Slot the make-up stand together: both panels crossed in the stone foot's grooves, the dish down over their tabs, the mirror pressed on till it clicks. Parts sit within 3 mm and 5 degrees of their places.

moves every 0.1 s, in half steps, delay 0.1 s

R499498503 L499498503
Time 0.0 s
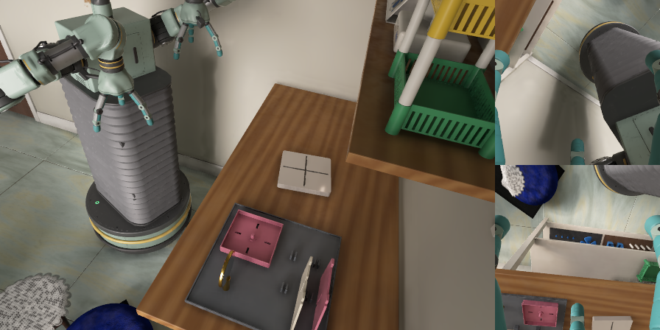C543 R419643446500600500566500575142t500418647i571541647m429541647e361608416 L465618514500600500434500425142t500582647i571459647m429459647e495581573

B502499503
B507497512
R500498500 B515495524
B522493536
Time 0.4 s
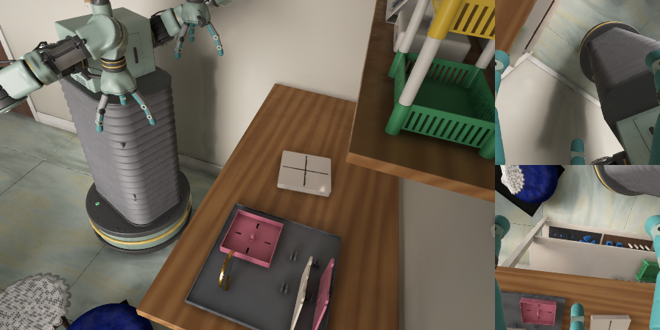C543 R424643445500600500564500577142t500418647i571541647m429541647e367608412 L467618515500600500436500423142t500582647i571459647m429459647e495581574

B529490547
L502500499 B535488557
B540487564
B543487570
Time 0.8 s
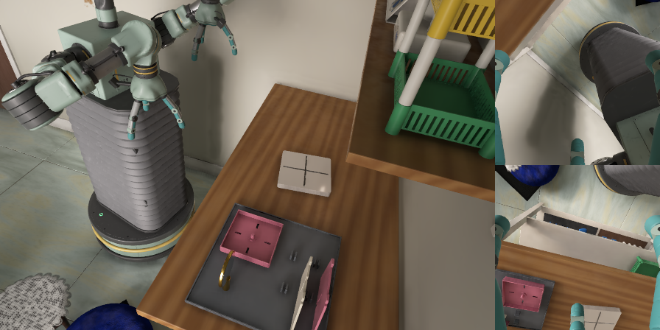C543 R449643440500600500550500586142t500418647i571541647m429541647e398608400 L480618516500600500450500414142t500582647i571459647m429459647e498581581

B545486574
B547486577
B548486577
B546486575
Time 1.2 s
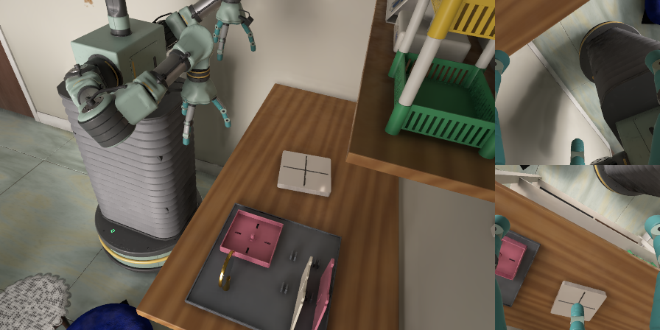C543 R484643442500600500529500596142t500418647i571541647m429541647e444608391 L497618523500600500471500404142t500582647i571459647m429459647e500581590

B544486572
B541487566
B536489559
B530490550
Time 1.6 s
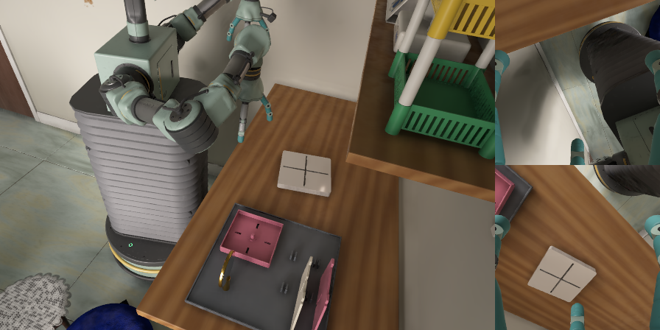C543 R514643451499600500510500600142t500418647i571541647m429541647e484608392 L511619532500600500491500400142t500582647i571459647m429459647e499581599

B524492540
B517494528
B509497516
hold
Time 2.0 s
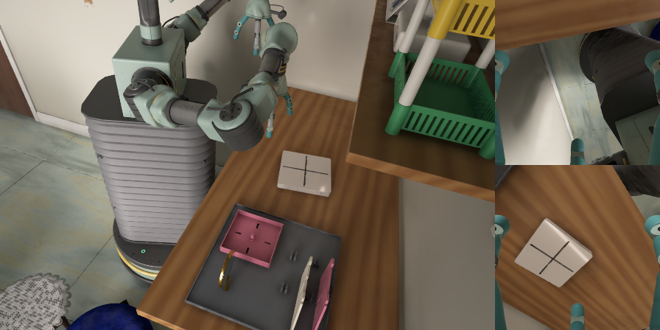C543 R527643457499600500500500600142t500418647i571541647m429541647e502608396 L516619538500600500500500400142t500582647i571459647m429459647e498581602

hold
hold
hold
hold
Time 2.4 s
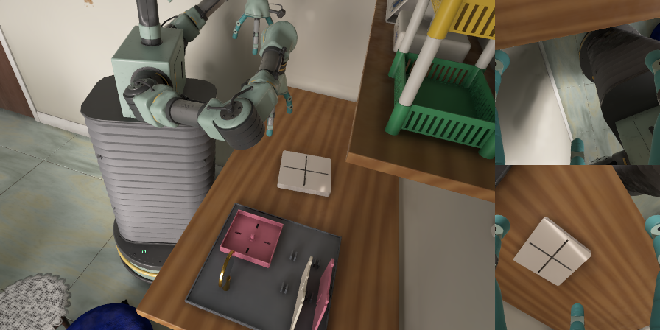C543 R526643457500600500500500600142t500418647i571541647m429541647e502608396 L515618538500600500500500400142t500582647i571459647m429459647e498581602

hold
hold
hold
hold
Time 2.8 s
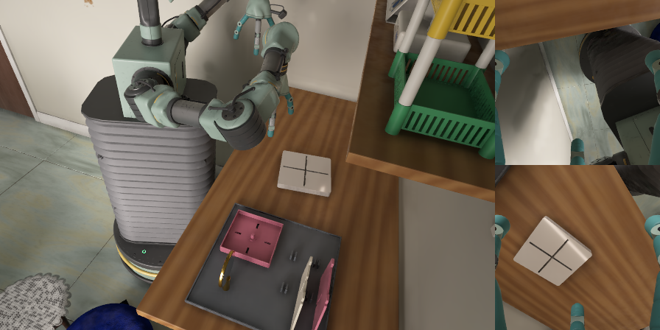C543 R526643457500600500500500600142t500418647i571541647m429541647e502608396 L516618538500600500500500400142t500582647i571459647m429459647e498581602

R498490501e501494502 L498490501e502494499
R498476501e501478502 L498476501e502480499
R498458501e501462502 L498458501e502462499
R498448501e501452502 L497450499e503452498
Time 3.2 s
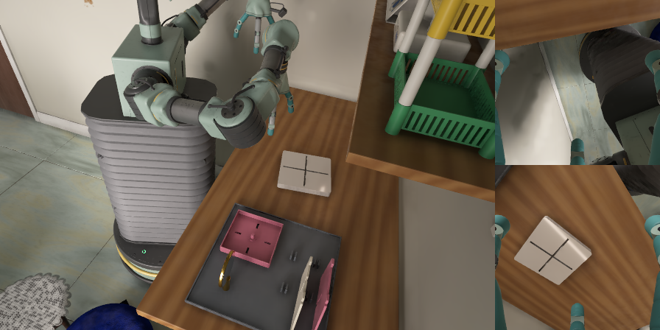C543 R527640457500600500500500600142t500418647i571541647m429541647e502605396 L516615538500600500500500400142t500582647i571459647m429459647e498578602

R497452499e503456501 L497452499e504454500
R497468499e503470501 L497468499
L498484501
R498494501
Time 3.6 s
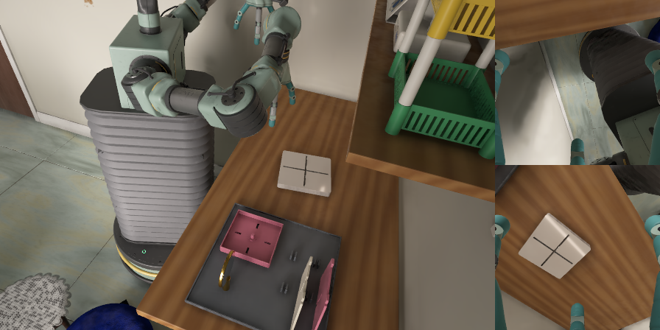C543 R526634457500600500500500600142t500418647i571541647m429541647e502599395 L515609538500600500500500400142t500582647i571459647m429459647e499571602

hold
hold
hold
hold
R500502486500494500500t500505500i496498500m504498500
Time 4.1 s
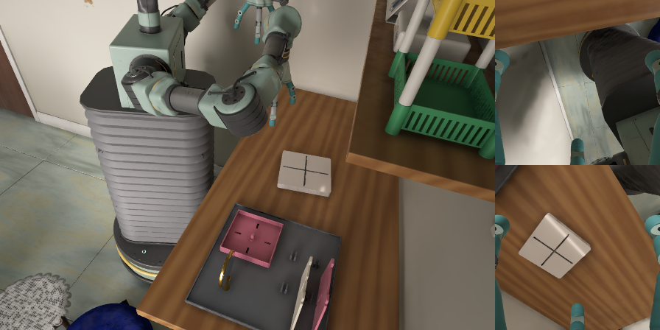C543 R526634457500600500500500600142t500418647i571541647m429541647e502599396 L516609538500600500500500400142t500582647i571459647m429459647e498571602

R503506465500488500500t500512500i490494500m510494500
R508514435500480500500t500511500i490494500m510494500
R512518411500474500500t500509499i491495499m509495499
R515526388500466500500t500506500i491495500m509495500
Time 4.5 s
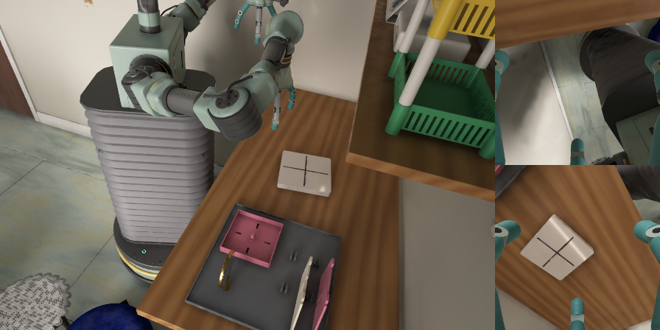C543 R528636448499600500490500600121t500431647i559534647m441534647e497600389 L516609538500600500500500400142t500582647i571459647m429459647e498571602

R516528370499460498500t500505500i490494500m510494500
R518532359499456498500t500506500i490494500m510494500
R519534357499454498500t500507500i490494500m510494500
R520534358500454500500t500508500i490494500m510494500
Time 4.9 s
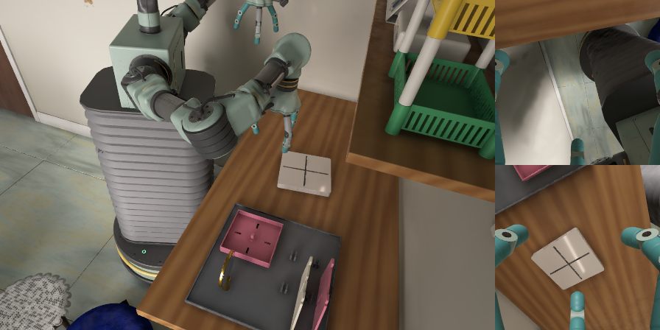C543 R531642425500600500467500594097t500439647i547527647m453527647e484603378 L516609538500600500500500400142t500582647i571459647m429459647e498572602

R520534358499454498500t500508500i490494500m510494500
R520534358499452498500t500508500i490494500m510494500
R520534358499452498500t500508500i489494500m510494500
R520534358497452499500t500508500i489494500m511494500
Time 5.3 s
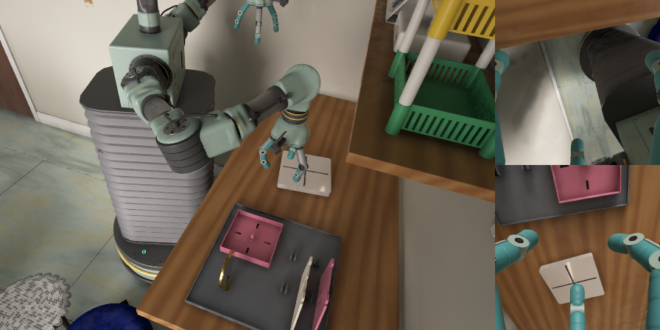C543 R535648400500600501442499582072t500449647i535520647m465520647e473606371 L516609538500600500500500400142t500582647i571459647m429459647e498572602

R522532357497454499500t500511500i490494500m510494500
R521530355497454499500t500512500i495497500m505497500
R522526357499454498500t500512500i496498500m504498500
R522524357499454498500t500509500i499499500m501499500
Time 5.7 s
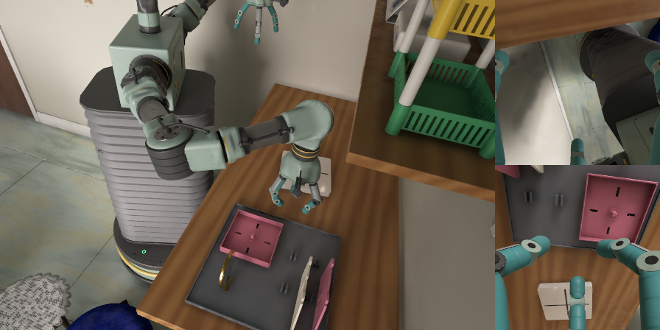C543 R539654376500600501423499564049t500463647i526515647m473515647e470608369 L516609538500600500500500400142t500582647i571459647m429459647e498572602

R521520363499456498500t500510497i486492494m515492494
R519518375497460499500t500503500i499500500m501500500
R517514391497464499500t500509497i490495496m510495496
R516510414497470499500t500500501i506504502m494503502
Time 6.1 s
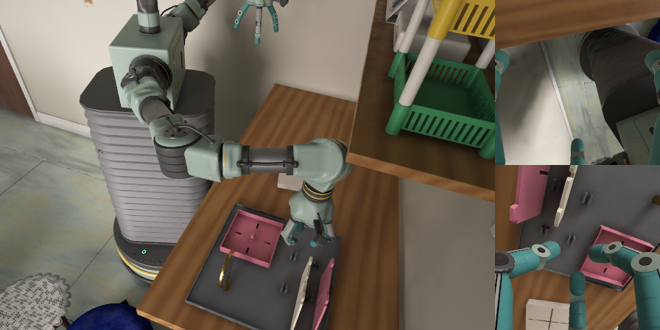C543 R543658353500600501410499544033t500472645i520512645m480512645e475608372 L516609538500600500500500400142t500582647i571459647m429459647e498572603

R511506433497476499500
R507502452499482498500
R504500469499488498500
R502498484
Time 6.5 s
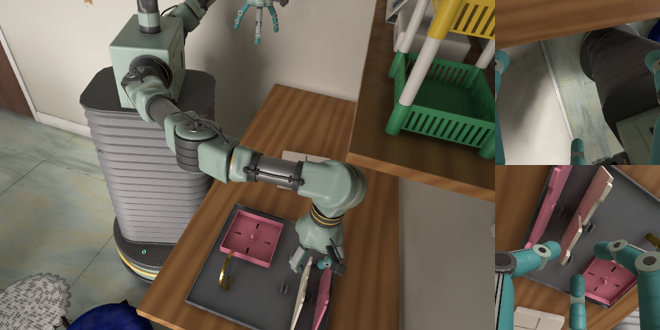C543 R545660343500600501405499533041t500471646i525515646m476514646e483608376 L516609538500600500500500400142t500582647i571459647m429459647e498572603

hold
hold
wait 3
R495496503
R494494506
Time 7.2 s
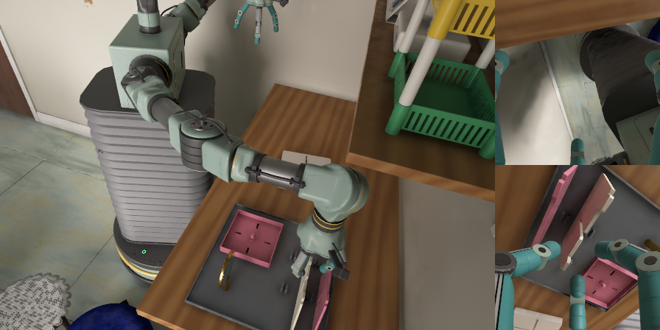C543 R545660342500600500405500532041t500471646i525515646m476514646e484608376 L516609538500600500500500400142t500582647i571459647m429459647e498572603

hold
R494494506
hold
hold
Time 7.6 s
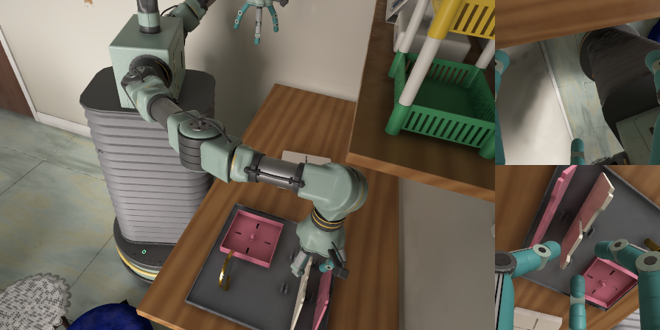C543 R545659342500600500405500532041t500471646i525515646m476514646e483608376 L516609538500600500500500400142t500582647i571459647m429459647e498572603

hold
R498512501t500504500i497498500m504498500
R500528500
R497544499t500504500i497498500
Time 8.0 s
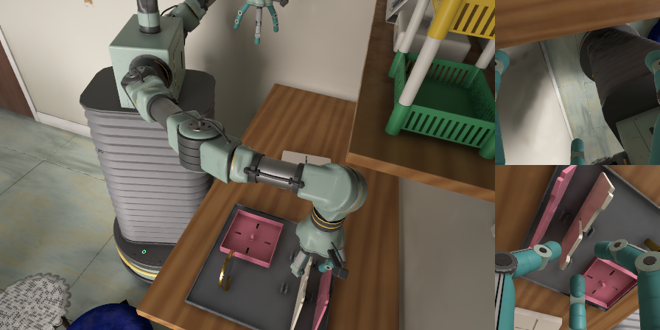C543 R545661342500600500405500531036t500474646i523514646m478513646e483609376 L516609538500600500500500400142t500582647i571459647m429459647e498572603

R498548501t500504500i497498500m504498500
R497540502t500504500i497498500m504498500
R497528502t500504500i496498500m504498500
Rt500504500i496498500m504498500
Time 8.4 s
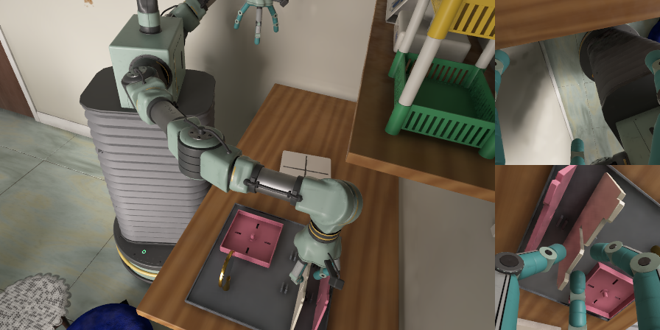C543 R545669342500600500405500532027t500479646i519511646m482510646e482613375 L516609538500600500500500400142t500582647i571459647m429459647e498572603

Rt500504500i496498500m504498500
Rt500504500i496498500m504498500
Rt500504500i496498500m504498500
Rt500504500i496498500m504497500
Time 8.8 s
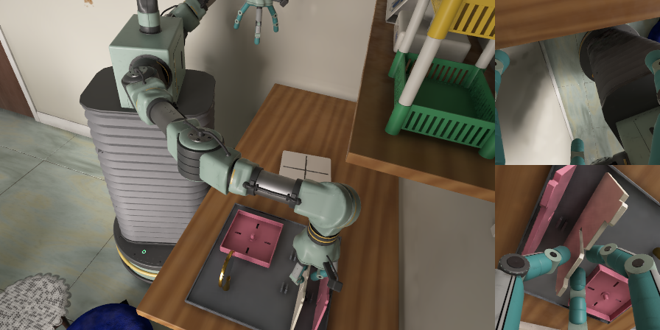C543 R545670342500600500405500532017t500484646i515509646m487508646e482613375 L516609538500600500500500400142t500582647i571459647m429459647e498572603

Rt500504500i496497500m504497500
Rt500504500i496497500m504497500
Rt500504500i496497500m504497500
Rt500499500i496497500m500500499
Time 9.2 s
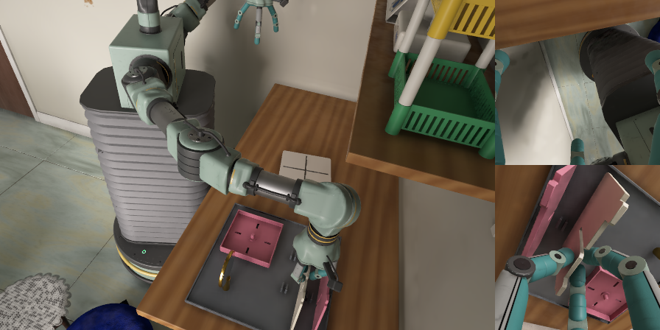C543 R545670342500600500405500532008t500488647i511506647m490506647e482613375 L516609538500600500500500400142t500582647i571459647m429459647e498572603

Ri495497500
Ri495497499m499500499
Ri495497499
Rt500512494i486491490m513492492
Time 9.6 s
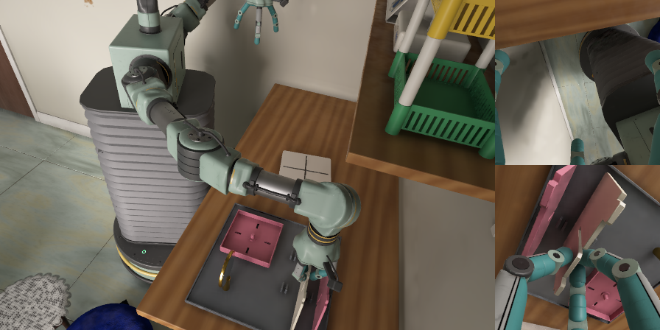C543 R545670342500600500405500532007t500485647i507504647m490506646e482613375 L516609538500600500500500400142t500582647i571459647m429459647e498572603

Rt500524486i474485477m526485480
R498488504t500530479i468480466m533481469
R496470505t500529480i469481468m531482471
R498452508500498500500i469481468
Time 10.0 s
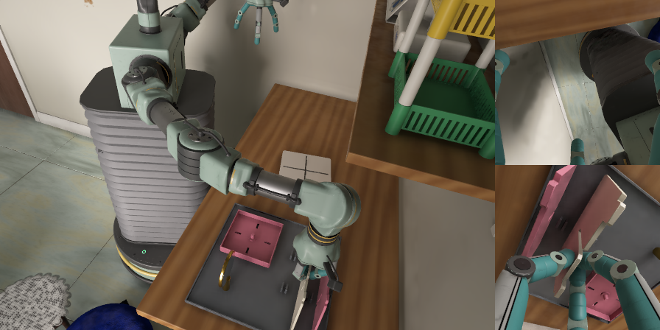C543 R545669342500600500405500532000t500489645i504504645m494504644e482612375 L516609538500600500500500400142t500582647i571459647m429459647e498572603

R498442516
R501446535499498498500
R504462562501498497500
R509476592503496498500
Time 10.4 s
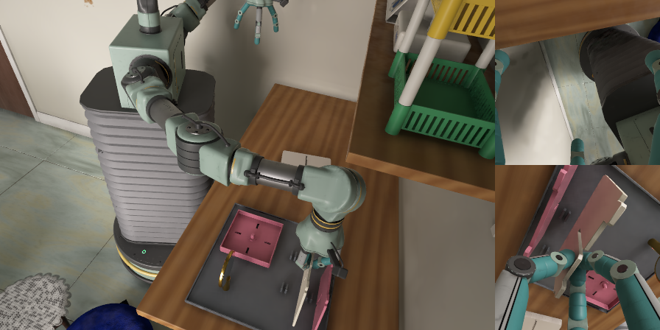C543 R546661347501600500405501530000t500489645i504504645m494504644e481608374 L516609538500600500500500400142t500582647i571459647m429459647e498572603

R513484620503496498500
R517486639505496497500
R519486650504496495500
R519484654505494497500
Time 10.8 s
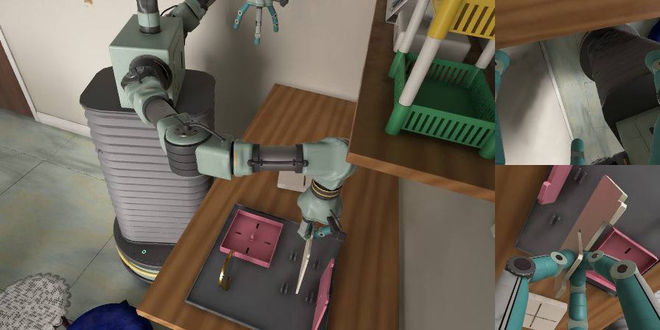C543 R549659368502600502404502528000t500489645i504504645m494504644e477608373 L516609538500600500500500400142t500582647i571459647m429459647e498572603

R519484654505494497500
R517482656505494497500
R517484656505496497500
R517484656507496496500
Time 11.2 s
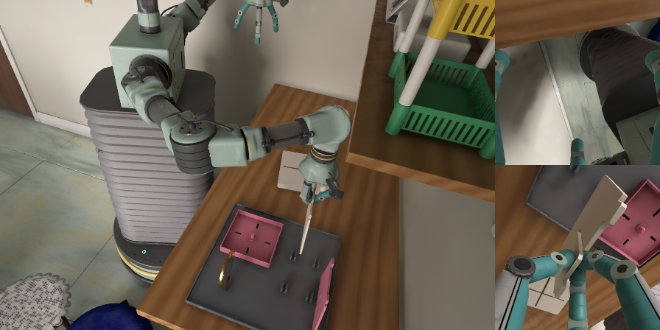C543 R553657394504600505403503525000t500489645i504504645m494504644e482608375 L516609538500600500500500400142t500582647i571459647m429459647e498572602

R517486656507496496500
R519492654507494496500
R519498654505494497500e565496553
R518504653505494497500
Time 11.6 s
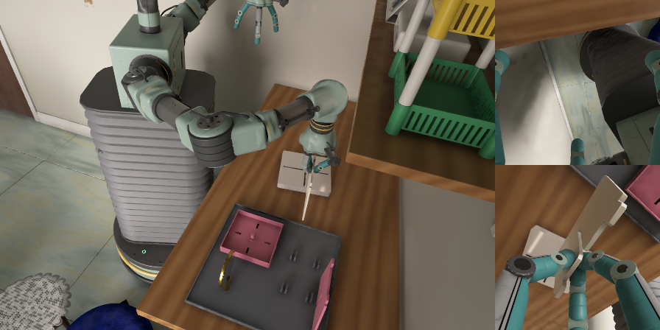C543 R557656420506599508403504522000t500489645i504504645m494504644e492608382 L516609538500600500500500400142t500582647i571459647m429459647e498571602

R519510650504496495500
R518514641504496495500
R516518628505496497500
R515516607505496497500
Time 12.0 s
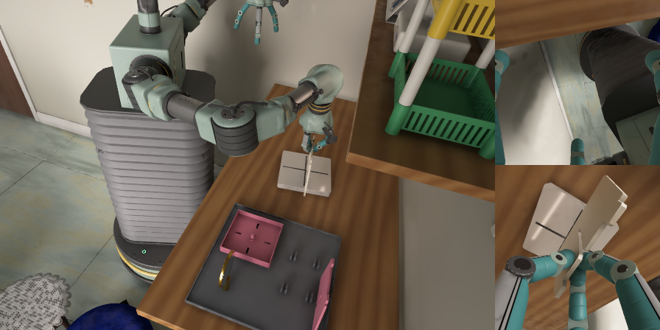C543 R560658444508599510402506520000t500489645i504504645m494504644e503608393 L516609538500600500500500400142t500582647i571459647m429459647e498571602

R512516588
R508512564
R505508544
R503502527501498497500
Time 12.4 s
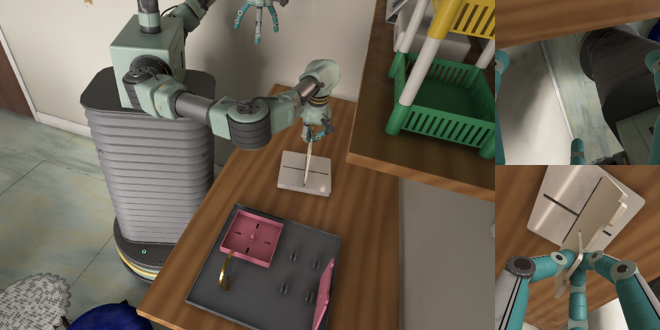C543 R562661457509599512402507519000t500489645i504504645m494504644e508610400 L516609538500600500500500400142t500582647i571459647m429459647e498571602

hold
hold
hold
hold
hold
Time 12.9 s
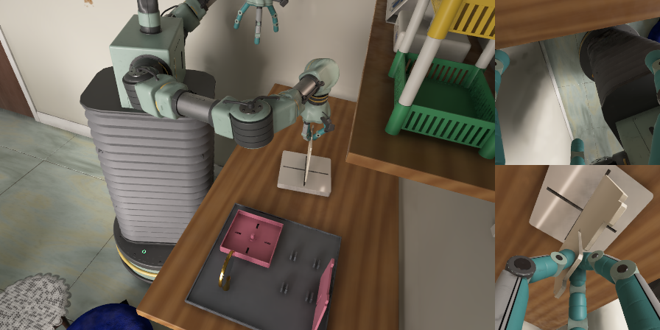C543 R563661459510599512402507518000t500489645i504504645m494504644e509611400 L516609538500600500500500400142t500582647i571459647m429459647e498571602

hold
R497498499
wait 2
R499500498
R498504497497500502500
R500506496
R498506497496500500500
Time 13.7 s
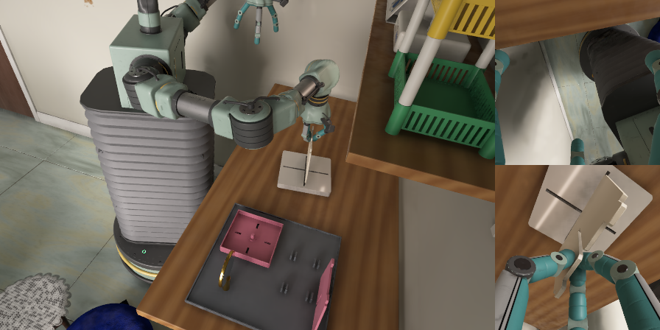C543 R563662458509599511402507518000t500489645i504504645m494504644e509611401 L516609538500600500500500400142t500582647i571459647m429459647e498572602

R499506498
R497506499
R496506500
R494504502
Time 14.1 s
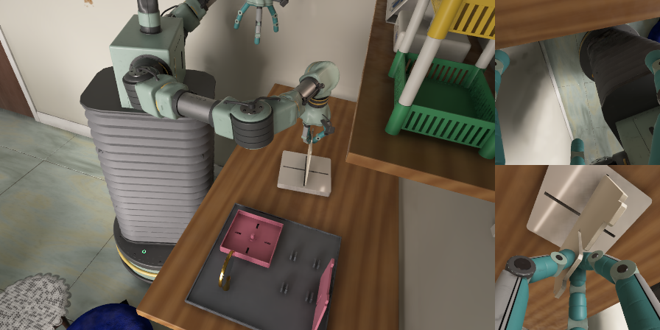C543 R563664458509599510402507518000t500489645i504504645m494504644e509611401 L516609538500600500500500400142t500582647i571459647m429459647e498572602

R492500503
R491498501
R493498500t500527481
R500498496500500504500
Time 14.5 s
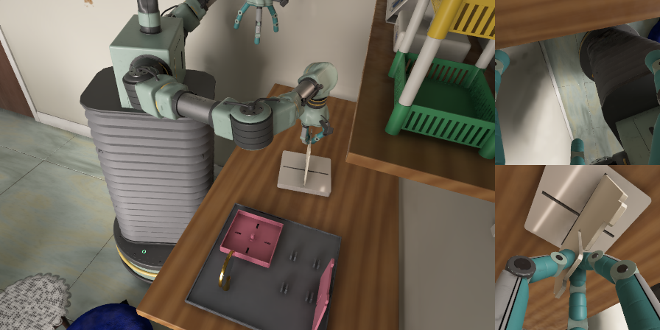C543 R562664458509599510402507518000t500489645i504504645m494504644e509612400 L516609538500600500500500400142t500582647i571459647m429459647e498572602

R505498492502500506500
R507498493503500508500
R507500493500500507500
R507502496497500507500
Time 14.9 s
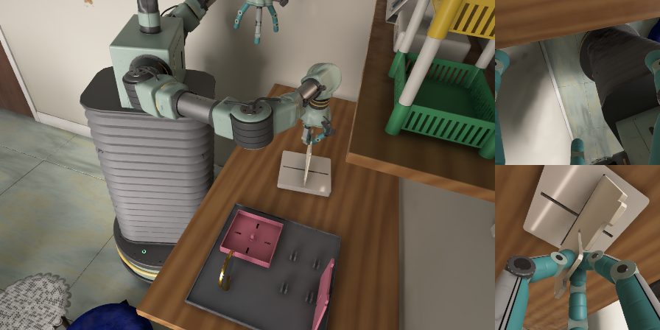C543 R563664457505599511402503518000t500489645i503504645m494504644e510612401 L516609538500600500500500400142t500582647i571459647m429459647e498572602

R506506498494500506500
R506508506494500506500
R504508509492500505500
R502510511491500504500
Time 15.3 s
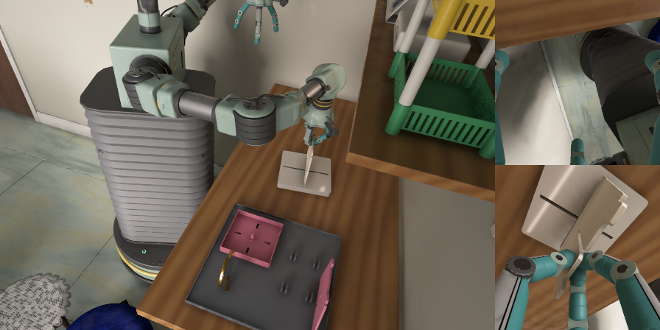C543 R564665457502600508402500518000t500489645i503504645m494504644e512611405 L516609538500600500500500400142t500582647i571459647m429459647e498572602

R502510511489500502500
R499510510491500501500
R499510510491500501500
R499512510491500501500
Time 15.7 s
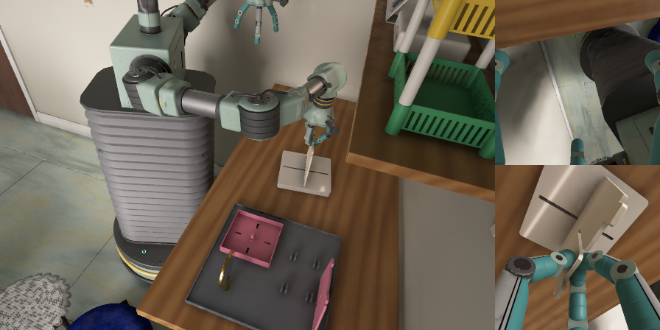C543 R565667459501600502402500518000t500489645i503504645m494504644e514610408 L516609538500600500500500400142t500582647i571459647m429459647e498572602

R499514510492500503500
R501518509492500503500
R501516509494500502500
hold
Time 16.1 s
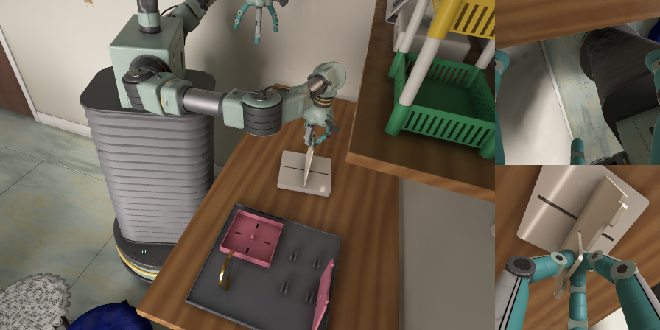C543 R565669461499600498402499518000t500489645i503504645m494504644e516610412 L516609538500600500500500400142t500582647i571459647m429459647e498572602

hold
hold
hold
hold
R497500499t500520488i477485479m523486481
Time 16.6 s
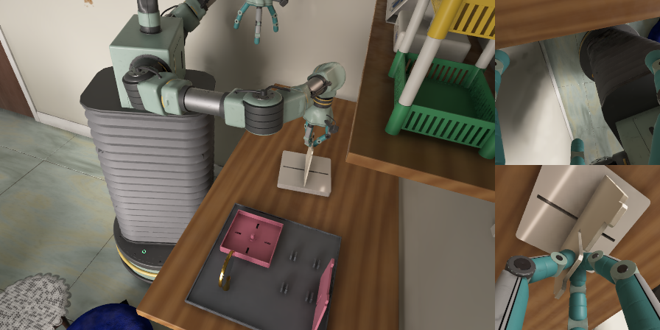C543 R565669461499600497402500518001t500489645i504504645m493504644e516610412 L516609538500600500500500400142t500582647i571459647m429459647e498572602

R497498499t500506497i492495495m507496496
Rt500499500i501500500m499500500
Rt500498500i502501500m498501500
Rt500497500i502501500m498501500
Ri502501499m498501499
Rm498501500
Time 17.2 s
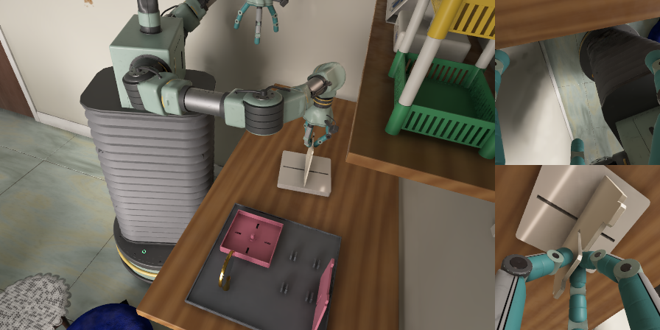C543 R565670461499600497402500518007t500485646i506506645m491506644e516610412 L516609538500600500500500400142t500582647i571459647m429459647e498572602

Ri502501500
R497488499t500501500i503501501
R498470501t500499500i506503501m497501501
R498448501i506502501m497502502
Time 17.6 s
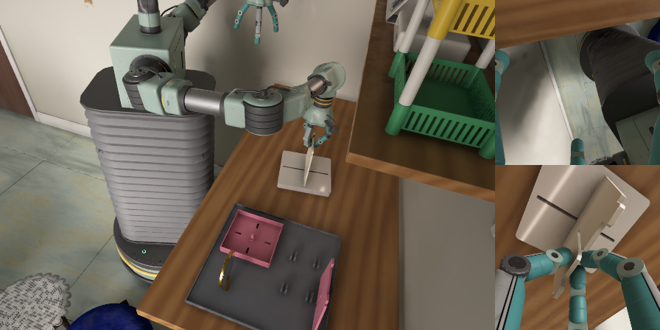C543 R565668460499600497402500518011t500485646i510507646m489507644e516609412 L516609538500600500500500400142t500582647i571459647m429459647e498572602

R498432501t500498501m497502502
R497428495i503501501m498501501
R496434486498502501500m498501501
R492450462497504502500
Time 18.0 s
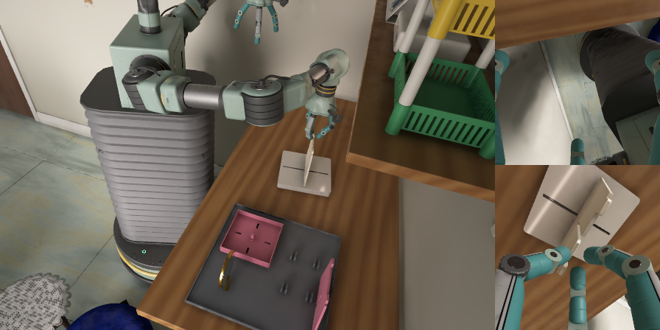C543 R565657460499600497402500518017t500483647i514509647m486508646e515602413 L516609538500600500500500400142t500582647i571459647m429459647e498571602

R488472434494504502500i501500500
R485488403492504503500
R481498374491504501500
R477500358489504502500
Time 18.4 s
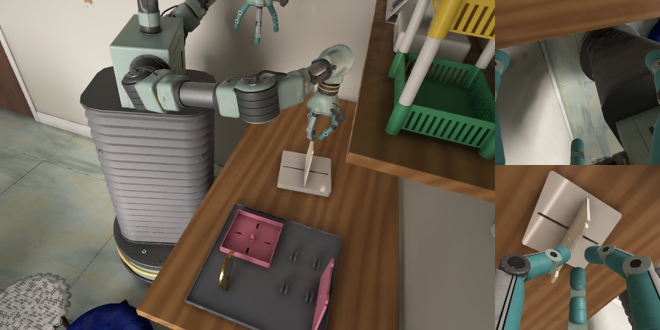C543 R563654446498600493402499520018t500483647i515509647m485509647e509599405 L516609538500600500500500400142t500582647i571459647m429459647e498572602

R473500348489504502500
R468500347491504504500
R463502348489504502500
R459502348489506502500
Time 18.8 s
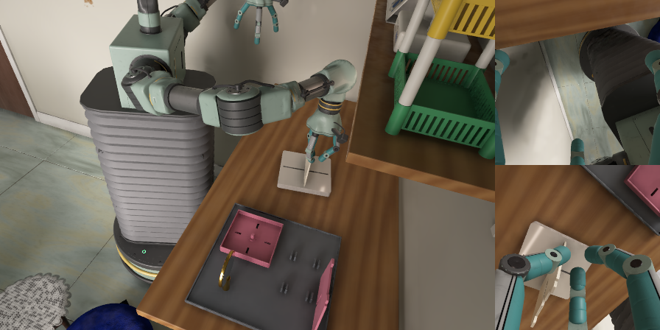C543 R559655419496599488403499523019t500483647i515509647m485509647e499598392 L516609538500600500500500400142t500582647i571459647m429459647e498572602

R455500350488506503500
R451500351488506503500
R449500352488504503500
R455502350489504502500
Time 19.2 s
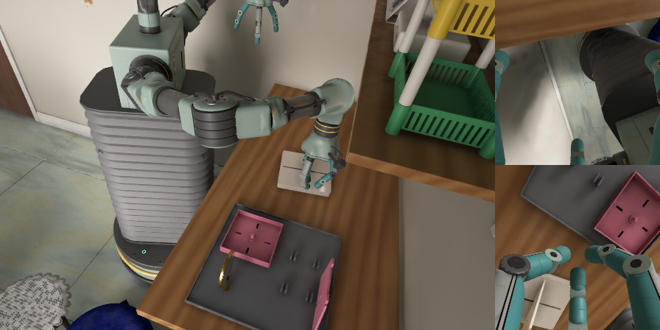C543 R551655393494598482403499526019t500483647i515509647m485509647e487599381 L516609538500600500500500400142t500582647i571459647m429459647e498572602

R467504350488504503500
R486508349488506503500
R506510351488506503500
R524512361488504503500
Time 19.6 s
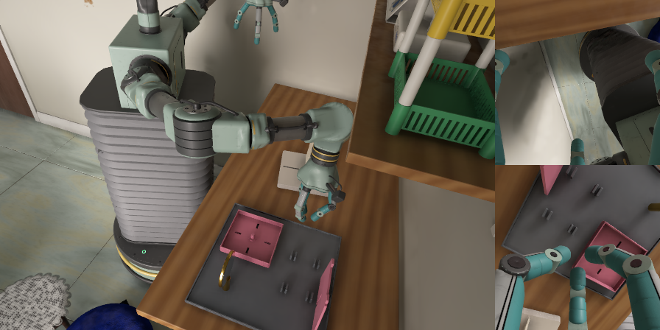C543 R548657367492597476404499529019t500483647i515509647m485509647e482601377 L515609538500600500500500400142t500582647i571459647m429459647e498572602

R538512378489504502500
R543512401489504502500
R543510422491502501500
R533508445493502500500t500497500i502501500m497501500
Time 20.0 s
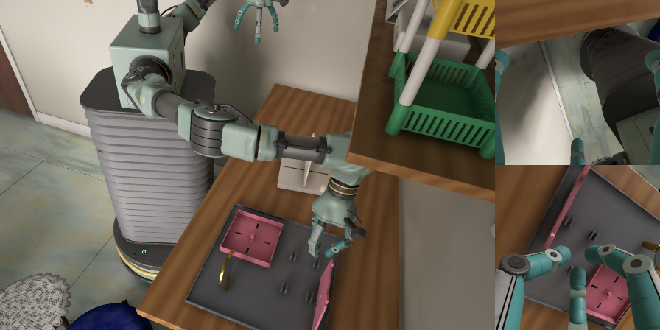C543 R554659347489595472405499531019t500483647i515509647m485509647e492604384 L516609538500600500500500400142t500582647i571459647m429459647e498572602

R525504465
R514502481m498501500
hold
hold
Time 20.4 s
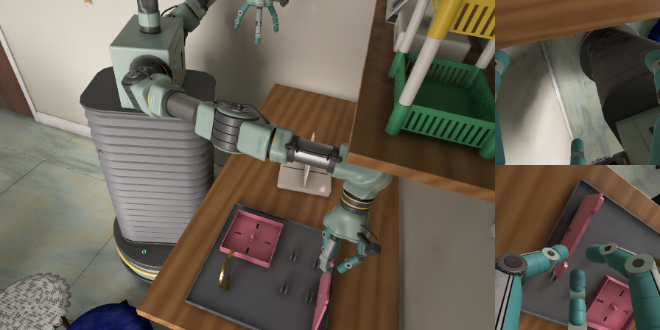C543 R558660342489595470405499532024t500480647i517510647m483510647e500607390 L516609538500600500500500400142t500582647i571459647m429459647e498572602

hold
hold
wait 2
R494496506
R493496507
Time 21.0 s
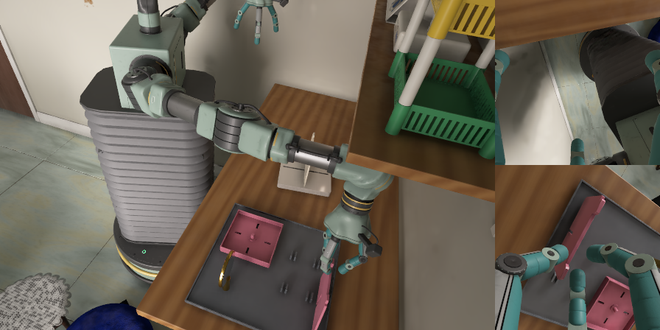C543 R558661342489595470405499532024t500480647i517510647m483510647e500607390 L516609538500600500500500400142t500582647i571459647m429459647e498572602

hold
R494496506
hold
hold
R496510505
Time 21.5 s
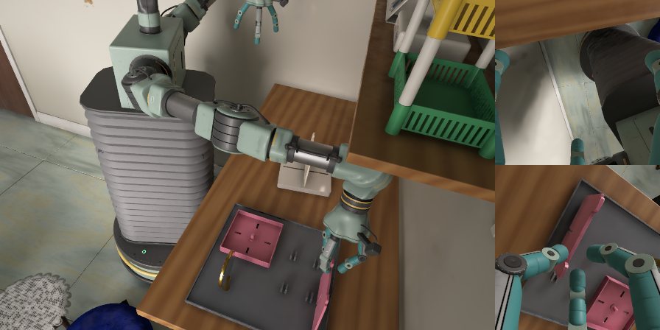C543 R558661343489595470405500532024t500480647i517510647m483510647e499607390 L516609538500600500500500400142t500582647i571459647m429459647e498572602

R496524505497498499500t500504500i496498500m504498500
R495536503t500505500i496497500m505497500
R495540503t500505500i496497500m505497500
R497532502t500505500i495497500m505497500
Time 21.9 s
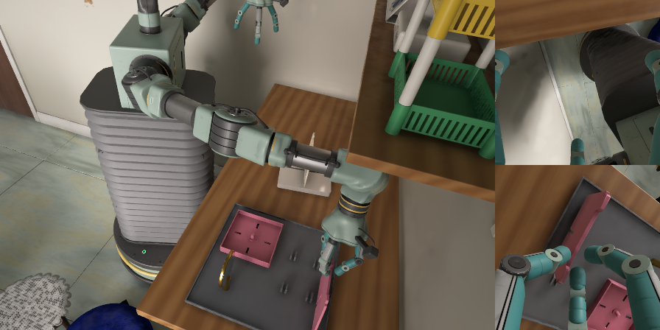C543 R558666343490594469405500531015t500485647i513508647m487508647e498609388 L516609538500600500500500400142t500582647i571459647m429459647e498572602

R498522504t500505500i495498500m505497500
R498510504t500505500i495497500m505497500
Rt500500499i495497500m501499500
R495500503t500499499i495496499
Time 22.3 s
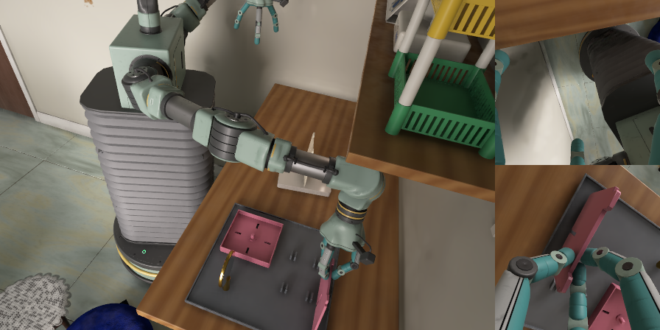C543 R558669343490594469405500531006t500487647i509506648m491506647e498611387 L516609538500600500500500400142t500582647i571459647m429459647e498572602

Rt500503499i498498499m502498499
Rt500516493i484490488m518489488
Rt500528483i471482473m531482473
Rt500534475i464478460m536478461
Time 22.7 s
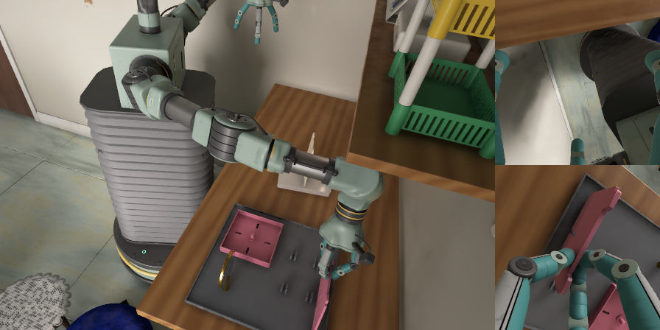C543 R558670343490595469405500531001t500489646i505505646m495505646e498611387 L516609538500600500500500400142t500582647i571459647m429459647e498572602

Rt500532476i465478462m535478463
Rm535478463
hold
hold
hold
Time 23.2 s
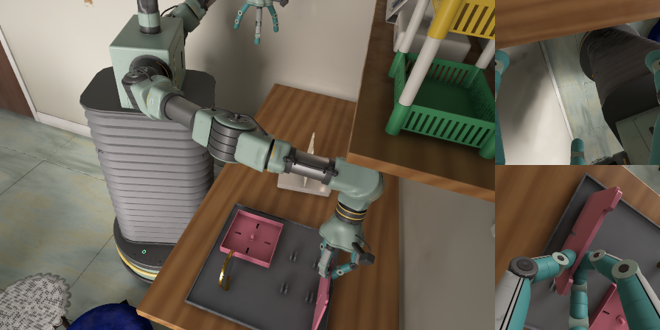C543 R558670343490595469405500531000t500490646i505505645m495505645e498611387 L516609538500600500500500400142t500582647i571459647m429459647e498572602

R497494502
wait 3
R495478503
R496460505
R494450513500494500500
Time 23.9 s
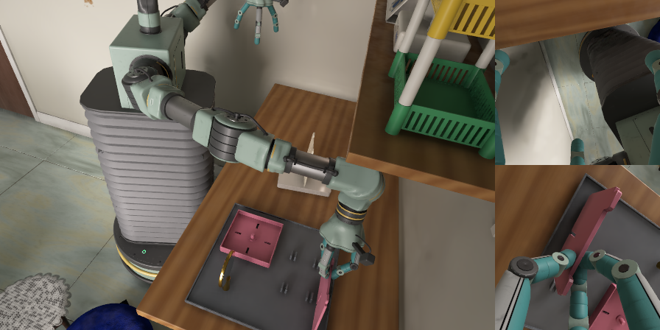C543 R558668342490595469405500531000t500490646i505505645m495505645e498610387 L516609538500600500500500400142t500582647i571459647m429459647e498572602

R493452526500486500500
R490458551500476500500
R488464577500468500500
R487466609501456502500
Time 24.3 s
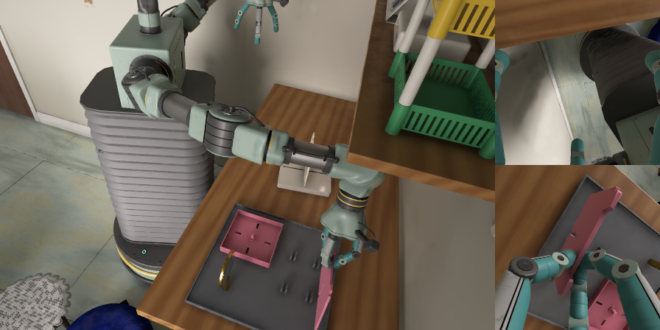C543 R558661348493595468403500522000t500490646i505505645m495505645e492604383 L516609538500600500500500400142t500582647i571459647m429459647e498572602

R486462633501448502500
R486456647503442501500
R488452654503440501500
R489448652503440501500
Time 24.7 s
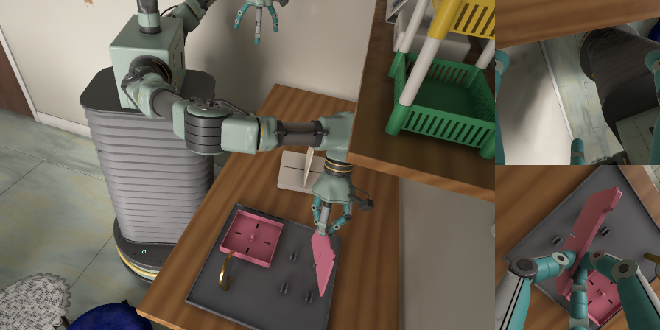C543 R556655369502595468400499492000t500490646i505505645m495505645e484598379 L516609538500600500500500400142t500582647i571459647m429459647e498572602

R493444650503438501500
R494440649503438501500
R496438648501438502500
R499434646501438502500
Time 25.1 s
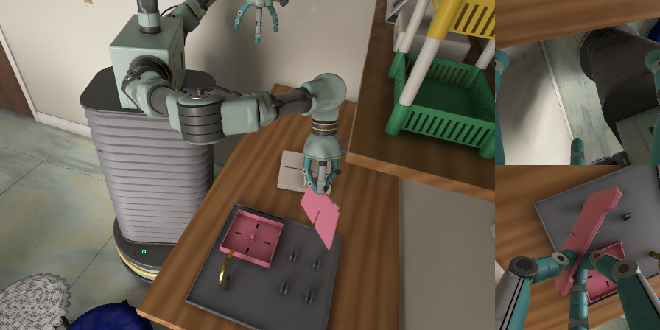C543 R556646394513595472410500457000t500490646i505505645m495505645e484592382 L516609538500600500500500400142t500582647i571459647m429459647e498572602

R503430644501438502500
R503428641503440501500
R504428643503440501500
R504436643503438501500
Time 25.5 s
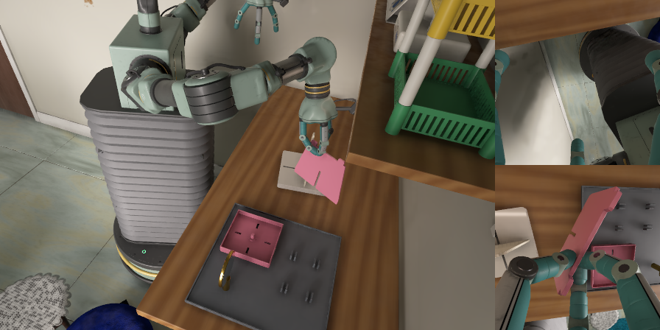C543 R557635419521595478431499428000t500490646i505505645m495505645e489584390 L516609538500600500500500400142t500582647i571459647m429459647e498572602

R506448642503438501500
R509468632503442501500
R511488619501448502500
R509504599500458500500
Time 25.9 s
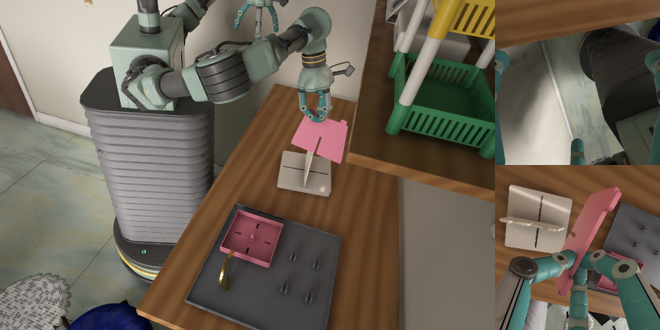C543 R559627442527596488460500408000t500490646i505505645m495505645e496579400 L516609538500600500500500400142t500582647i571459647m429459647e498572602

R508512578502466499500
R504512554502476499500
R501510535503484501500
R500504519
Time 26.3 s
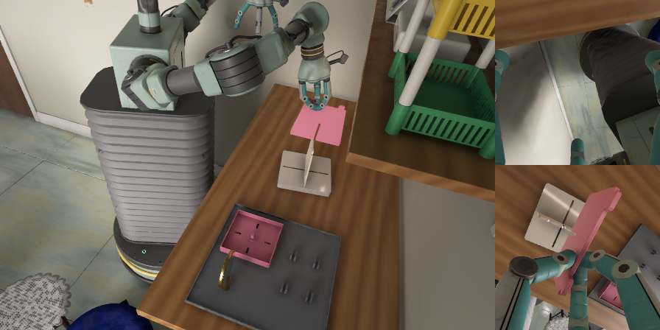C543 R561629455528596494479500402000t500490646i505505645m495505645e500580405 L516609538500600500500500400142t500582647i571459647m429459647e498572602

hold
hold
hold
hold
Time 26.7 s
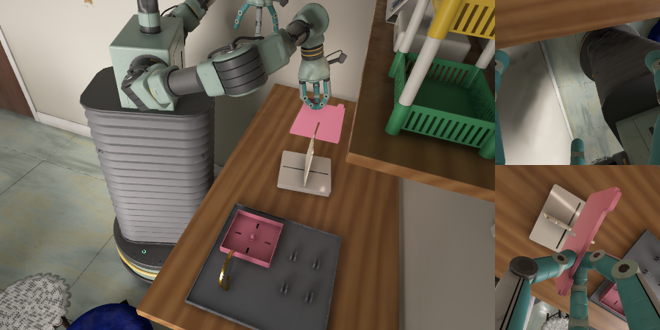C543 R561630457528596495481501402000t500490646i505505645m495505645e501580405 L516609538500600500500500400142t500582647i571459647m429459647e498572602

hold
R499498498499500498500
R498498497
R498498497
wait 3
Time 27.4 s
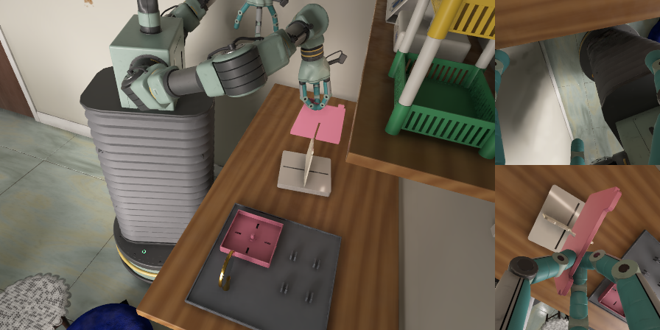C543 R561630457528596495481500402000t500490646i505505645m495505645e500581405 L516609538500600500500500400142t500582647i571459647m429459647e498572602

R498510501
R498522501501500502500
R498532501
R500536500500500504500
R498546501500500507500
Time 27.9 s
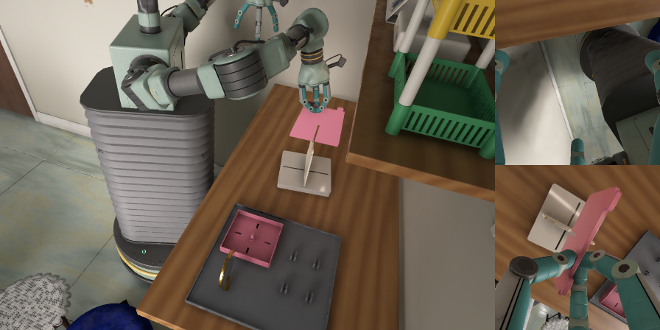C543 R561634457528596495481500402000t500490646i505505645m495505645e502583404 L516609538500600500500500400142t500582647i571459647m429459647e498572602

R498554501501500509500
R498560501
R497566499
R497568499
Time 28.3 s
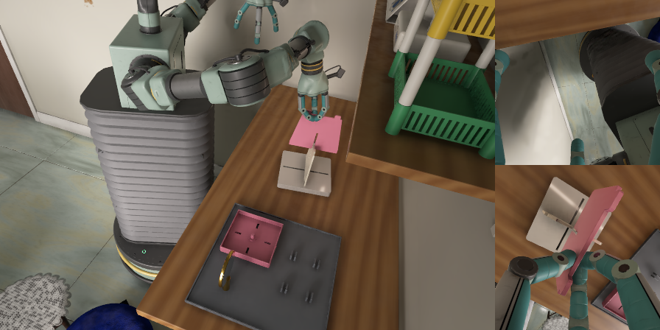C543 R561643457524597495481500402000t500490646i505505645m495505645e504588404 L515609538500600500500500400142t500582647i571459647m429459647e498572602

R496568500500500500500
R489564502500500496500
R487560501499500491500
R482556502498500489500
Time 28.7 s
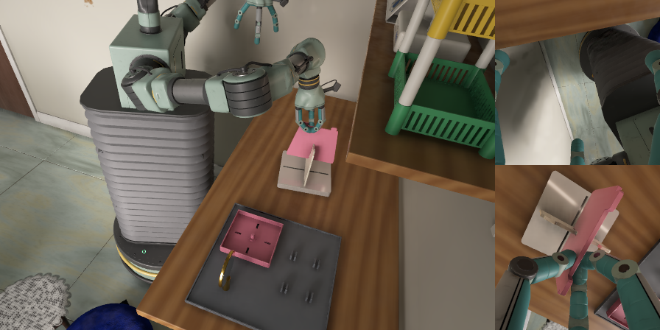C543 R561654457525597495481500402000t500491646i505505645m495505645e505594402 L516609538500600500500500400142t500582647i571459647m429459647e498572602

R483554504499500491500
R488546503499500491500
R489536502
hold
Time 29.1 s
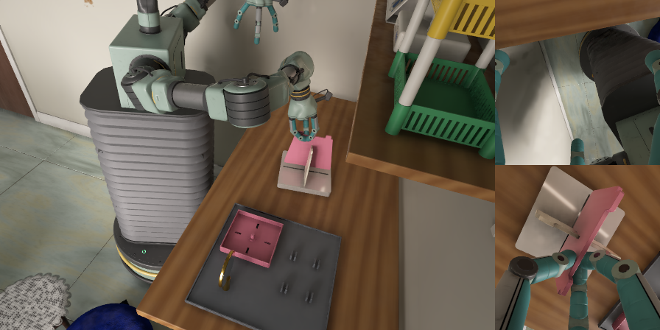C543 R559663457531595494481500402000t500491645i505505645m495505645e506599400 L515609538500600500500500400142t500582647i571459647m429459647e498572602

hold
hold
hold
R498500501
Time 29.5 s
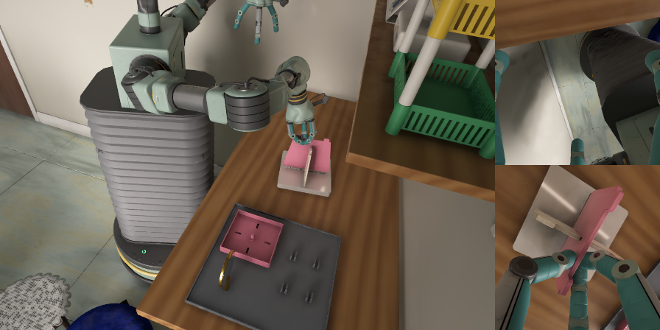C543 R558665457531595494481500402000t500491645i505505645m495505645e506599400 L516609538500600500500500400142t500582647i571459647m429459647e498572602

hold
R498502501499500498500
R499504503499504498500
R498506504
R498506504
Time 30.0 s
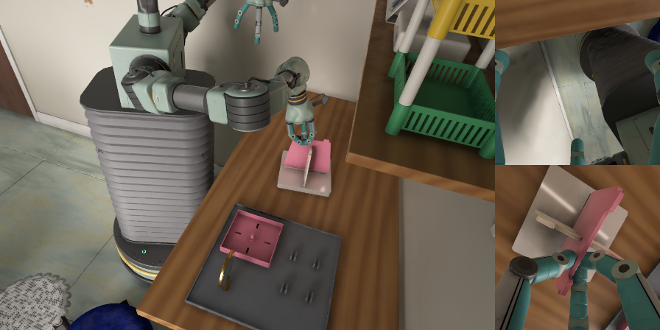C543 R558665458532594493479500402000t500491645i505505645m495505645e506600400 L516609538500600500500500400142t500582647i571459647m429459647e498572602

R498504501500500500500
R499502498500494500500
R498500497500490500500
R497500495500488500500
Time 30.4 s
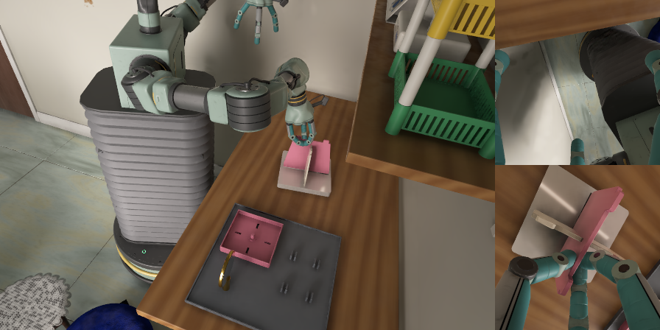C543 R558666457532595494482500402000t500491646i505505645m495505645e506600400 L516609538500600500500500400142t500582647i571459647m429459647e498572602

R496500498500494500500
R498500501500502500500
R498500504500510500500
R499502506500514500500
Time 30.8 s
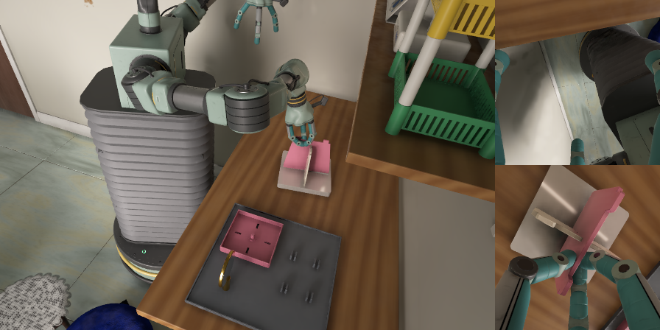C543 R558666457532594494482500402000t500491646i505505645m495505645e506600400 L516609538500600500500500400142t500582647i571459647m429459647e498572602

R499502506
R498502501500500500500
R497504499500494500500
R499506498
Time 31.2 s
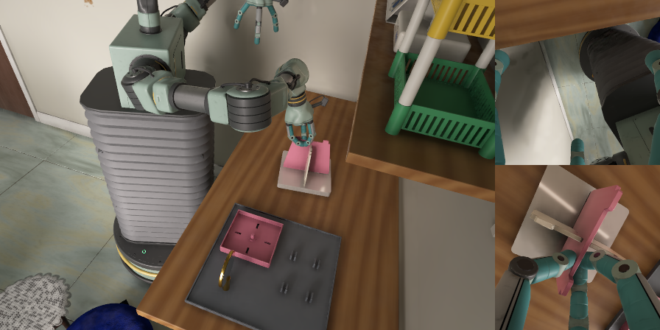C543 R558667458532594493480500402000t500491645i505505645m495505645e506600400 L516609538500600500500500400142t500582647i571459647m429459647e498572602

R500508500499498503500
R503510501500498504500
R504510500502500506500
R506512498502500506500
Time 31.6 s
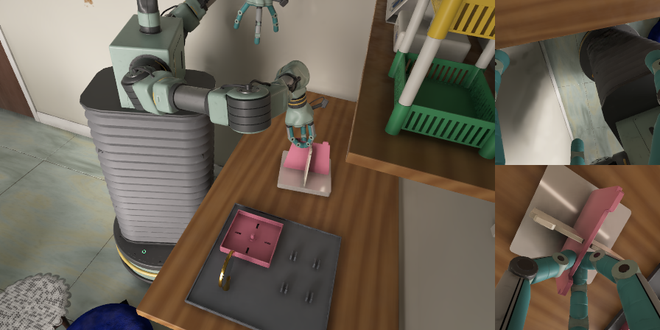C543 R559668457530595494481500402000t500491645i505505645m495505645e507601400 L516609538500600500500500400142t500582647i571459647m429459647e498572602

R504510500
hold
hold
hold
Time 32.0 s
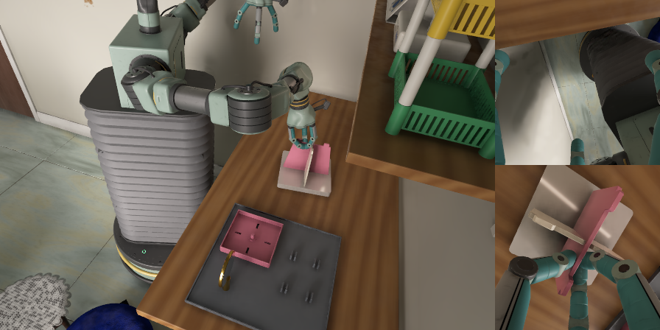C543 R559669457529596494481500402000t500491645i505505645m495505645e507602401 L515609538500600500500500400142t500582647i571459647m429459647e498572602

hold
R497502502t500518489i478486482m522486482
R497498502500500500500t500502499i497498499m503498499
R497496502t500499500i501500500m499500500
Rt500498500i502501500m498501500
R497498502t500497499i502501499m497501499
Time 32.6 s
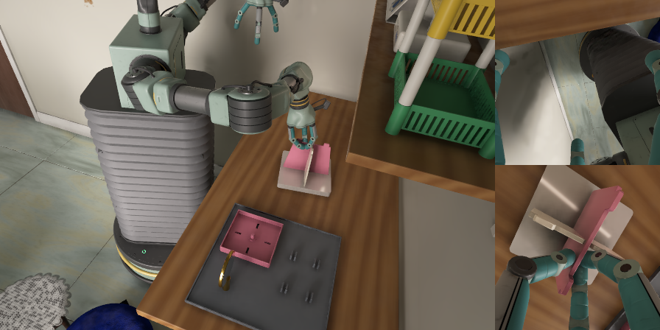C543 R559669457529596494481500402005t500488646i507507646m493507646e507602401 L516609538500600500500500400142t500582647i571459647m429459647e498572602

hold
Rt500498500i502500500
Rt500501500i502500500
Rm499499500
Rt500501500m499499500
R498496501i501499500
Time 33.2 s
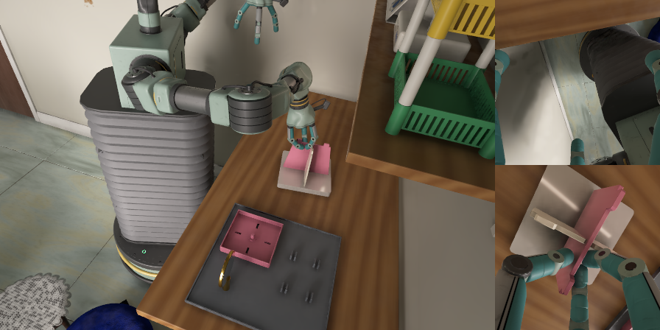C543 R559669458529596494481500402009t500487645i509508646m491508645e507602401 L516609538500600500500500400142t500582647i571459647m429459647e498572602

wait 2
R492480503i501499500
R488462503
R483446504
R481442503500504500500
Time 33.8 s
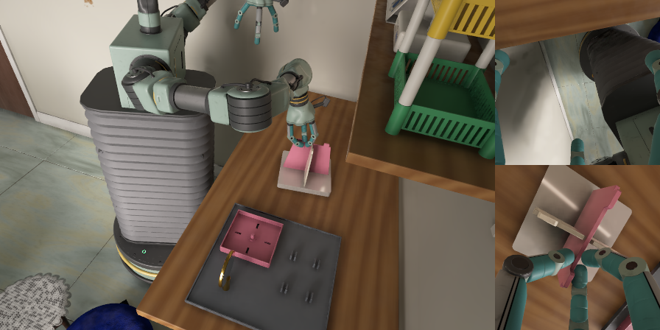C543 R558664458529596494481500402009t500487645i510507646m491508646e506599400 L516609538500600500500500400142t500582647i571459647m429459647e498572602

R483438499503516501500i499500500m500498500
R483440489505530504500t500499500i501501500m498500500
R479452471508542505500t500498501i502501501m497501501
R469472449509550506500i503500501
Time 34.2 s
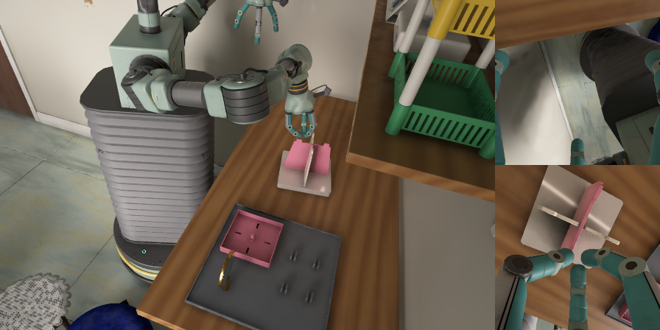C543 R555655456527596493467502406011t500486646i511508646m489507646e504594400 L516609538500600500500500400142t500582647i571459647m429459647e498572602

R453498421510558505500
R440518400512566507500
R430536385512572507500t500499500m499500500
R429548379513574508500t500495500i504502500m496502500
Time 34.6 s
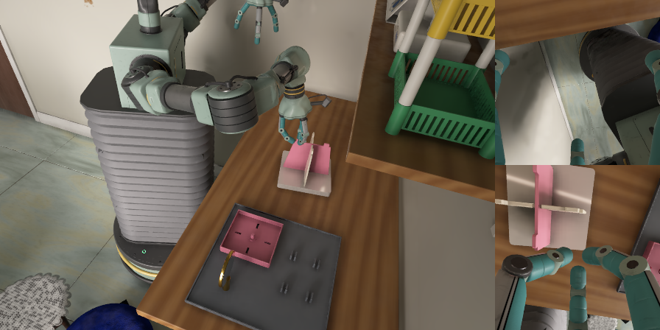C543 R546657441520597490435506424014t500485646i512507647m488508646e495597388 L516609538500600500500500400142t500582647i571459647m429459647e498572602

R428556378513576508500t500487500i512507500m488506500
R428562378513576508500t500480500i518510500m482510500
R431566378513578508500t500476500i522513500m478512500
R431568378513578508500t500475500i524514500m476513500
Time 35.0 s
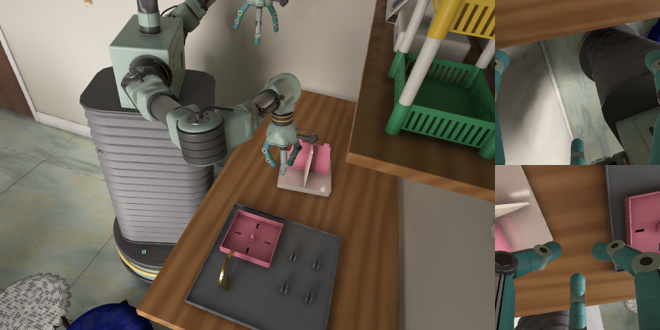C543 R534667420511599491408507460053t500464646i529517647m471517646e479607374 L516609538500600500500500400142t500582647i571459647m429459647e498572602

R432566380513576508500t500474500i524514500m476514500
R434564383512574507500t500474500i524514500m476514500
R438558393512568507500t500474500i524514500m476514500
R444550406509560506500t500479500i520511499m480511499
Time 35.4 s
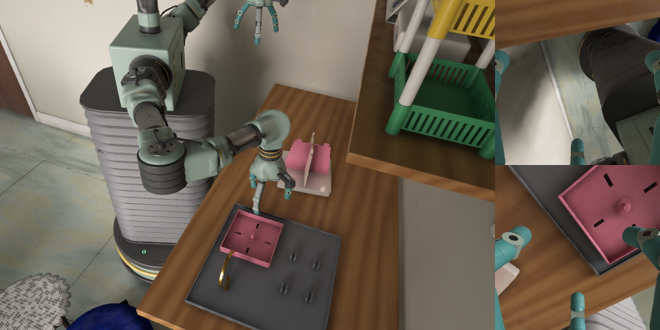C543 R523679400504600496400504504122t500430647i559534648m441534647e461617365 L516609538500600500500500400142t500582647i571459647m429459647e498572602

R453540421508550505500
R461532437505540504500
R473522455504528502500m499501500
R481512471501518502500
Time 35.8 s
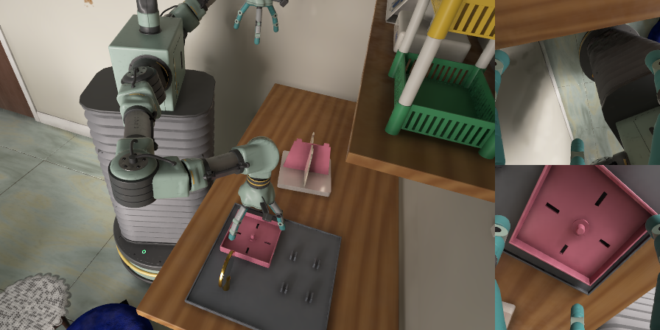C543 R516685388501600500404501530142t500418647i571541646m429541646e450621362 L516609538500600500500500400142t500582647i571459647m429459647e498572602

R491504487501510502500
R495500496
hold
hold
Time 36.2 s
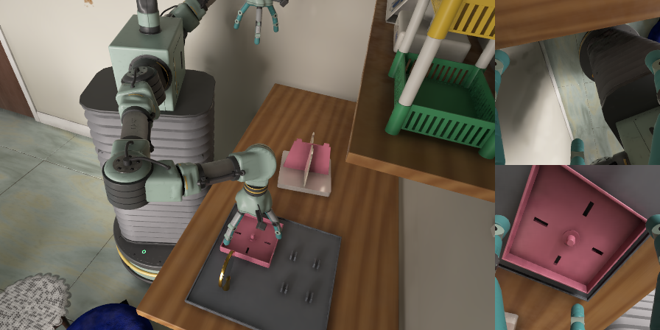C543 R515686386500600500406500534142t500418647i572541646m429541646e449622362 L516609538500600500500500400142t500582647i571459647m429459647e498572602

hold
Rt500498499i501501500m499501500
Rt500491495i507505496m492504496
Rt500482488i516509489m484509489
Rt500478484i520512485m480512485
Rt500482486i517510486m483510486
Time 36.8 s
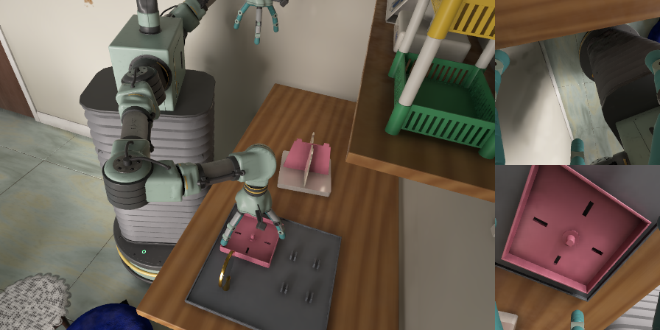C543 R515686386500600500406500534142t500401636i585549638m414549637e449622362 L516609538500600500500500400142t500582647i571459647m429459647e498572602

Rt500490491
hold
hold
hold
R498514501t500505504i496497503m505497503
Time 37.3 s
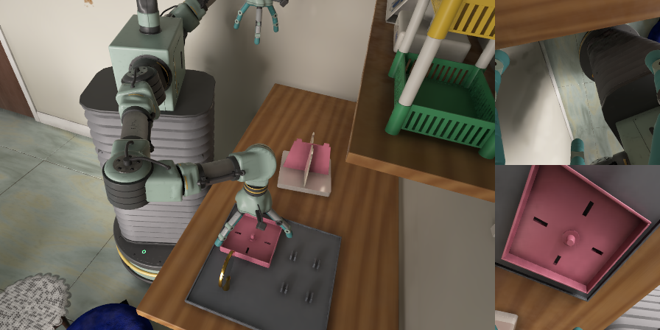C543 R515686386500600500406500534142t500391627i595555629m405555629e449622362 L516609538500600500500500400142t500582647i571459647m429459647e498572602

R497532499
R497550499t500505504i495497503m505497503
R498554501499500498500t500506505i495497503m505497503
R497546502i495497503m505497503
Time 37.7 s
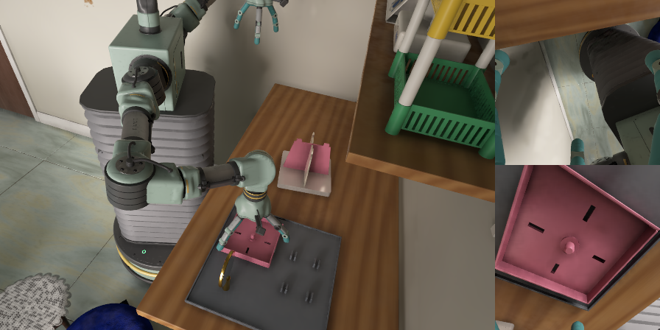C543 R515694386500600500406500534142t500397632i589551633m412551634e449623362 L516609538500600500500500400142t500582647i571459647m429459647e498572602

R497532502t500505504i495497504m505497504
Rt500505504i495497504m504498504
Rm503498503
R499498503t500504503i496498503m504498503
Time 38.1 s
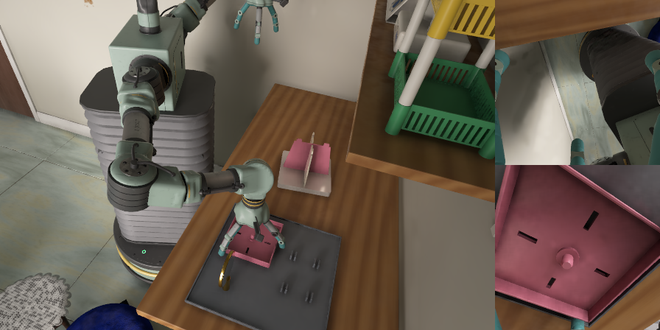C543 R515698386500600500406500534142t500403637i583548638m417548638e450624362 L516609538500600500500500400142t500582647i571459647m429459647e498572602

Rt500504503i497498503m504497503
Rt500504503i497498503m504498503
Rt500505503i497498503m503498503
Rt500504503i500501500m499501500
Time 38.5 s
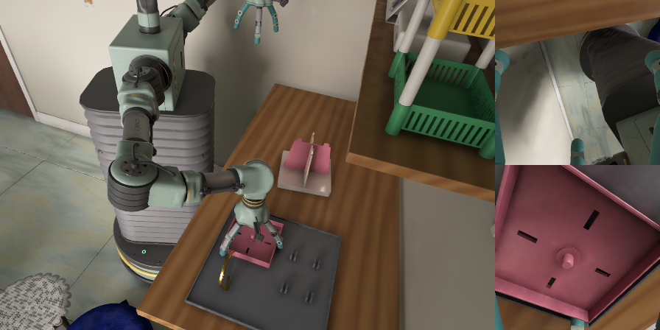C543 R515698386500600500406500534142t500409641i581547640m419546641e450624362 L516609538500600500500500400142t500582647i571459647m429459647e498572602

Rt500502501i494497503m505497502
Rt500510504i482490508m517490508
Rt500519506i471483510m529484510
Rt500522507i468482510m532483510
hold
Rm532483509
R498492501t500519506i469483509
R498476501
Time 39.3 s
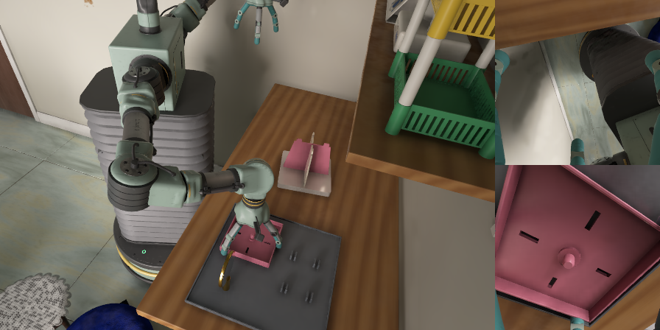C543 R515698386500600500406500534142t500412642i578544641m423544642e450624362 L516609538500600500500500400142t500582647i571459647m429459647e498572602

R499452503
R504426509500498500500
R512412526501496497500
R527406549501494497500
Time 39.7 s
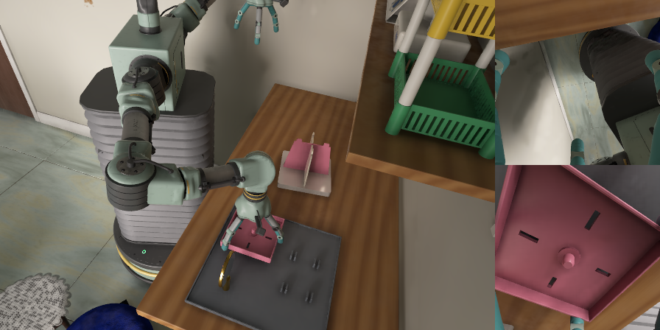C543 R516688387501600500406500533142t500412642i578544641m423544642e450622362 L516609538500600500500500400142t500582647i571459647m429459647e498572602

R544408572502494496500i468484509m532485509e563464516
R557412592502494496500
R565416603502494496500
R567420611502492496500
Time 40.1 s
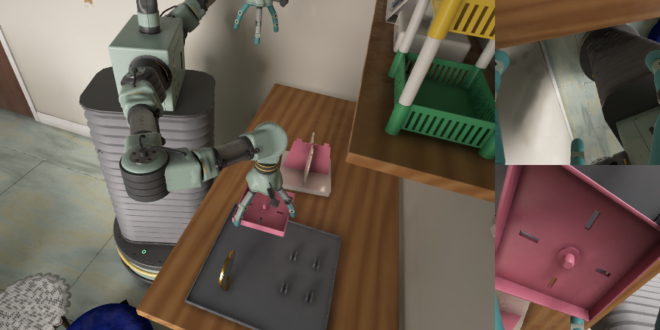C543 R525674400503600501405502530142t500412642i578544641m423544642e462616365 L516609538500600500500500400142t500582647i571459647m429459647e498572602

R570424615502492496500
R571430616502494496500
R573436620502494496500
R572444622502494496500
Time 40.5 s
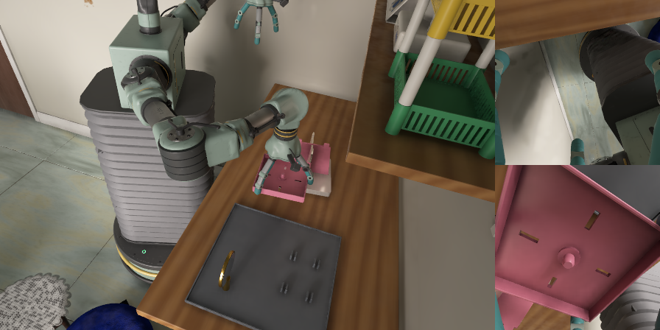C543 R537662420505600503403504526142t500412642i578544641m423544642e480608374 L516609538500600500500500400142t500582647i571459647m429459647e498572602

R573454624502492496500i467485509
R576468625504492495500
R573482620504494495500
R567494607504494495500
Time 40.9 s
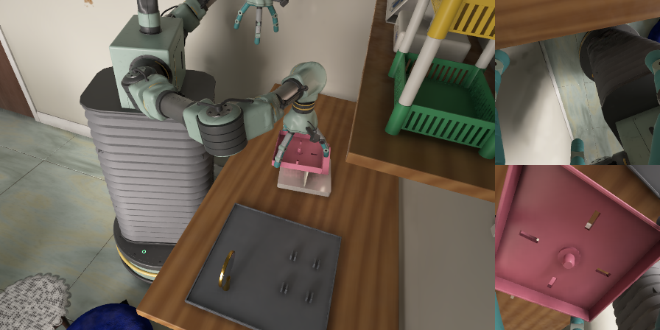C543 R551656440506600504403505522142t500412642i578544641m423544642e497604388 L516609538500600500500500400142t500582647i571459647m429459647e498572602

R556504590502496496500
R545510573502496496500
R533510555
R522510538501498497500
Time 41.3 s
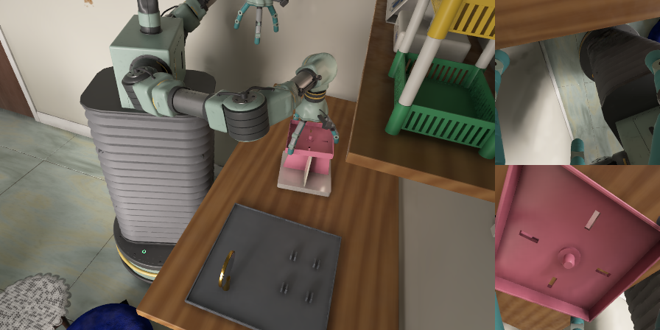C543 R560658454508600506402506519142t500412642i578544641m423544642e507604399 L516609538500600500500500400142t500582647i571459647m429459647e498572602

R512504523
Rm533486509
R500498504
hold
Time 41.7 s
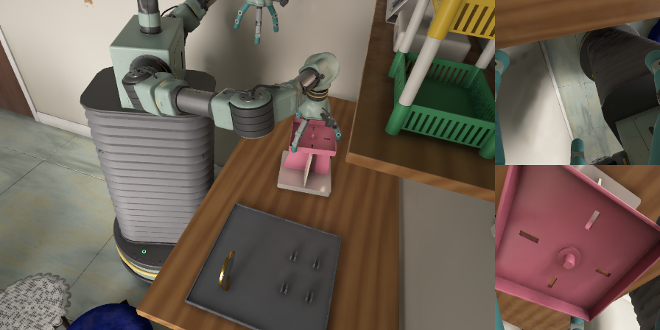C543 R562659457508599506402507519142t500412642i578544641m423544642e509605402 L516609538500600500500500400142t500582647i571459647m429459647e498572602

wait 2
R497498499
R499502498
R499508498501500497500
R499508498t500518506i467486510
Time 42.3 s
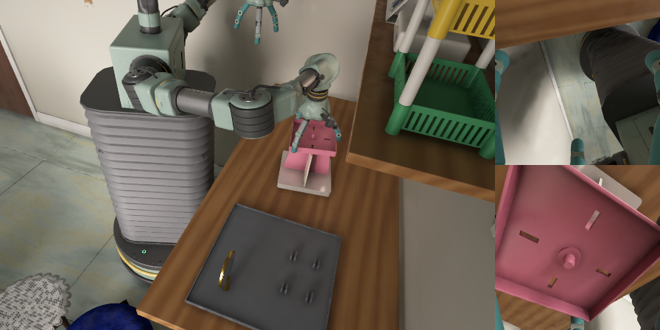C543 R562660457509599506402507519142t500412642i578544641m423544642e509605402 L516609538500600500500500400142t500582647i571459647m429459647e498572602

R499506498
R501502502
R503500505
R506500506i465485510m534486509
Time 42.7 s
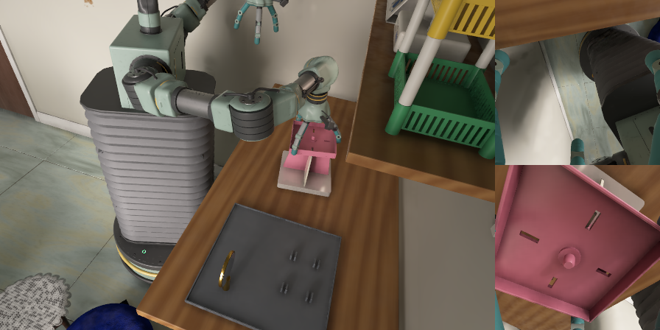C543 R562661457509599506402508519142t500412643i578545641m423545642e509606401 L516609538500600500500500400142t500582647i571459647m429459647e498572602

R507500507
R503500505498500501500
R498502501
R496504500497498502500
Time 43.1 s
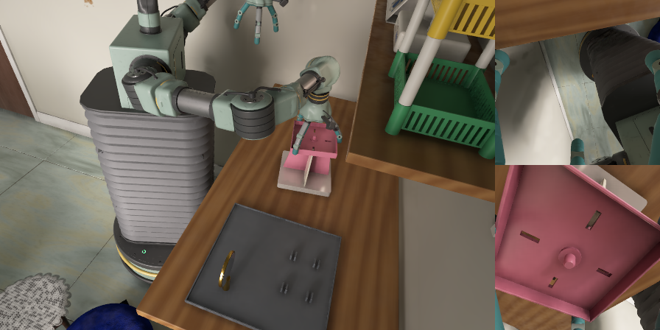C543 R563661457509599505402508519142t500413643i579545641m423545642e510606403 L515609538500600500500500400142t500582647i571459647m429459647e498572602

R494506499498496504500
R496506500498500504500
R497504499499504503500
R497502499498504504500t500517505i465486510m533485509
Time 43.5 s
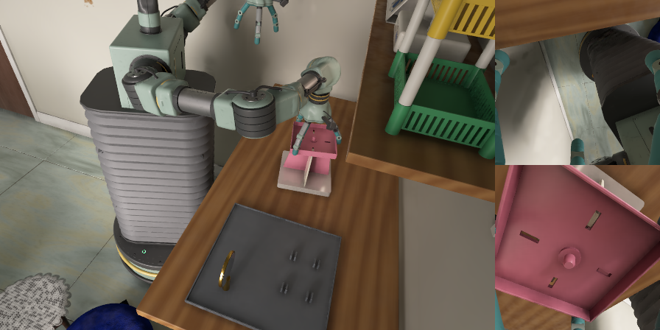C543 R563662457507600504402506519142t500413643i579545641m423545642e510606404 L516609538500600500500500400142t500582647i571459647m429459647e498572602

R497502499498498504500
R498504501494498506500
R499508503494500506500
R499510503494500506500
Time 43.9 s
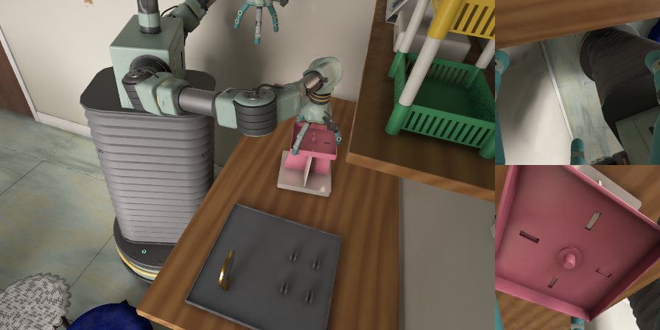C543 R563663457503600502402503519142t500413642i578545641m423545642e512605406 L516609538500600500500500400142t500582647i571459647m429459647e498572602

R498512501496500505500
hold
hold
hold
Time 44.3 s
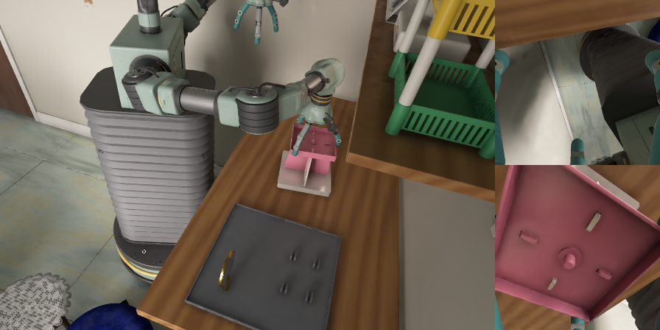C543 R563664457501600501402501519142t500412642i579545641m422545641e512606407 L516609538500600500500500400142t500582647i571459647m429459647e498572602

R497500499t500514505i471487509m528488509
R497498499500500500500t500506502i488495505m512495505
R497496499t500499500i501500500m499500500
Rt500498499i501501499m499501499
Rt500497498i502501498m498501498
Rt500497497i503502497m498502497
Rt500490493i508505494m492505494
Ri506504495m492505494
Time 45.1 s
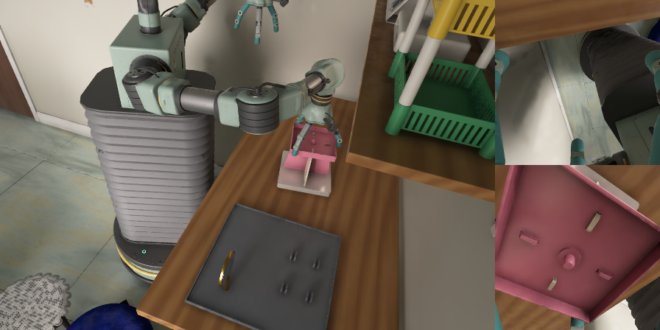C543 R563664457501600501402501519142t500408639i582547638m419547639e512606407 L516609538500600500500500400142t500582647i571459647m429459647e498572602

Rm495503497
Ri501501499
R498488501
R498470501t500499500
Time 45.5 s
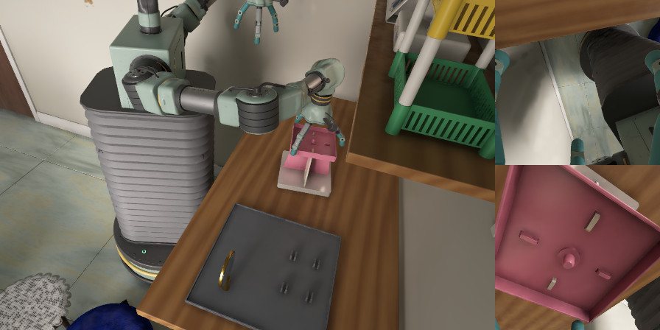C543 R563664457501600501402501519142t500400634i588550634m412551634e512605407 L516609538500600500500500400142t500582647i571459647m429459647e498572602

R495452496
R490442488
R477448468500502500500t500508506i493496506m506496504
R462462441500504500500t500513509i489494508m509495507
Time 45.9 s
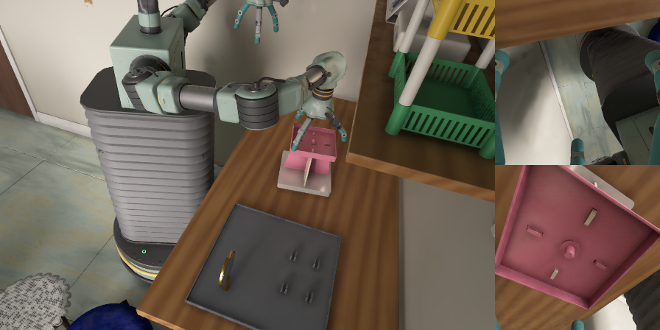C543 R562657456501600501402501519142t500399634i588550634m413551635e510600406 L516609538500600500500500400142t500582647i571459647m429459647e498572602

R445474412t500513509i490494508m509495507
R430482385500504500500t500511507i489494508m510494508
R421484370500506500500t500509505i490495506m511494507
R414488363500506500500t500508503i489494504m511493505
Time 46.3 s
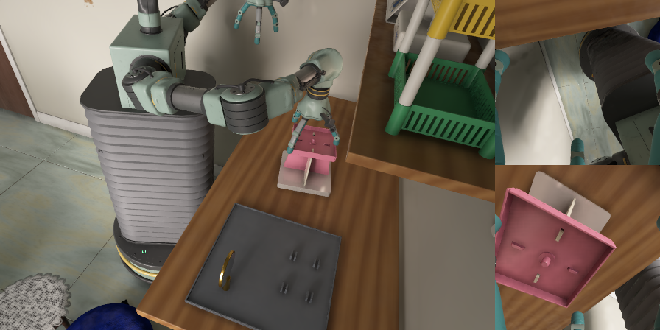C543 R553653441501600501402501521142t500415645i575543644m424544643e498599391 L516609538500600500500500400142t500582647i571459647m429459647e498572602

R414492363498506501500t500507501i490494502m512493502
R412496364498506501500t500505500i489494500m511494500
R412500364498506501500t500504500i491494500m509495500
R410504365498506501500t500507500i491495500m510494500
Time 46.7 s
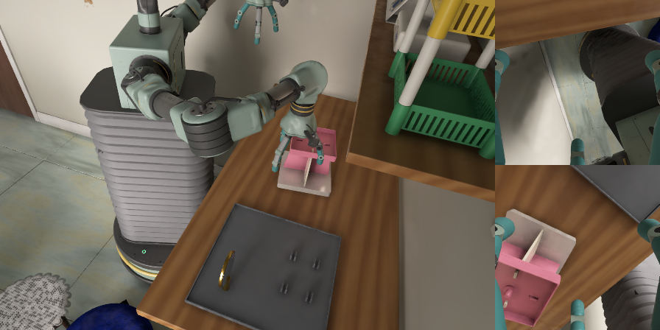C543 R539652417502600500403501525129t500424647i561535647m439535647e478602375 L516609538500600500500500400142t500582647i571459647m429459647e498572602

R410506365499506503500t500509500i491494500m510494500
R412510364499506503500t500509500i491495500m510494500
R415512365t500508500i491495500m510494500
R416516364498506501500t500508500i490495500m510494500
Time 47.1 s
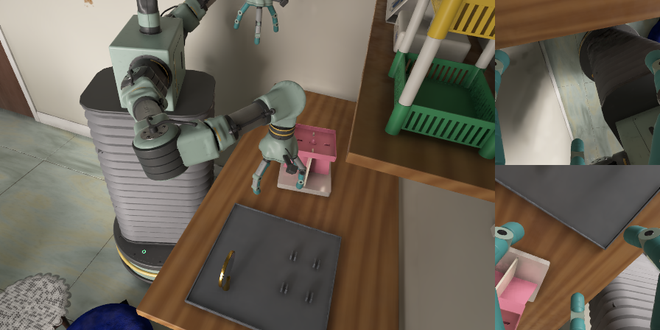C543 R524653393501600501404501528104t500434647i550529647m451529647e458610365 L516609538500600500500500400142t500582647i571459647m429459647e498572602

R421518363t500508500i490494500m510494500
R424520361498506501500t500509500i490494500m510494500
R428520368498506501500t500509500i490494500m510494500
R435520378t500510500i489494500m511494500
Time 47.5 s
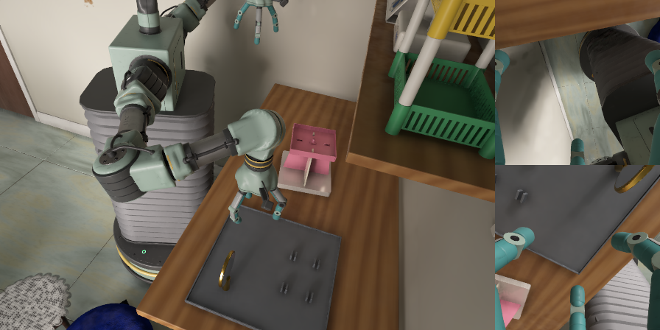C543 R511657370501600501405501531079t500445647i538522647m463521647e442620361 L516609538500600500500500400142t500582647i571459647m429459647e498572602

R444516396498504501500t500509500i494497500m505497500
R455512412t500511499i495497499m505497499
R465508435498502501500t500512500i496498500m503498500
R476504456t500512500i497498500m502499500
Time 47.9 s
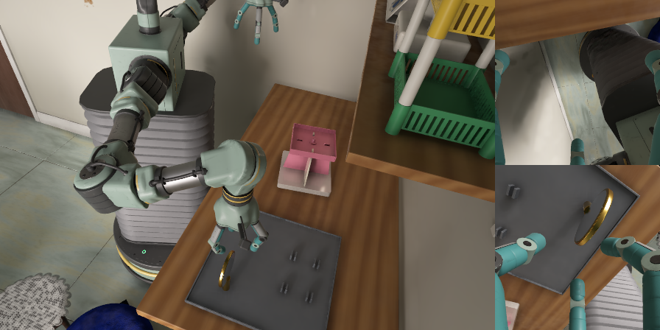C543 R502660352501600501406500533058t500458647i530518647m471517647e436625361 L516609538500600500500500400142t500582647i571459647m429459647e498572602

R485502474t500505499i492495498m508495498
Rt500503500i499499500m501500500
Rt500502500m499501500
hold
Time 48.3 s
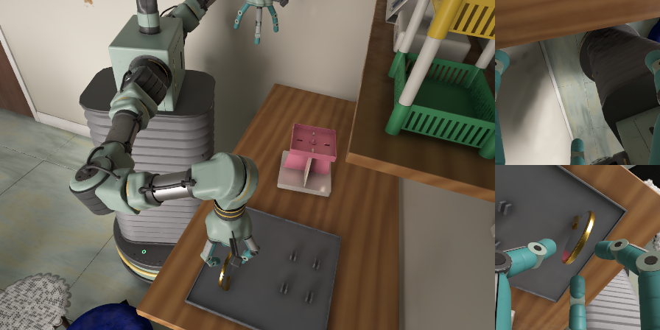C543 R500661347500600500406500533045t500466647i525515646m475515646e435626361 L516609538500600500500500400142t500582647i571459647m429459647e498572602

Ri502501500
hold
R497498502t500505500i496498500m503498500
R496510505m504498500
R496526505498502501500t500505500m504498500
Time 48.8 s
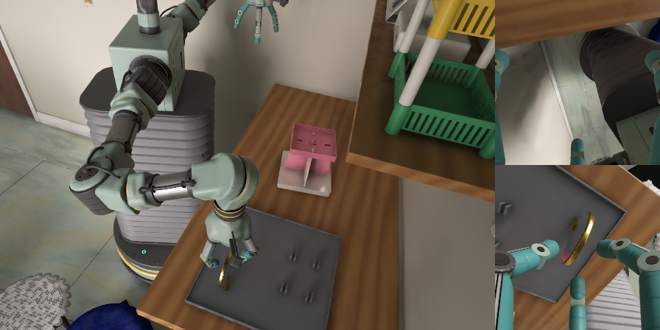C543 R500662347500600500406500533042t500472647i525514647m475515646e434626361 L516609538500600500500500400142t500582647i571459647m429459647e498572602

R496548505t500505500i495497500m504498500
R497562502t500505500m504498500
R497572502t500505500i495497500m504498500
R497572502t500505500i495497500m504498500
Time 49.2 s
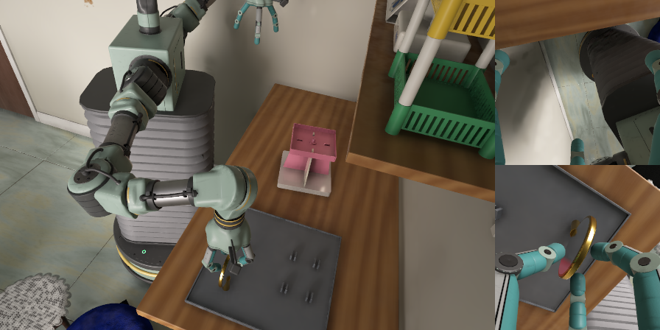C543 R499672347499600499406500534030t500478647i520512647m479512646e432628361 L516609538500600500500500400142t500582647i571459647m429459647e498572602

R498566504t500505500i495497500m504497500
R498556504t500505500i495497500m504497500
R497540502t500505500i495497500m504497500
R498526501t500505500i495497500m504498500
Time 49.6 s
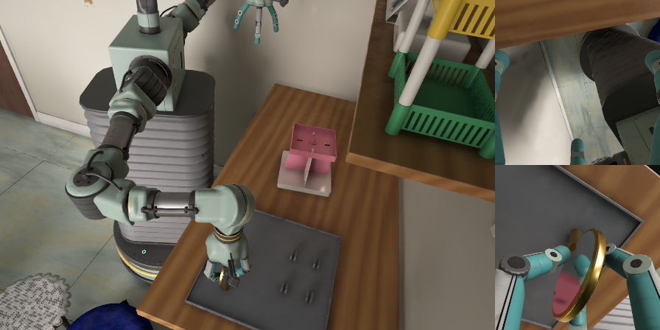C543 R499682348499600500406500534018t500484647i514508647m484509646e431630361 L516609538500600500500500400142t500582647i571459647m429459647e498572602

R498512501t500505500i495497500m504498500
Rt500501500i499499500m504498500
Rm504497500
Rm504497500
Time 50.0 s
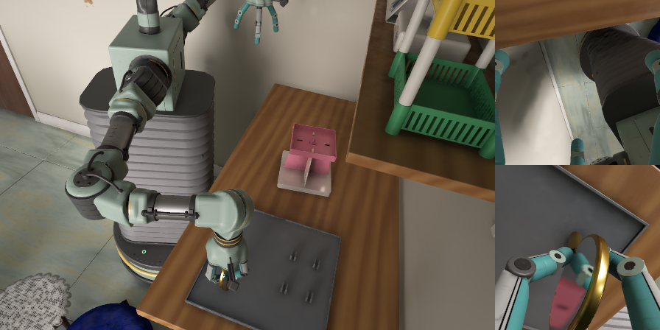C543 R499684347500600500406500534012t500486647i511508647m488508647e431631361 L516609538500600500500500400142t500582647i571459647m429459647e498572602

Rt500500499m505496499
Rm505496499
Rt500508496i491494495m509494495
Rt500524486i473484479m525485480
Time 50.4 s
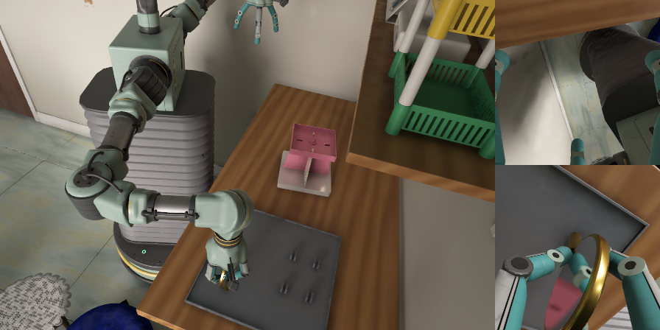C543 R499684347500600500406500534008t500485647i510507647m492506647e430631361 L516609538500600500500500400142t500582647i571459647m429459647e498572602

Rt500536474i462477461m536478461
Rt500538470i463476458m537476456
Ri463476457m537476455
Rt500535472
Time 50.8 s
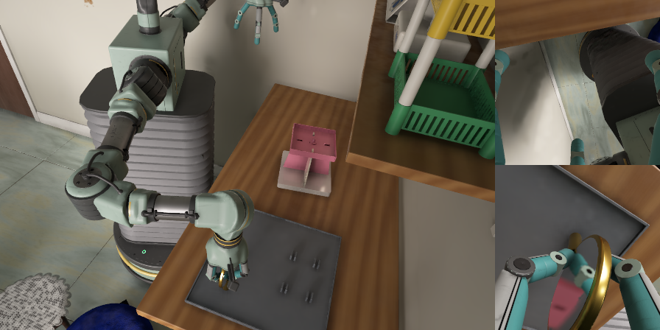C543 R499685347500600500406500534002t500489645i505506644m495506645e430631361 L516609538500600500500500400142t500582647i571459647m429459647e498572602

hold
R498492501t500535472i464476457
R498478501
R499460503
R502438511500498500500
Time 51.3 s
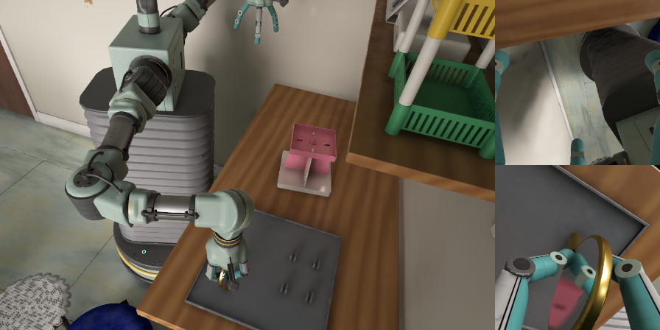C543 R500683347500600500406500534002t500489645i505506644m495506645e431630361 L516609538500600500500500400142t500582647i571459647m429459647e498572602

R509424521
R521422544500496500500
R536430567500496500500
R554436594500496500500
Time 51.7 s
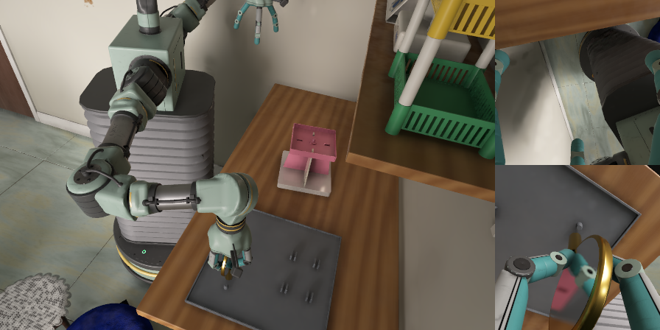C543 R502672352500600500406500533002t500489645i505506644m495506645e434626361 L516609538500600500500500400142t500582647i571459647m429459647e498572602

R565440611500496500500
R569440622500496500500
R572440625500494500500e588436514
R571442628e595428522
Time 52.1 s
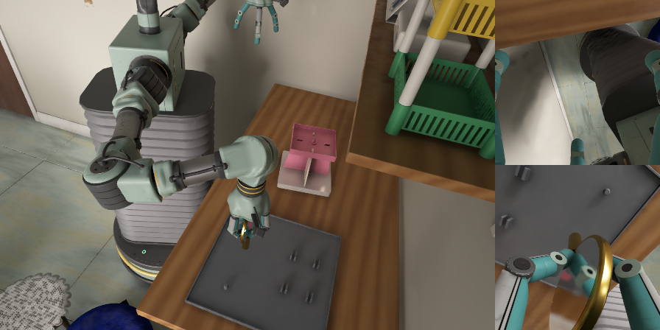C543 R513662370500600499405500531002t500489645i505506644m495506645e447618362 L516609538500600500500500400142t500582647i571459647m429459647e498572602

R573440627502496499500
R570442626502496499500
R572442625502496499500
R573444627500494500500
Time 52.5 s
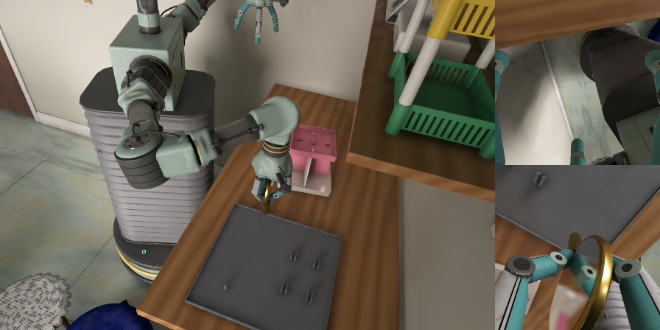C543 R526652391500600499404500528002t500489645i505506644m495506645e464606367 L516609538500600500500500400142t500582647i571459647m429459647e498572602

R574444629
R574448629502494499500
R572452630
R573462631502494499500
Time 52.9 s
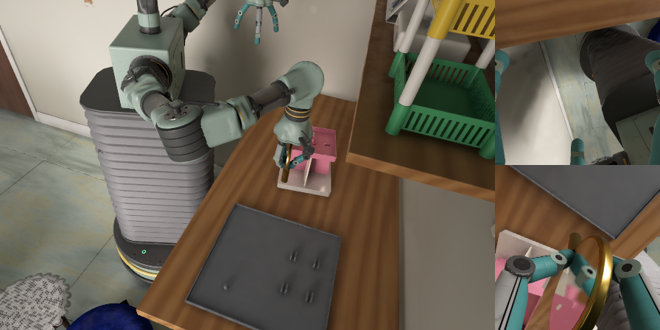C543 R539644412500600499403500525002t500489645i505506644m495506645e482597378 L516609538500600500500500400142t500582647i571459647m429459647e498572602

R574472633
R576486632500494500500
R574496629
R567506618501496497500
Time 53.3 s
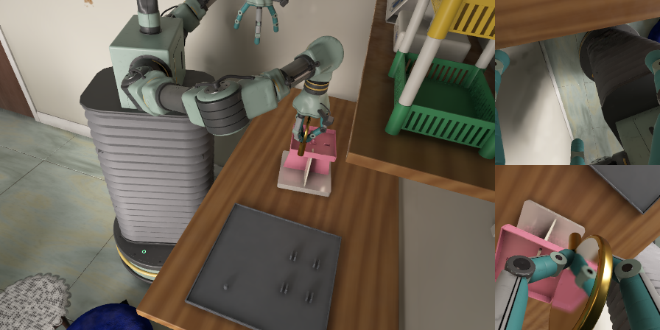C543 R552640434499600499402499522002t500489645i505506644m495506645e499592395 L516609538500600500500500400142t500582647i571459647m429459647e498572602

R557514603502496499500
R546516585
R536516567
R523512547499498498500
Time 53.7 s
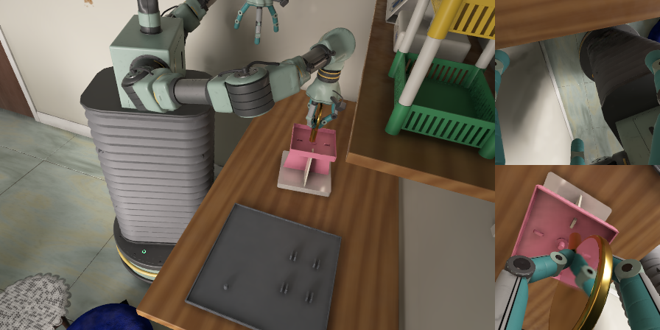C543 R563642451499600500402499520002t500489645i505506644m495506645e509593408 L516609538500600500500500400142t500582647i571459647m429459647e498572602

R515508531
hold
R502500506
hold
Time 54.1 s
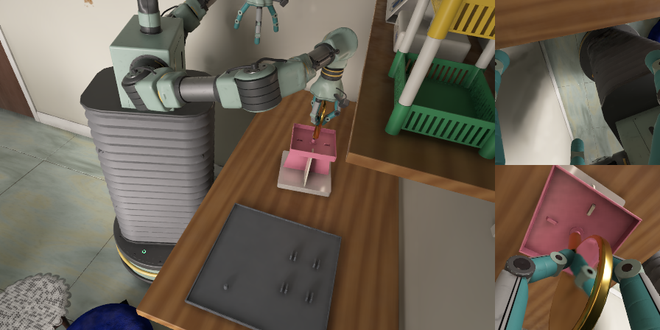C543 R566644456500600499402500519002t500489645i505506644m495506645e512594412 L516609538500600500500500400142t500582647i571459647m429459647e498572602

hold
hold
R496500500501500502500
R493504500499500503500
R493508500
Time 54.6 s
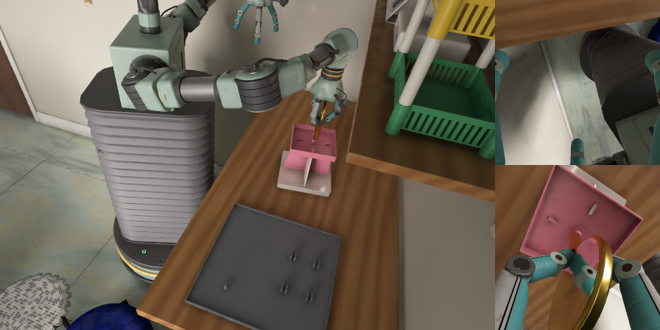C543 R565645457499600499402499519002t500489645i505506644m495506645e512594412 L516609538500600500500500400142t500582647i571459647m429459647e498572602

R494510499
R496510500
R497510499
R498510501
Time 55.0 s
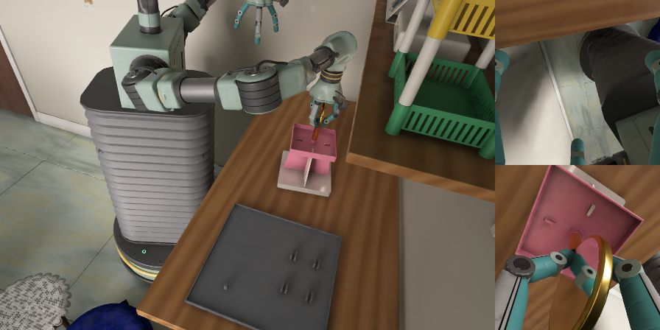C543 R565647457499600499402499519002t500489645i505506644m495506645e512595412 L516609538500600500500500400142t500582647i571459647m429459647e498572602

R498510501
R498510501
R497510499
R497512499
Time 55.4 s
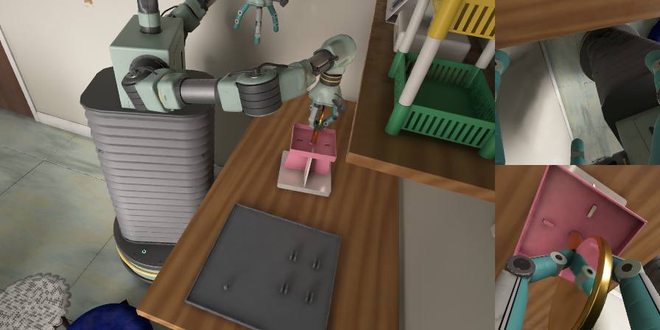C543 R565649457499600499402499519002t500489645i505506644m495506644e512597411 L516609538500600500500500400142t500582647i571459647m429459647e498572602

R496512500
R497516499
R497520499
hold
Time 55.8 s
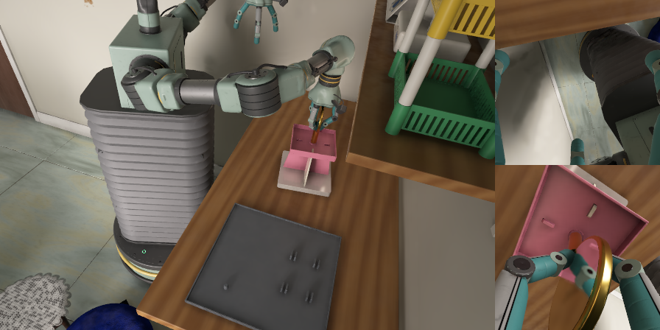C543 R565649457499600499402500519002t500489645i505506644m496506644e512597411 L515609538500600500500500400142t500582647i571459647m429459647e498572602

hold
hold
R497524499
R497530499
hold
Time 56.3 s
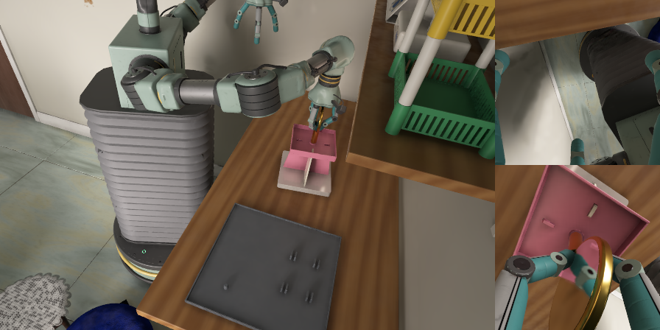C543 R565650457500600499402500520002t500489645i505507644m496507644e512598411 L515609538500600500500500400142t500582647i571459647m429459647e498572602

R499528498m536475456
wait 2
R499510498
R498496497
R497492499
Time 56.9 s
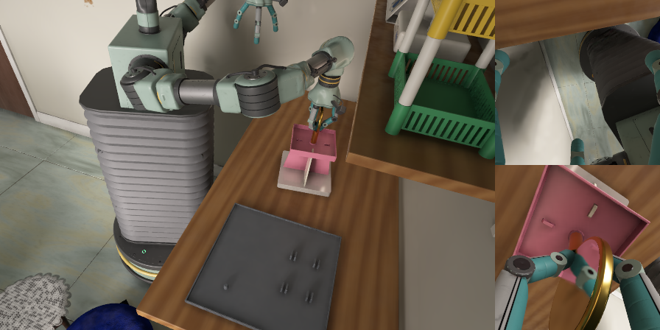C543 R565650457499600499402500519002t500489644i505507644m496507644e513597412 L515609538500600500500500400142t500582647i571459647m429459647e498572602

hold
hold
hold
hold
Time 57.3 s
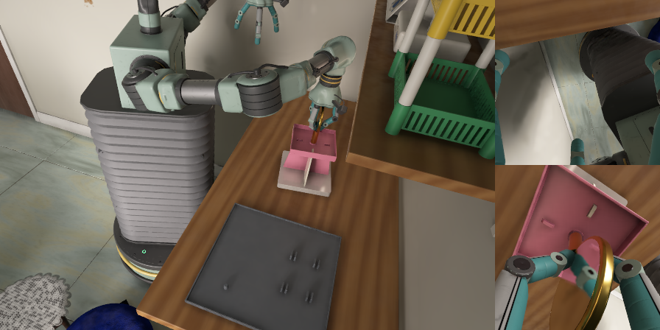C543 R565649457499600499402499519002t500489645i505507644m496507644e512597411 L516609538500600500500500400142t500582647i571459647m429459647e498572602

R497494499
hold
hold
R497502499
R497506499
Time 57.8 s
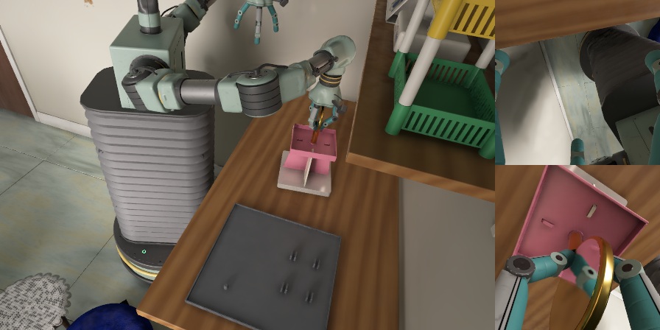C543 R565649457499600499402499519002t500489645i505507644m496507644e512597411 L516609538500600500500500400142t500582647i571459647m429459647e498572602

hold
Rt500528481i470480470m530479469
R497502499t500510495i488492492m512492492
R497500499t500499500i501500500m499500500
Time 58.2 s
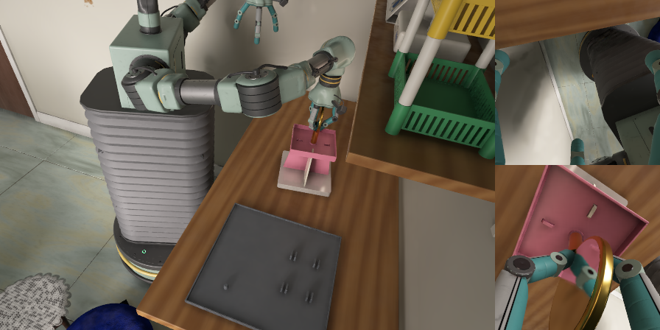C543 R565649457499600499402499519003t500489645i505507644m495507645e512597411 L515609538500600500500500400142t500582647i571459647m429459647e498572602

Rt500498500i501501500m499501500
Rt500497500i502501500m498501500
Rt500497499i503501499m497501499
Rt500486500i513505501m487505500
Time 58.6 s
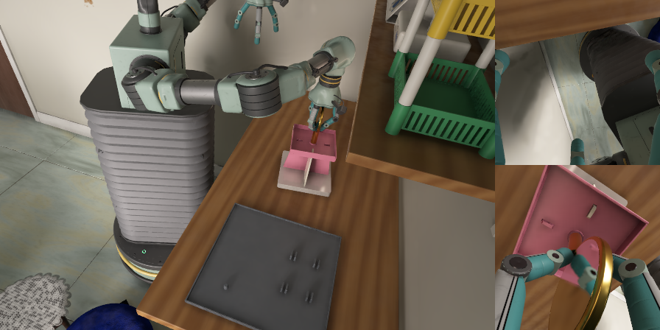C543 R565650457499600499402499519010t500485645i508509644m492509645e512597411 L516609538500600500500500400142t500582647i571459647m429459647e498572602

Rt500487501i517506502m482507501
Rm486505502
Ri507502501m493502501
R497488502t500499501
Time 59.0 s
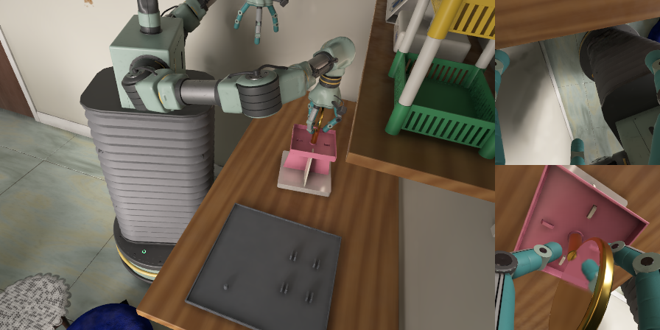C543 R565650457499600499402499519039t500472646i523514646m476514646e512597411 L516609538500600500500500400142t500582647i571459647m429459647e498572602

R498472501
R498454501
R498440501
R498430501
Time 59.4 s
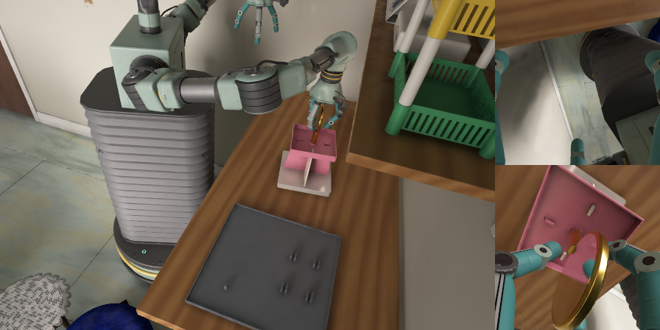C543 R565644457499600499402499519040t500472647i524514646m476514646e512593412 L516609538500600500500500400142t500582647i571459647m429459647e498572602

R497426502
R497422502
R495418503
R486418504
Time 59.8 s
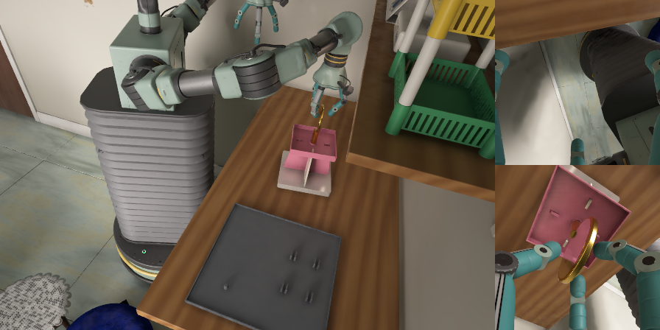C543 R565631457499600499402499519040t500472647i524514646m476514646e510585416 L516609538500600500500500400142t500582647i571459647m429459647e498572602

R468420509
R444432517
R418450527
R403470534
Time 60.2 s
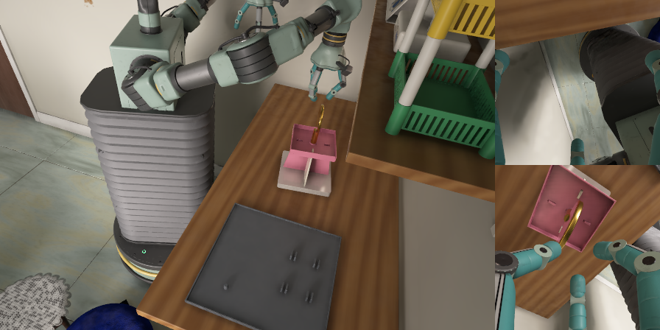C543 R558620460499600499402499519040t500472647i524514646m476514646e506578416 L516609538500600500500500400142t500582647i571459647m429459647e498572602

R400484536
R410494534t500492500i508504500m492504500
R423500528t500483500i515509500m485508500
R441502524t500482500i516509500m484509500
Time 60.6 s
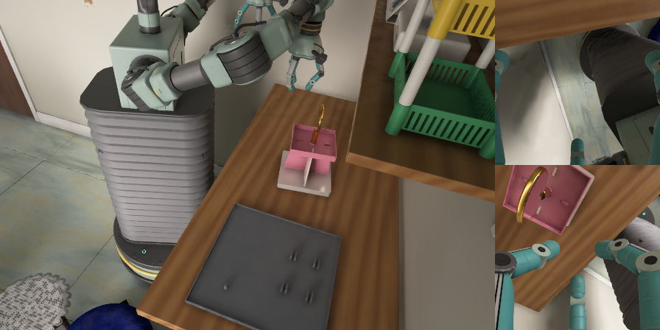C543 R542618465499600499402500519055t500464647i530518646m469518646e502577411 L516609538500600500500500400142t500582647i571459647m429459647e498572602

R460500516
R475498509
R486498504
hold
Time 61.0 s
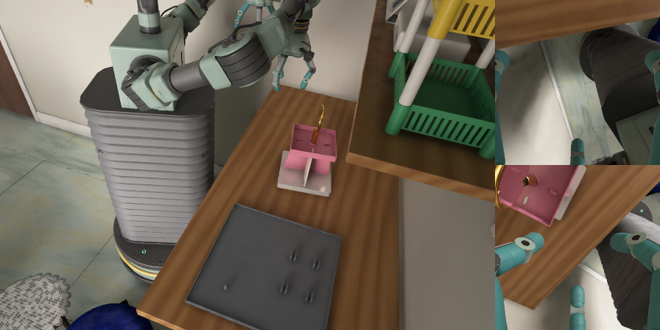C543 R537618467499600499402499519079t500452647i541523646m459524646e502577410 L516609538500600500500500400142t500582647i571459647m429459647e498572602

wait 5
R497500499
hold
hold
hold
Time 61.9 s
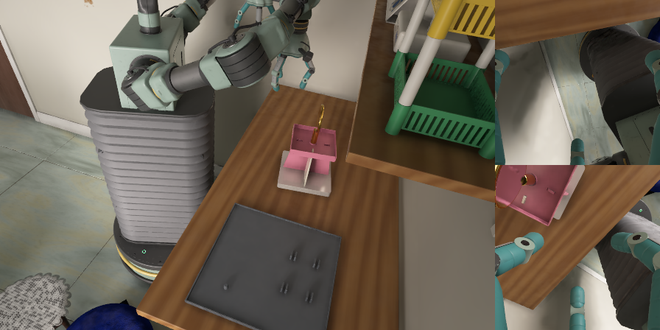C543 R537619467499600499402499519079t500452647i541524646m459524646e502578410 L516609538500600500500500400142t500582647i571459647m429459647e498572602

hold
hold
hold
hold
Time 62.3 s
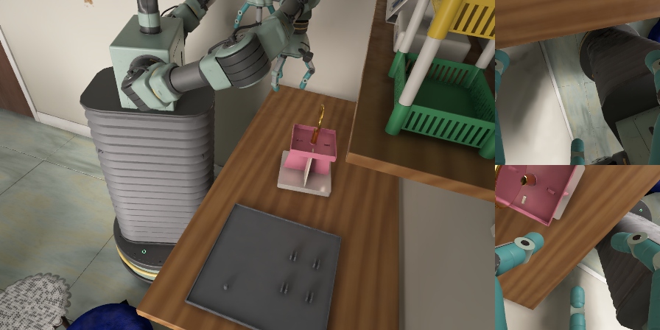C543 R537619467499600499402499519079t500452647i541524646m459524646e502578410 L516609538500600500500500400142t500582647i571459647m429459647e498572602

hold
hold
hold
hold
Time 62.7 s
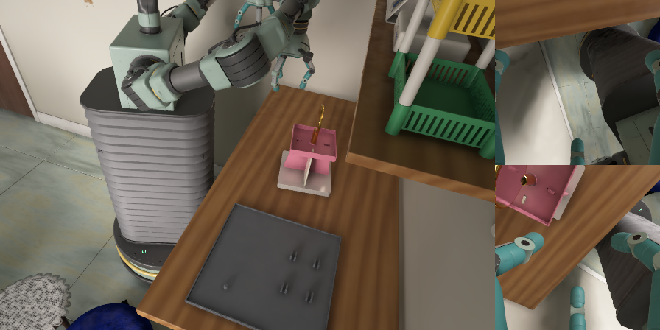C543 R537619467499600499402499519079t500452647i541524646m459524646e502578410 L516609538500600500500500400142t500582647i571459647m429459647e498572602

done
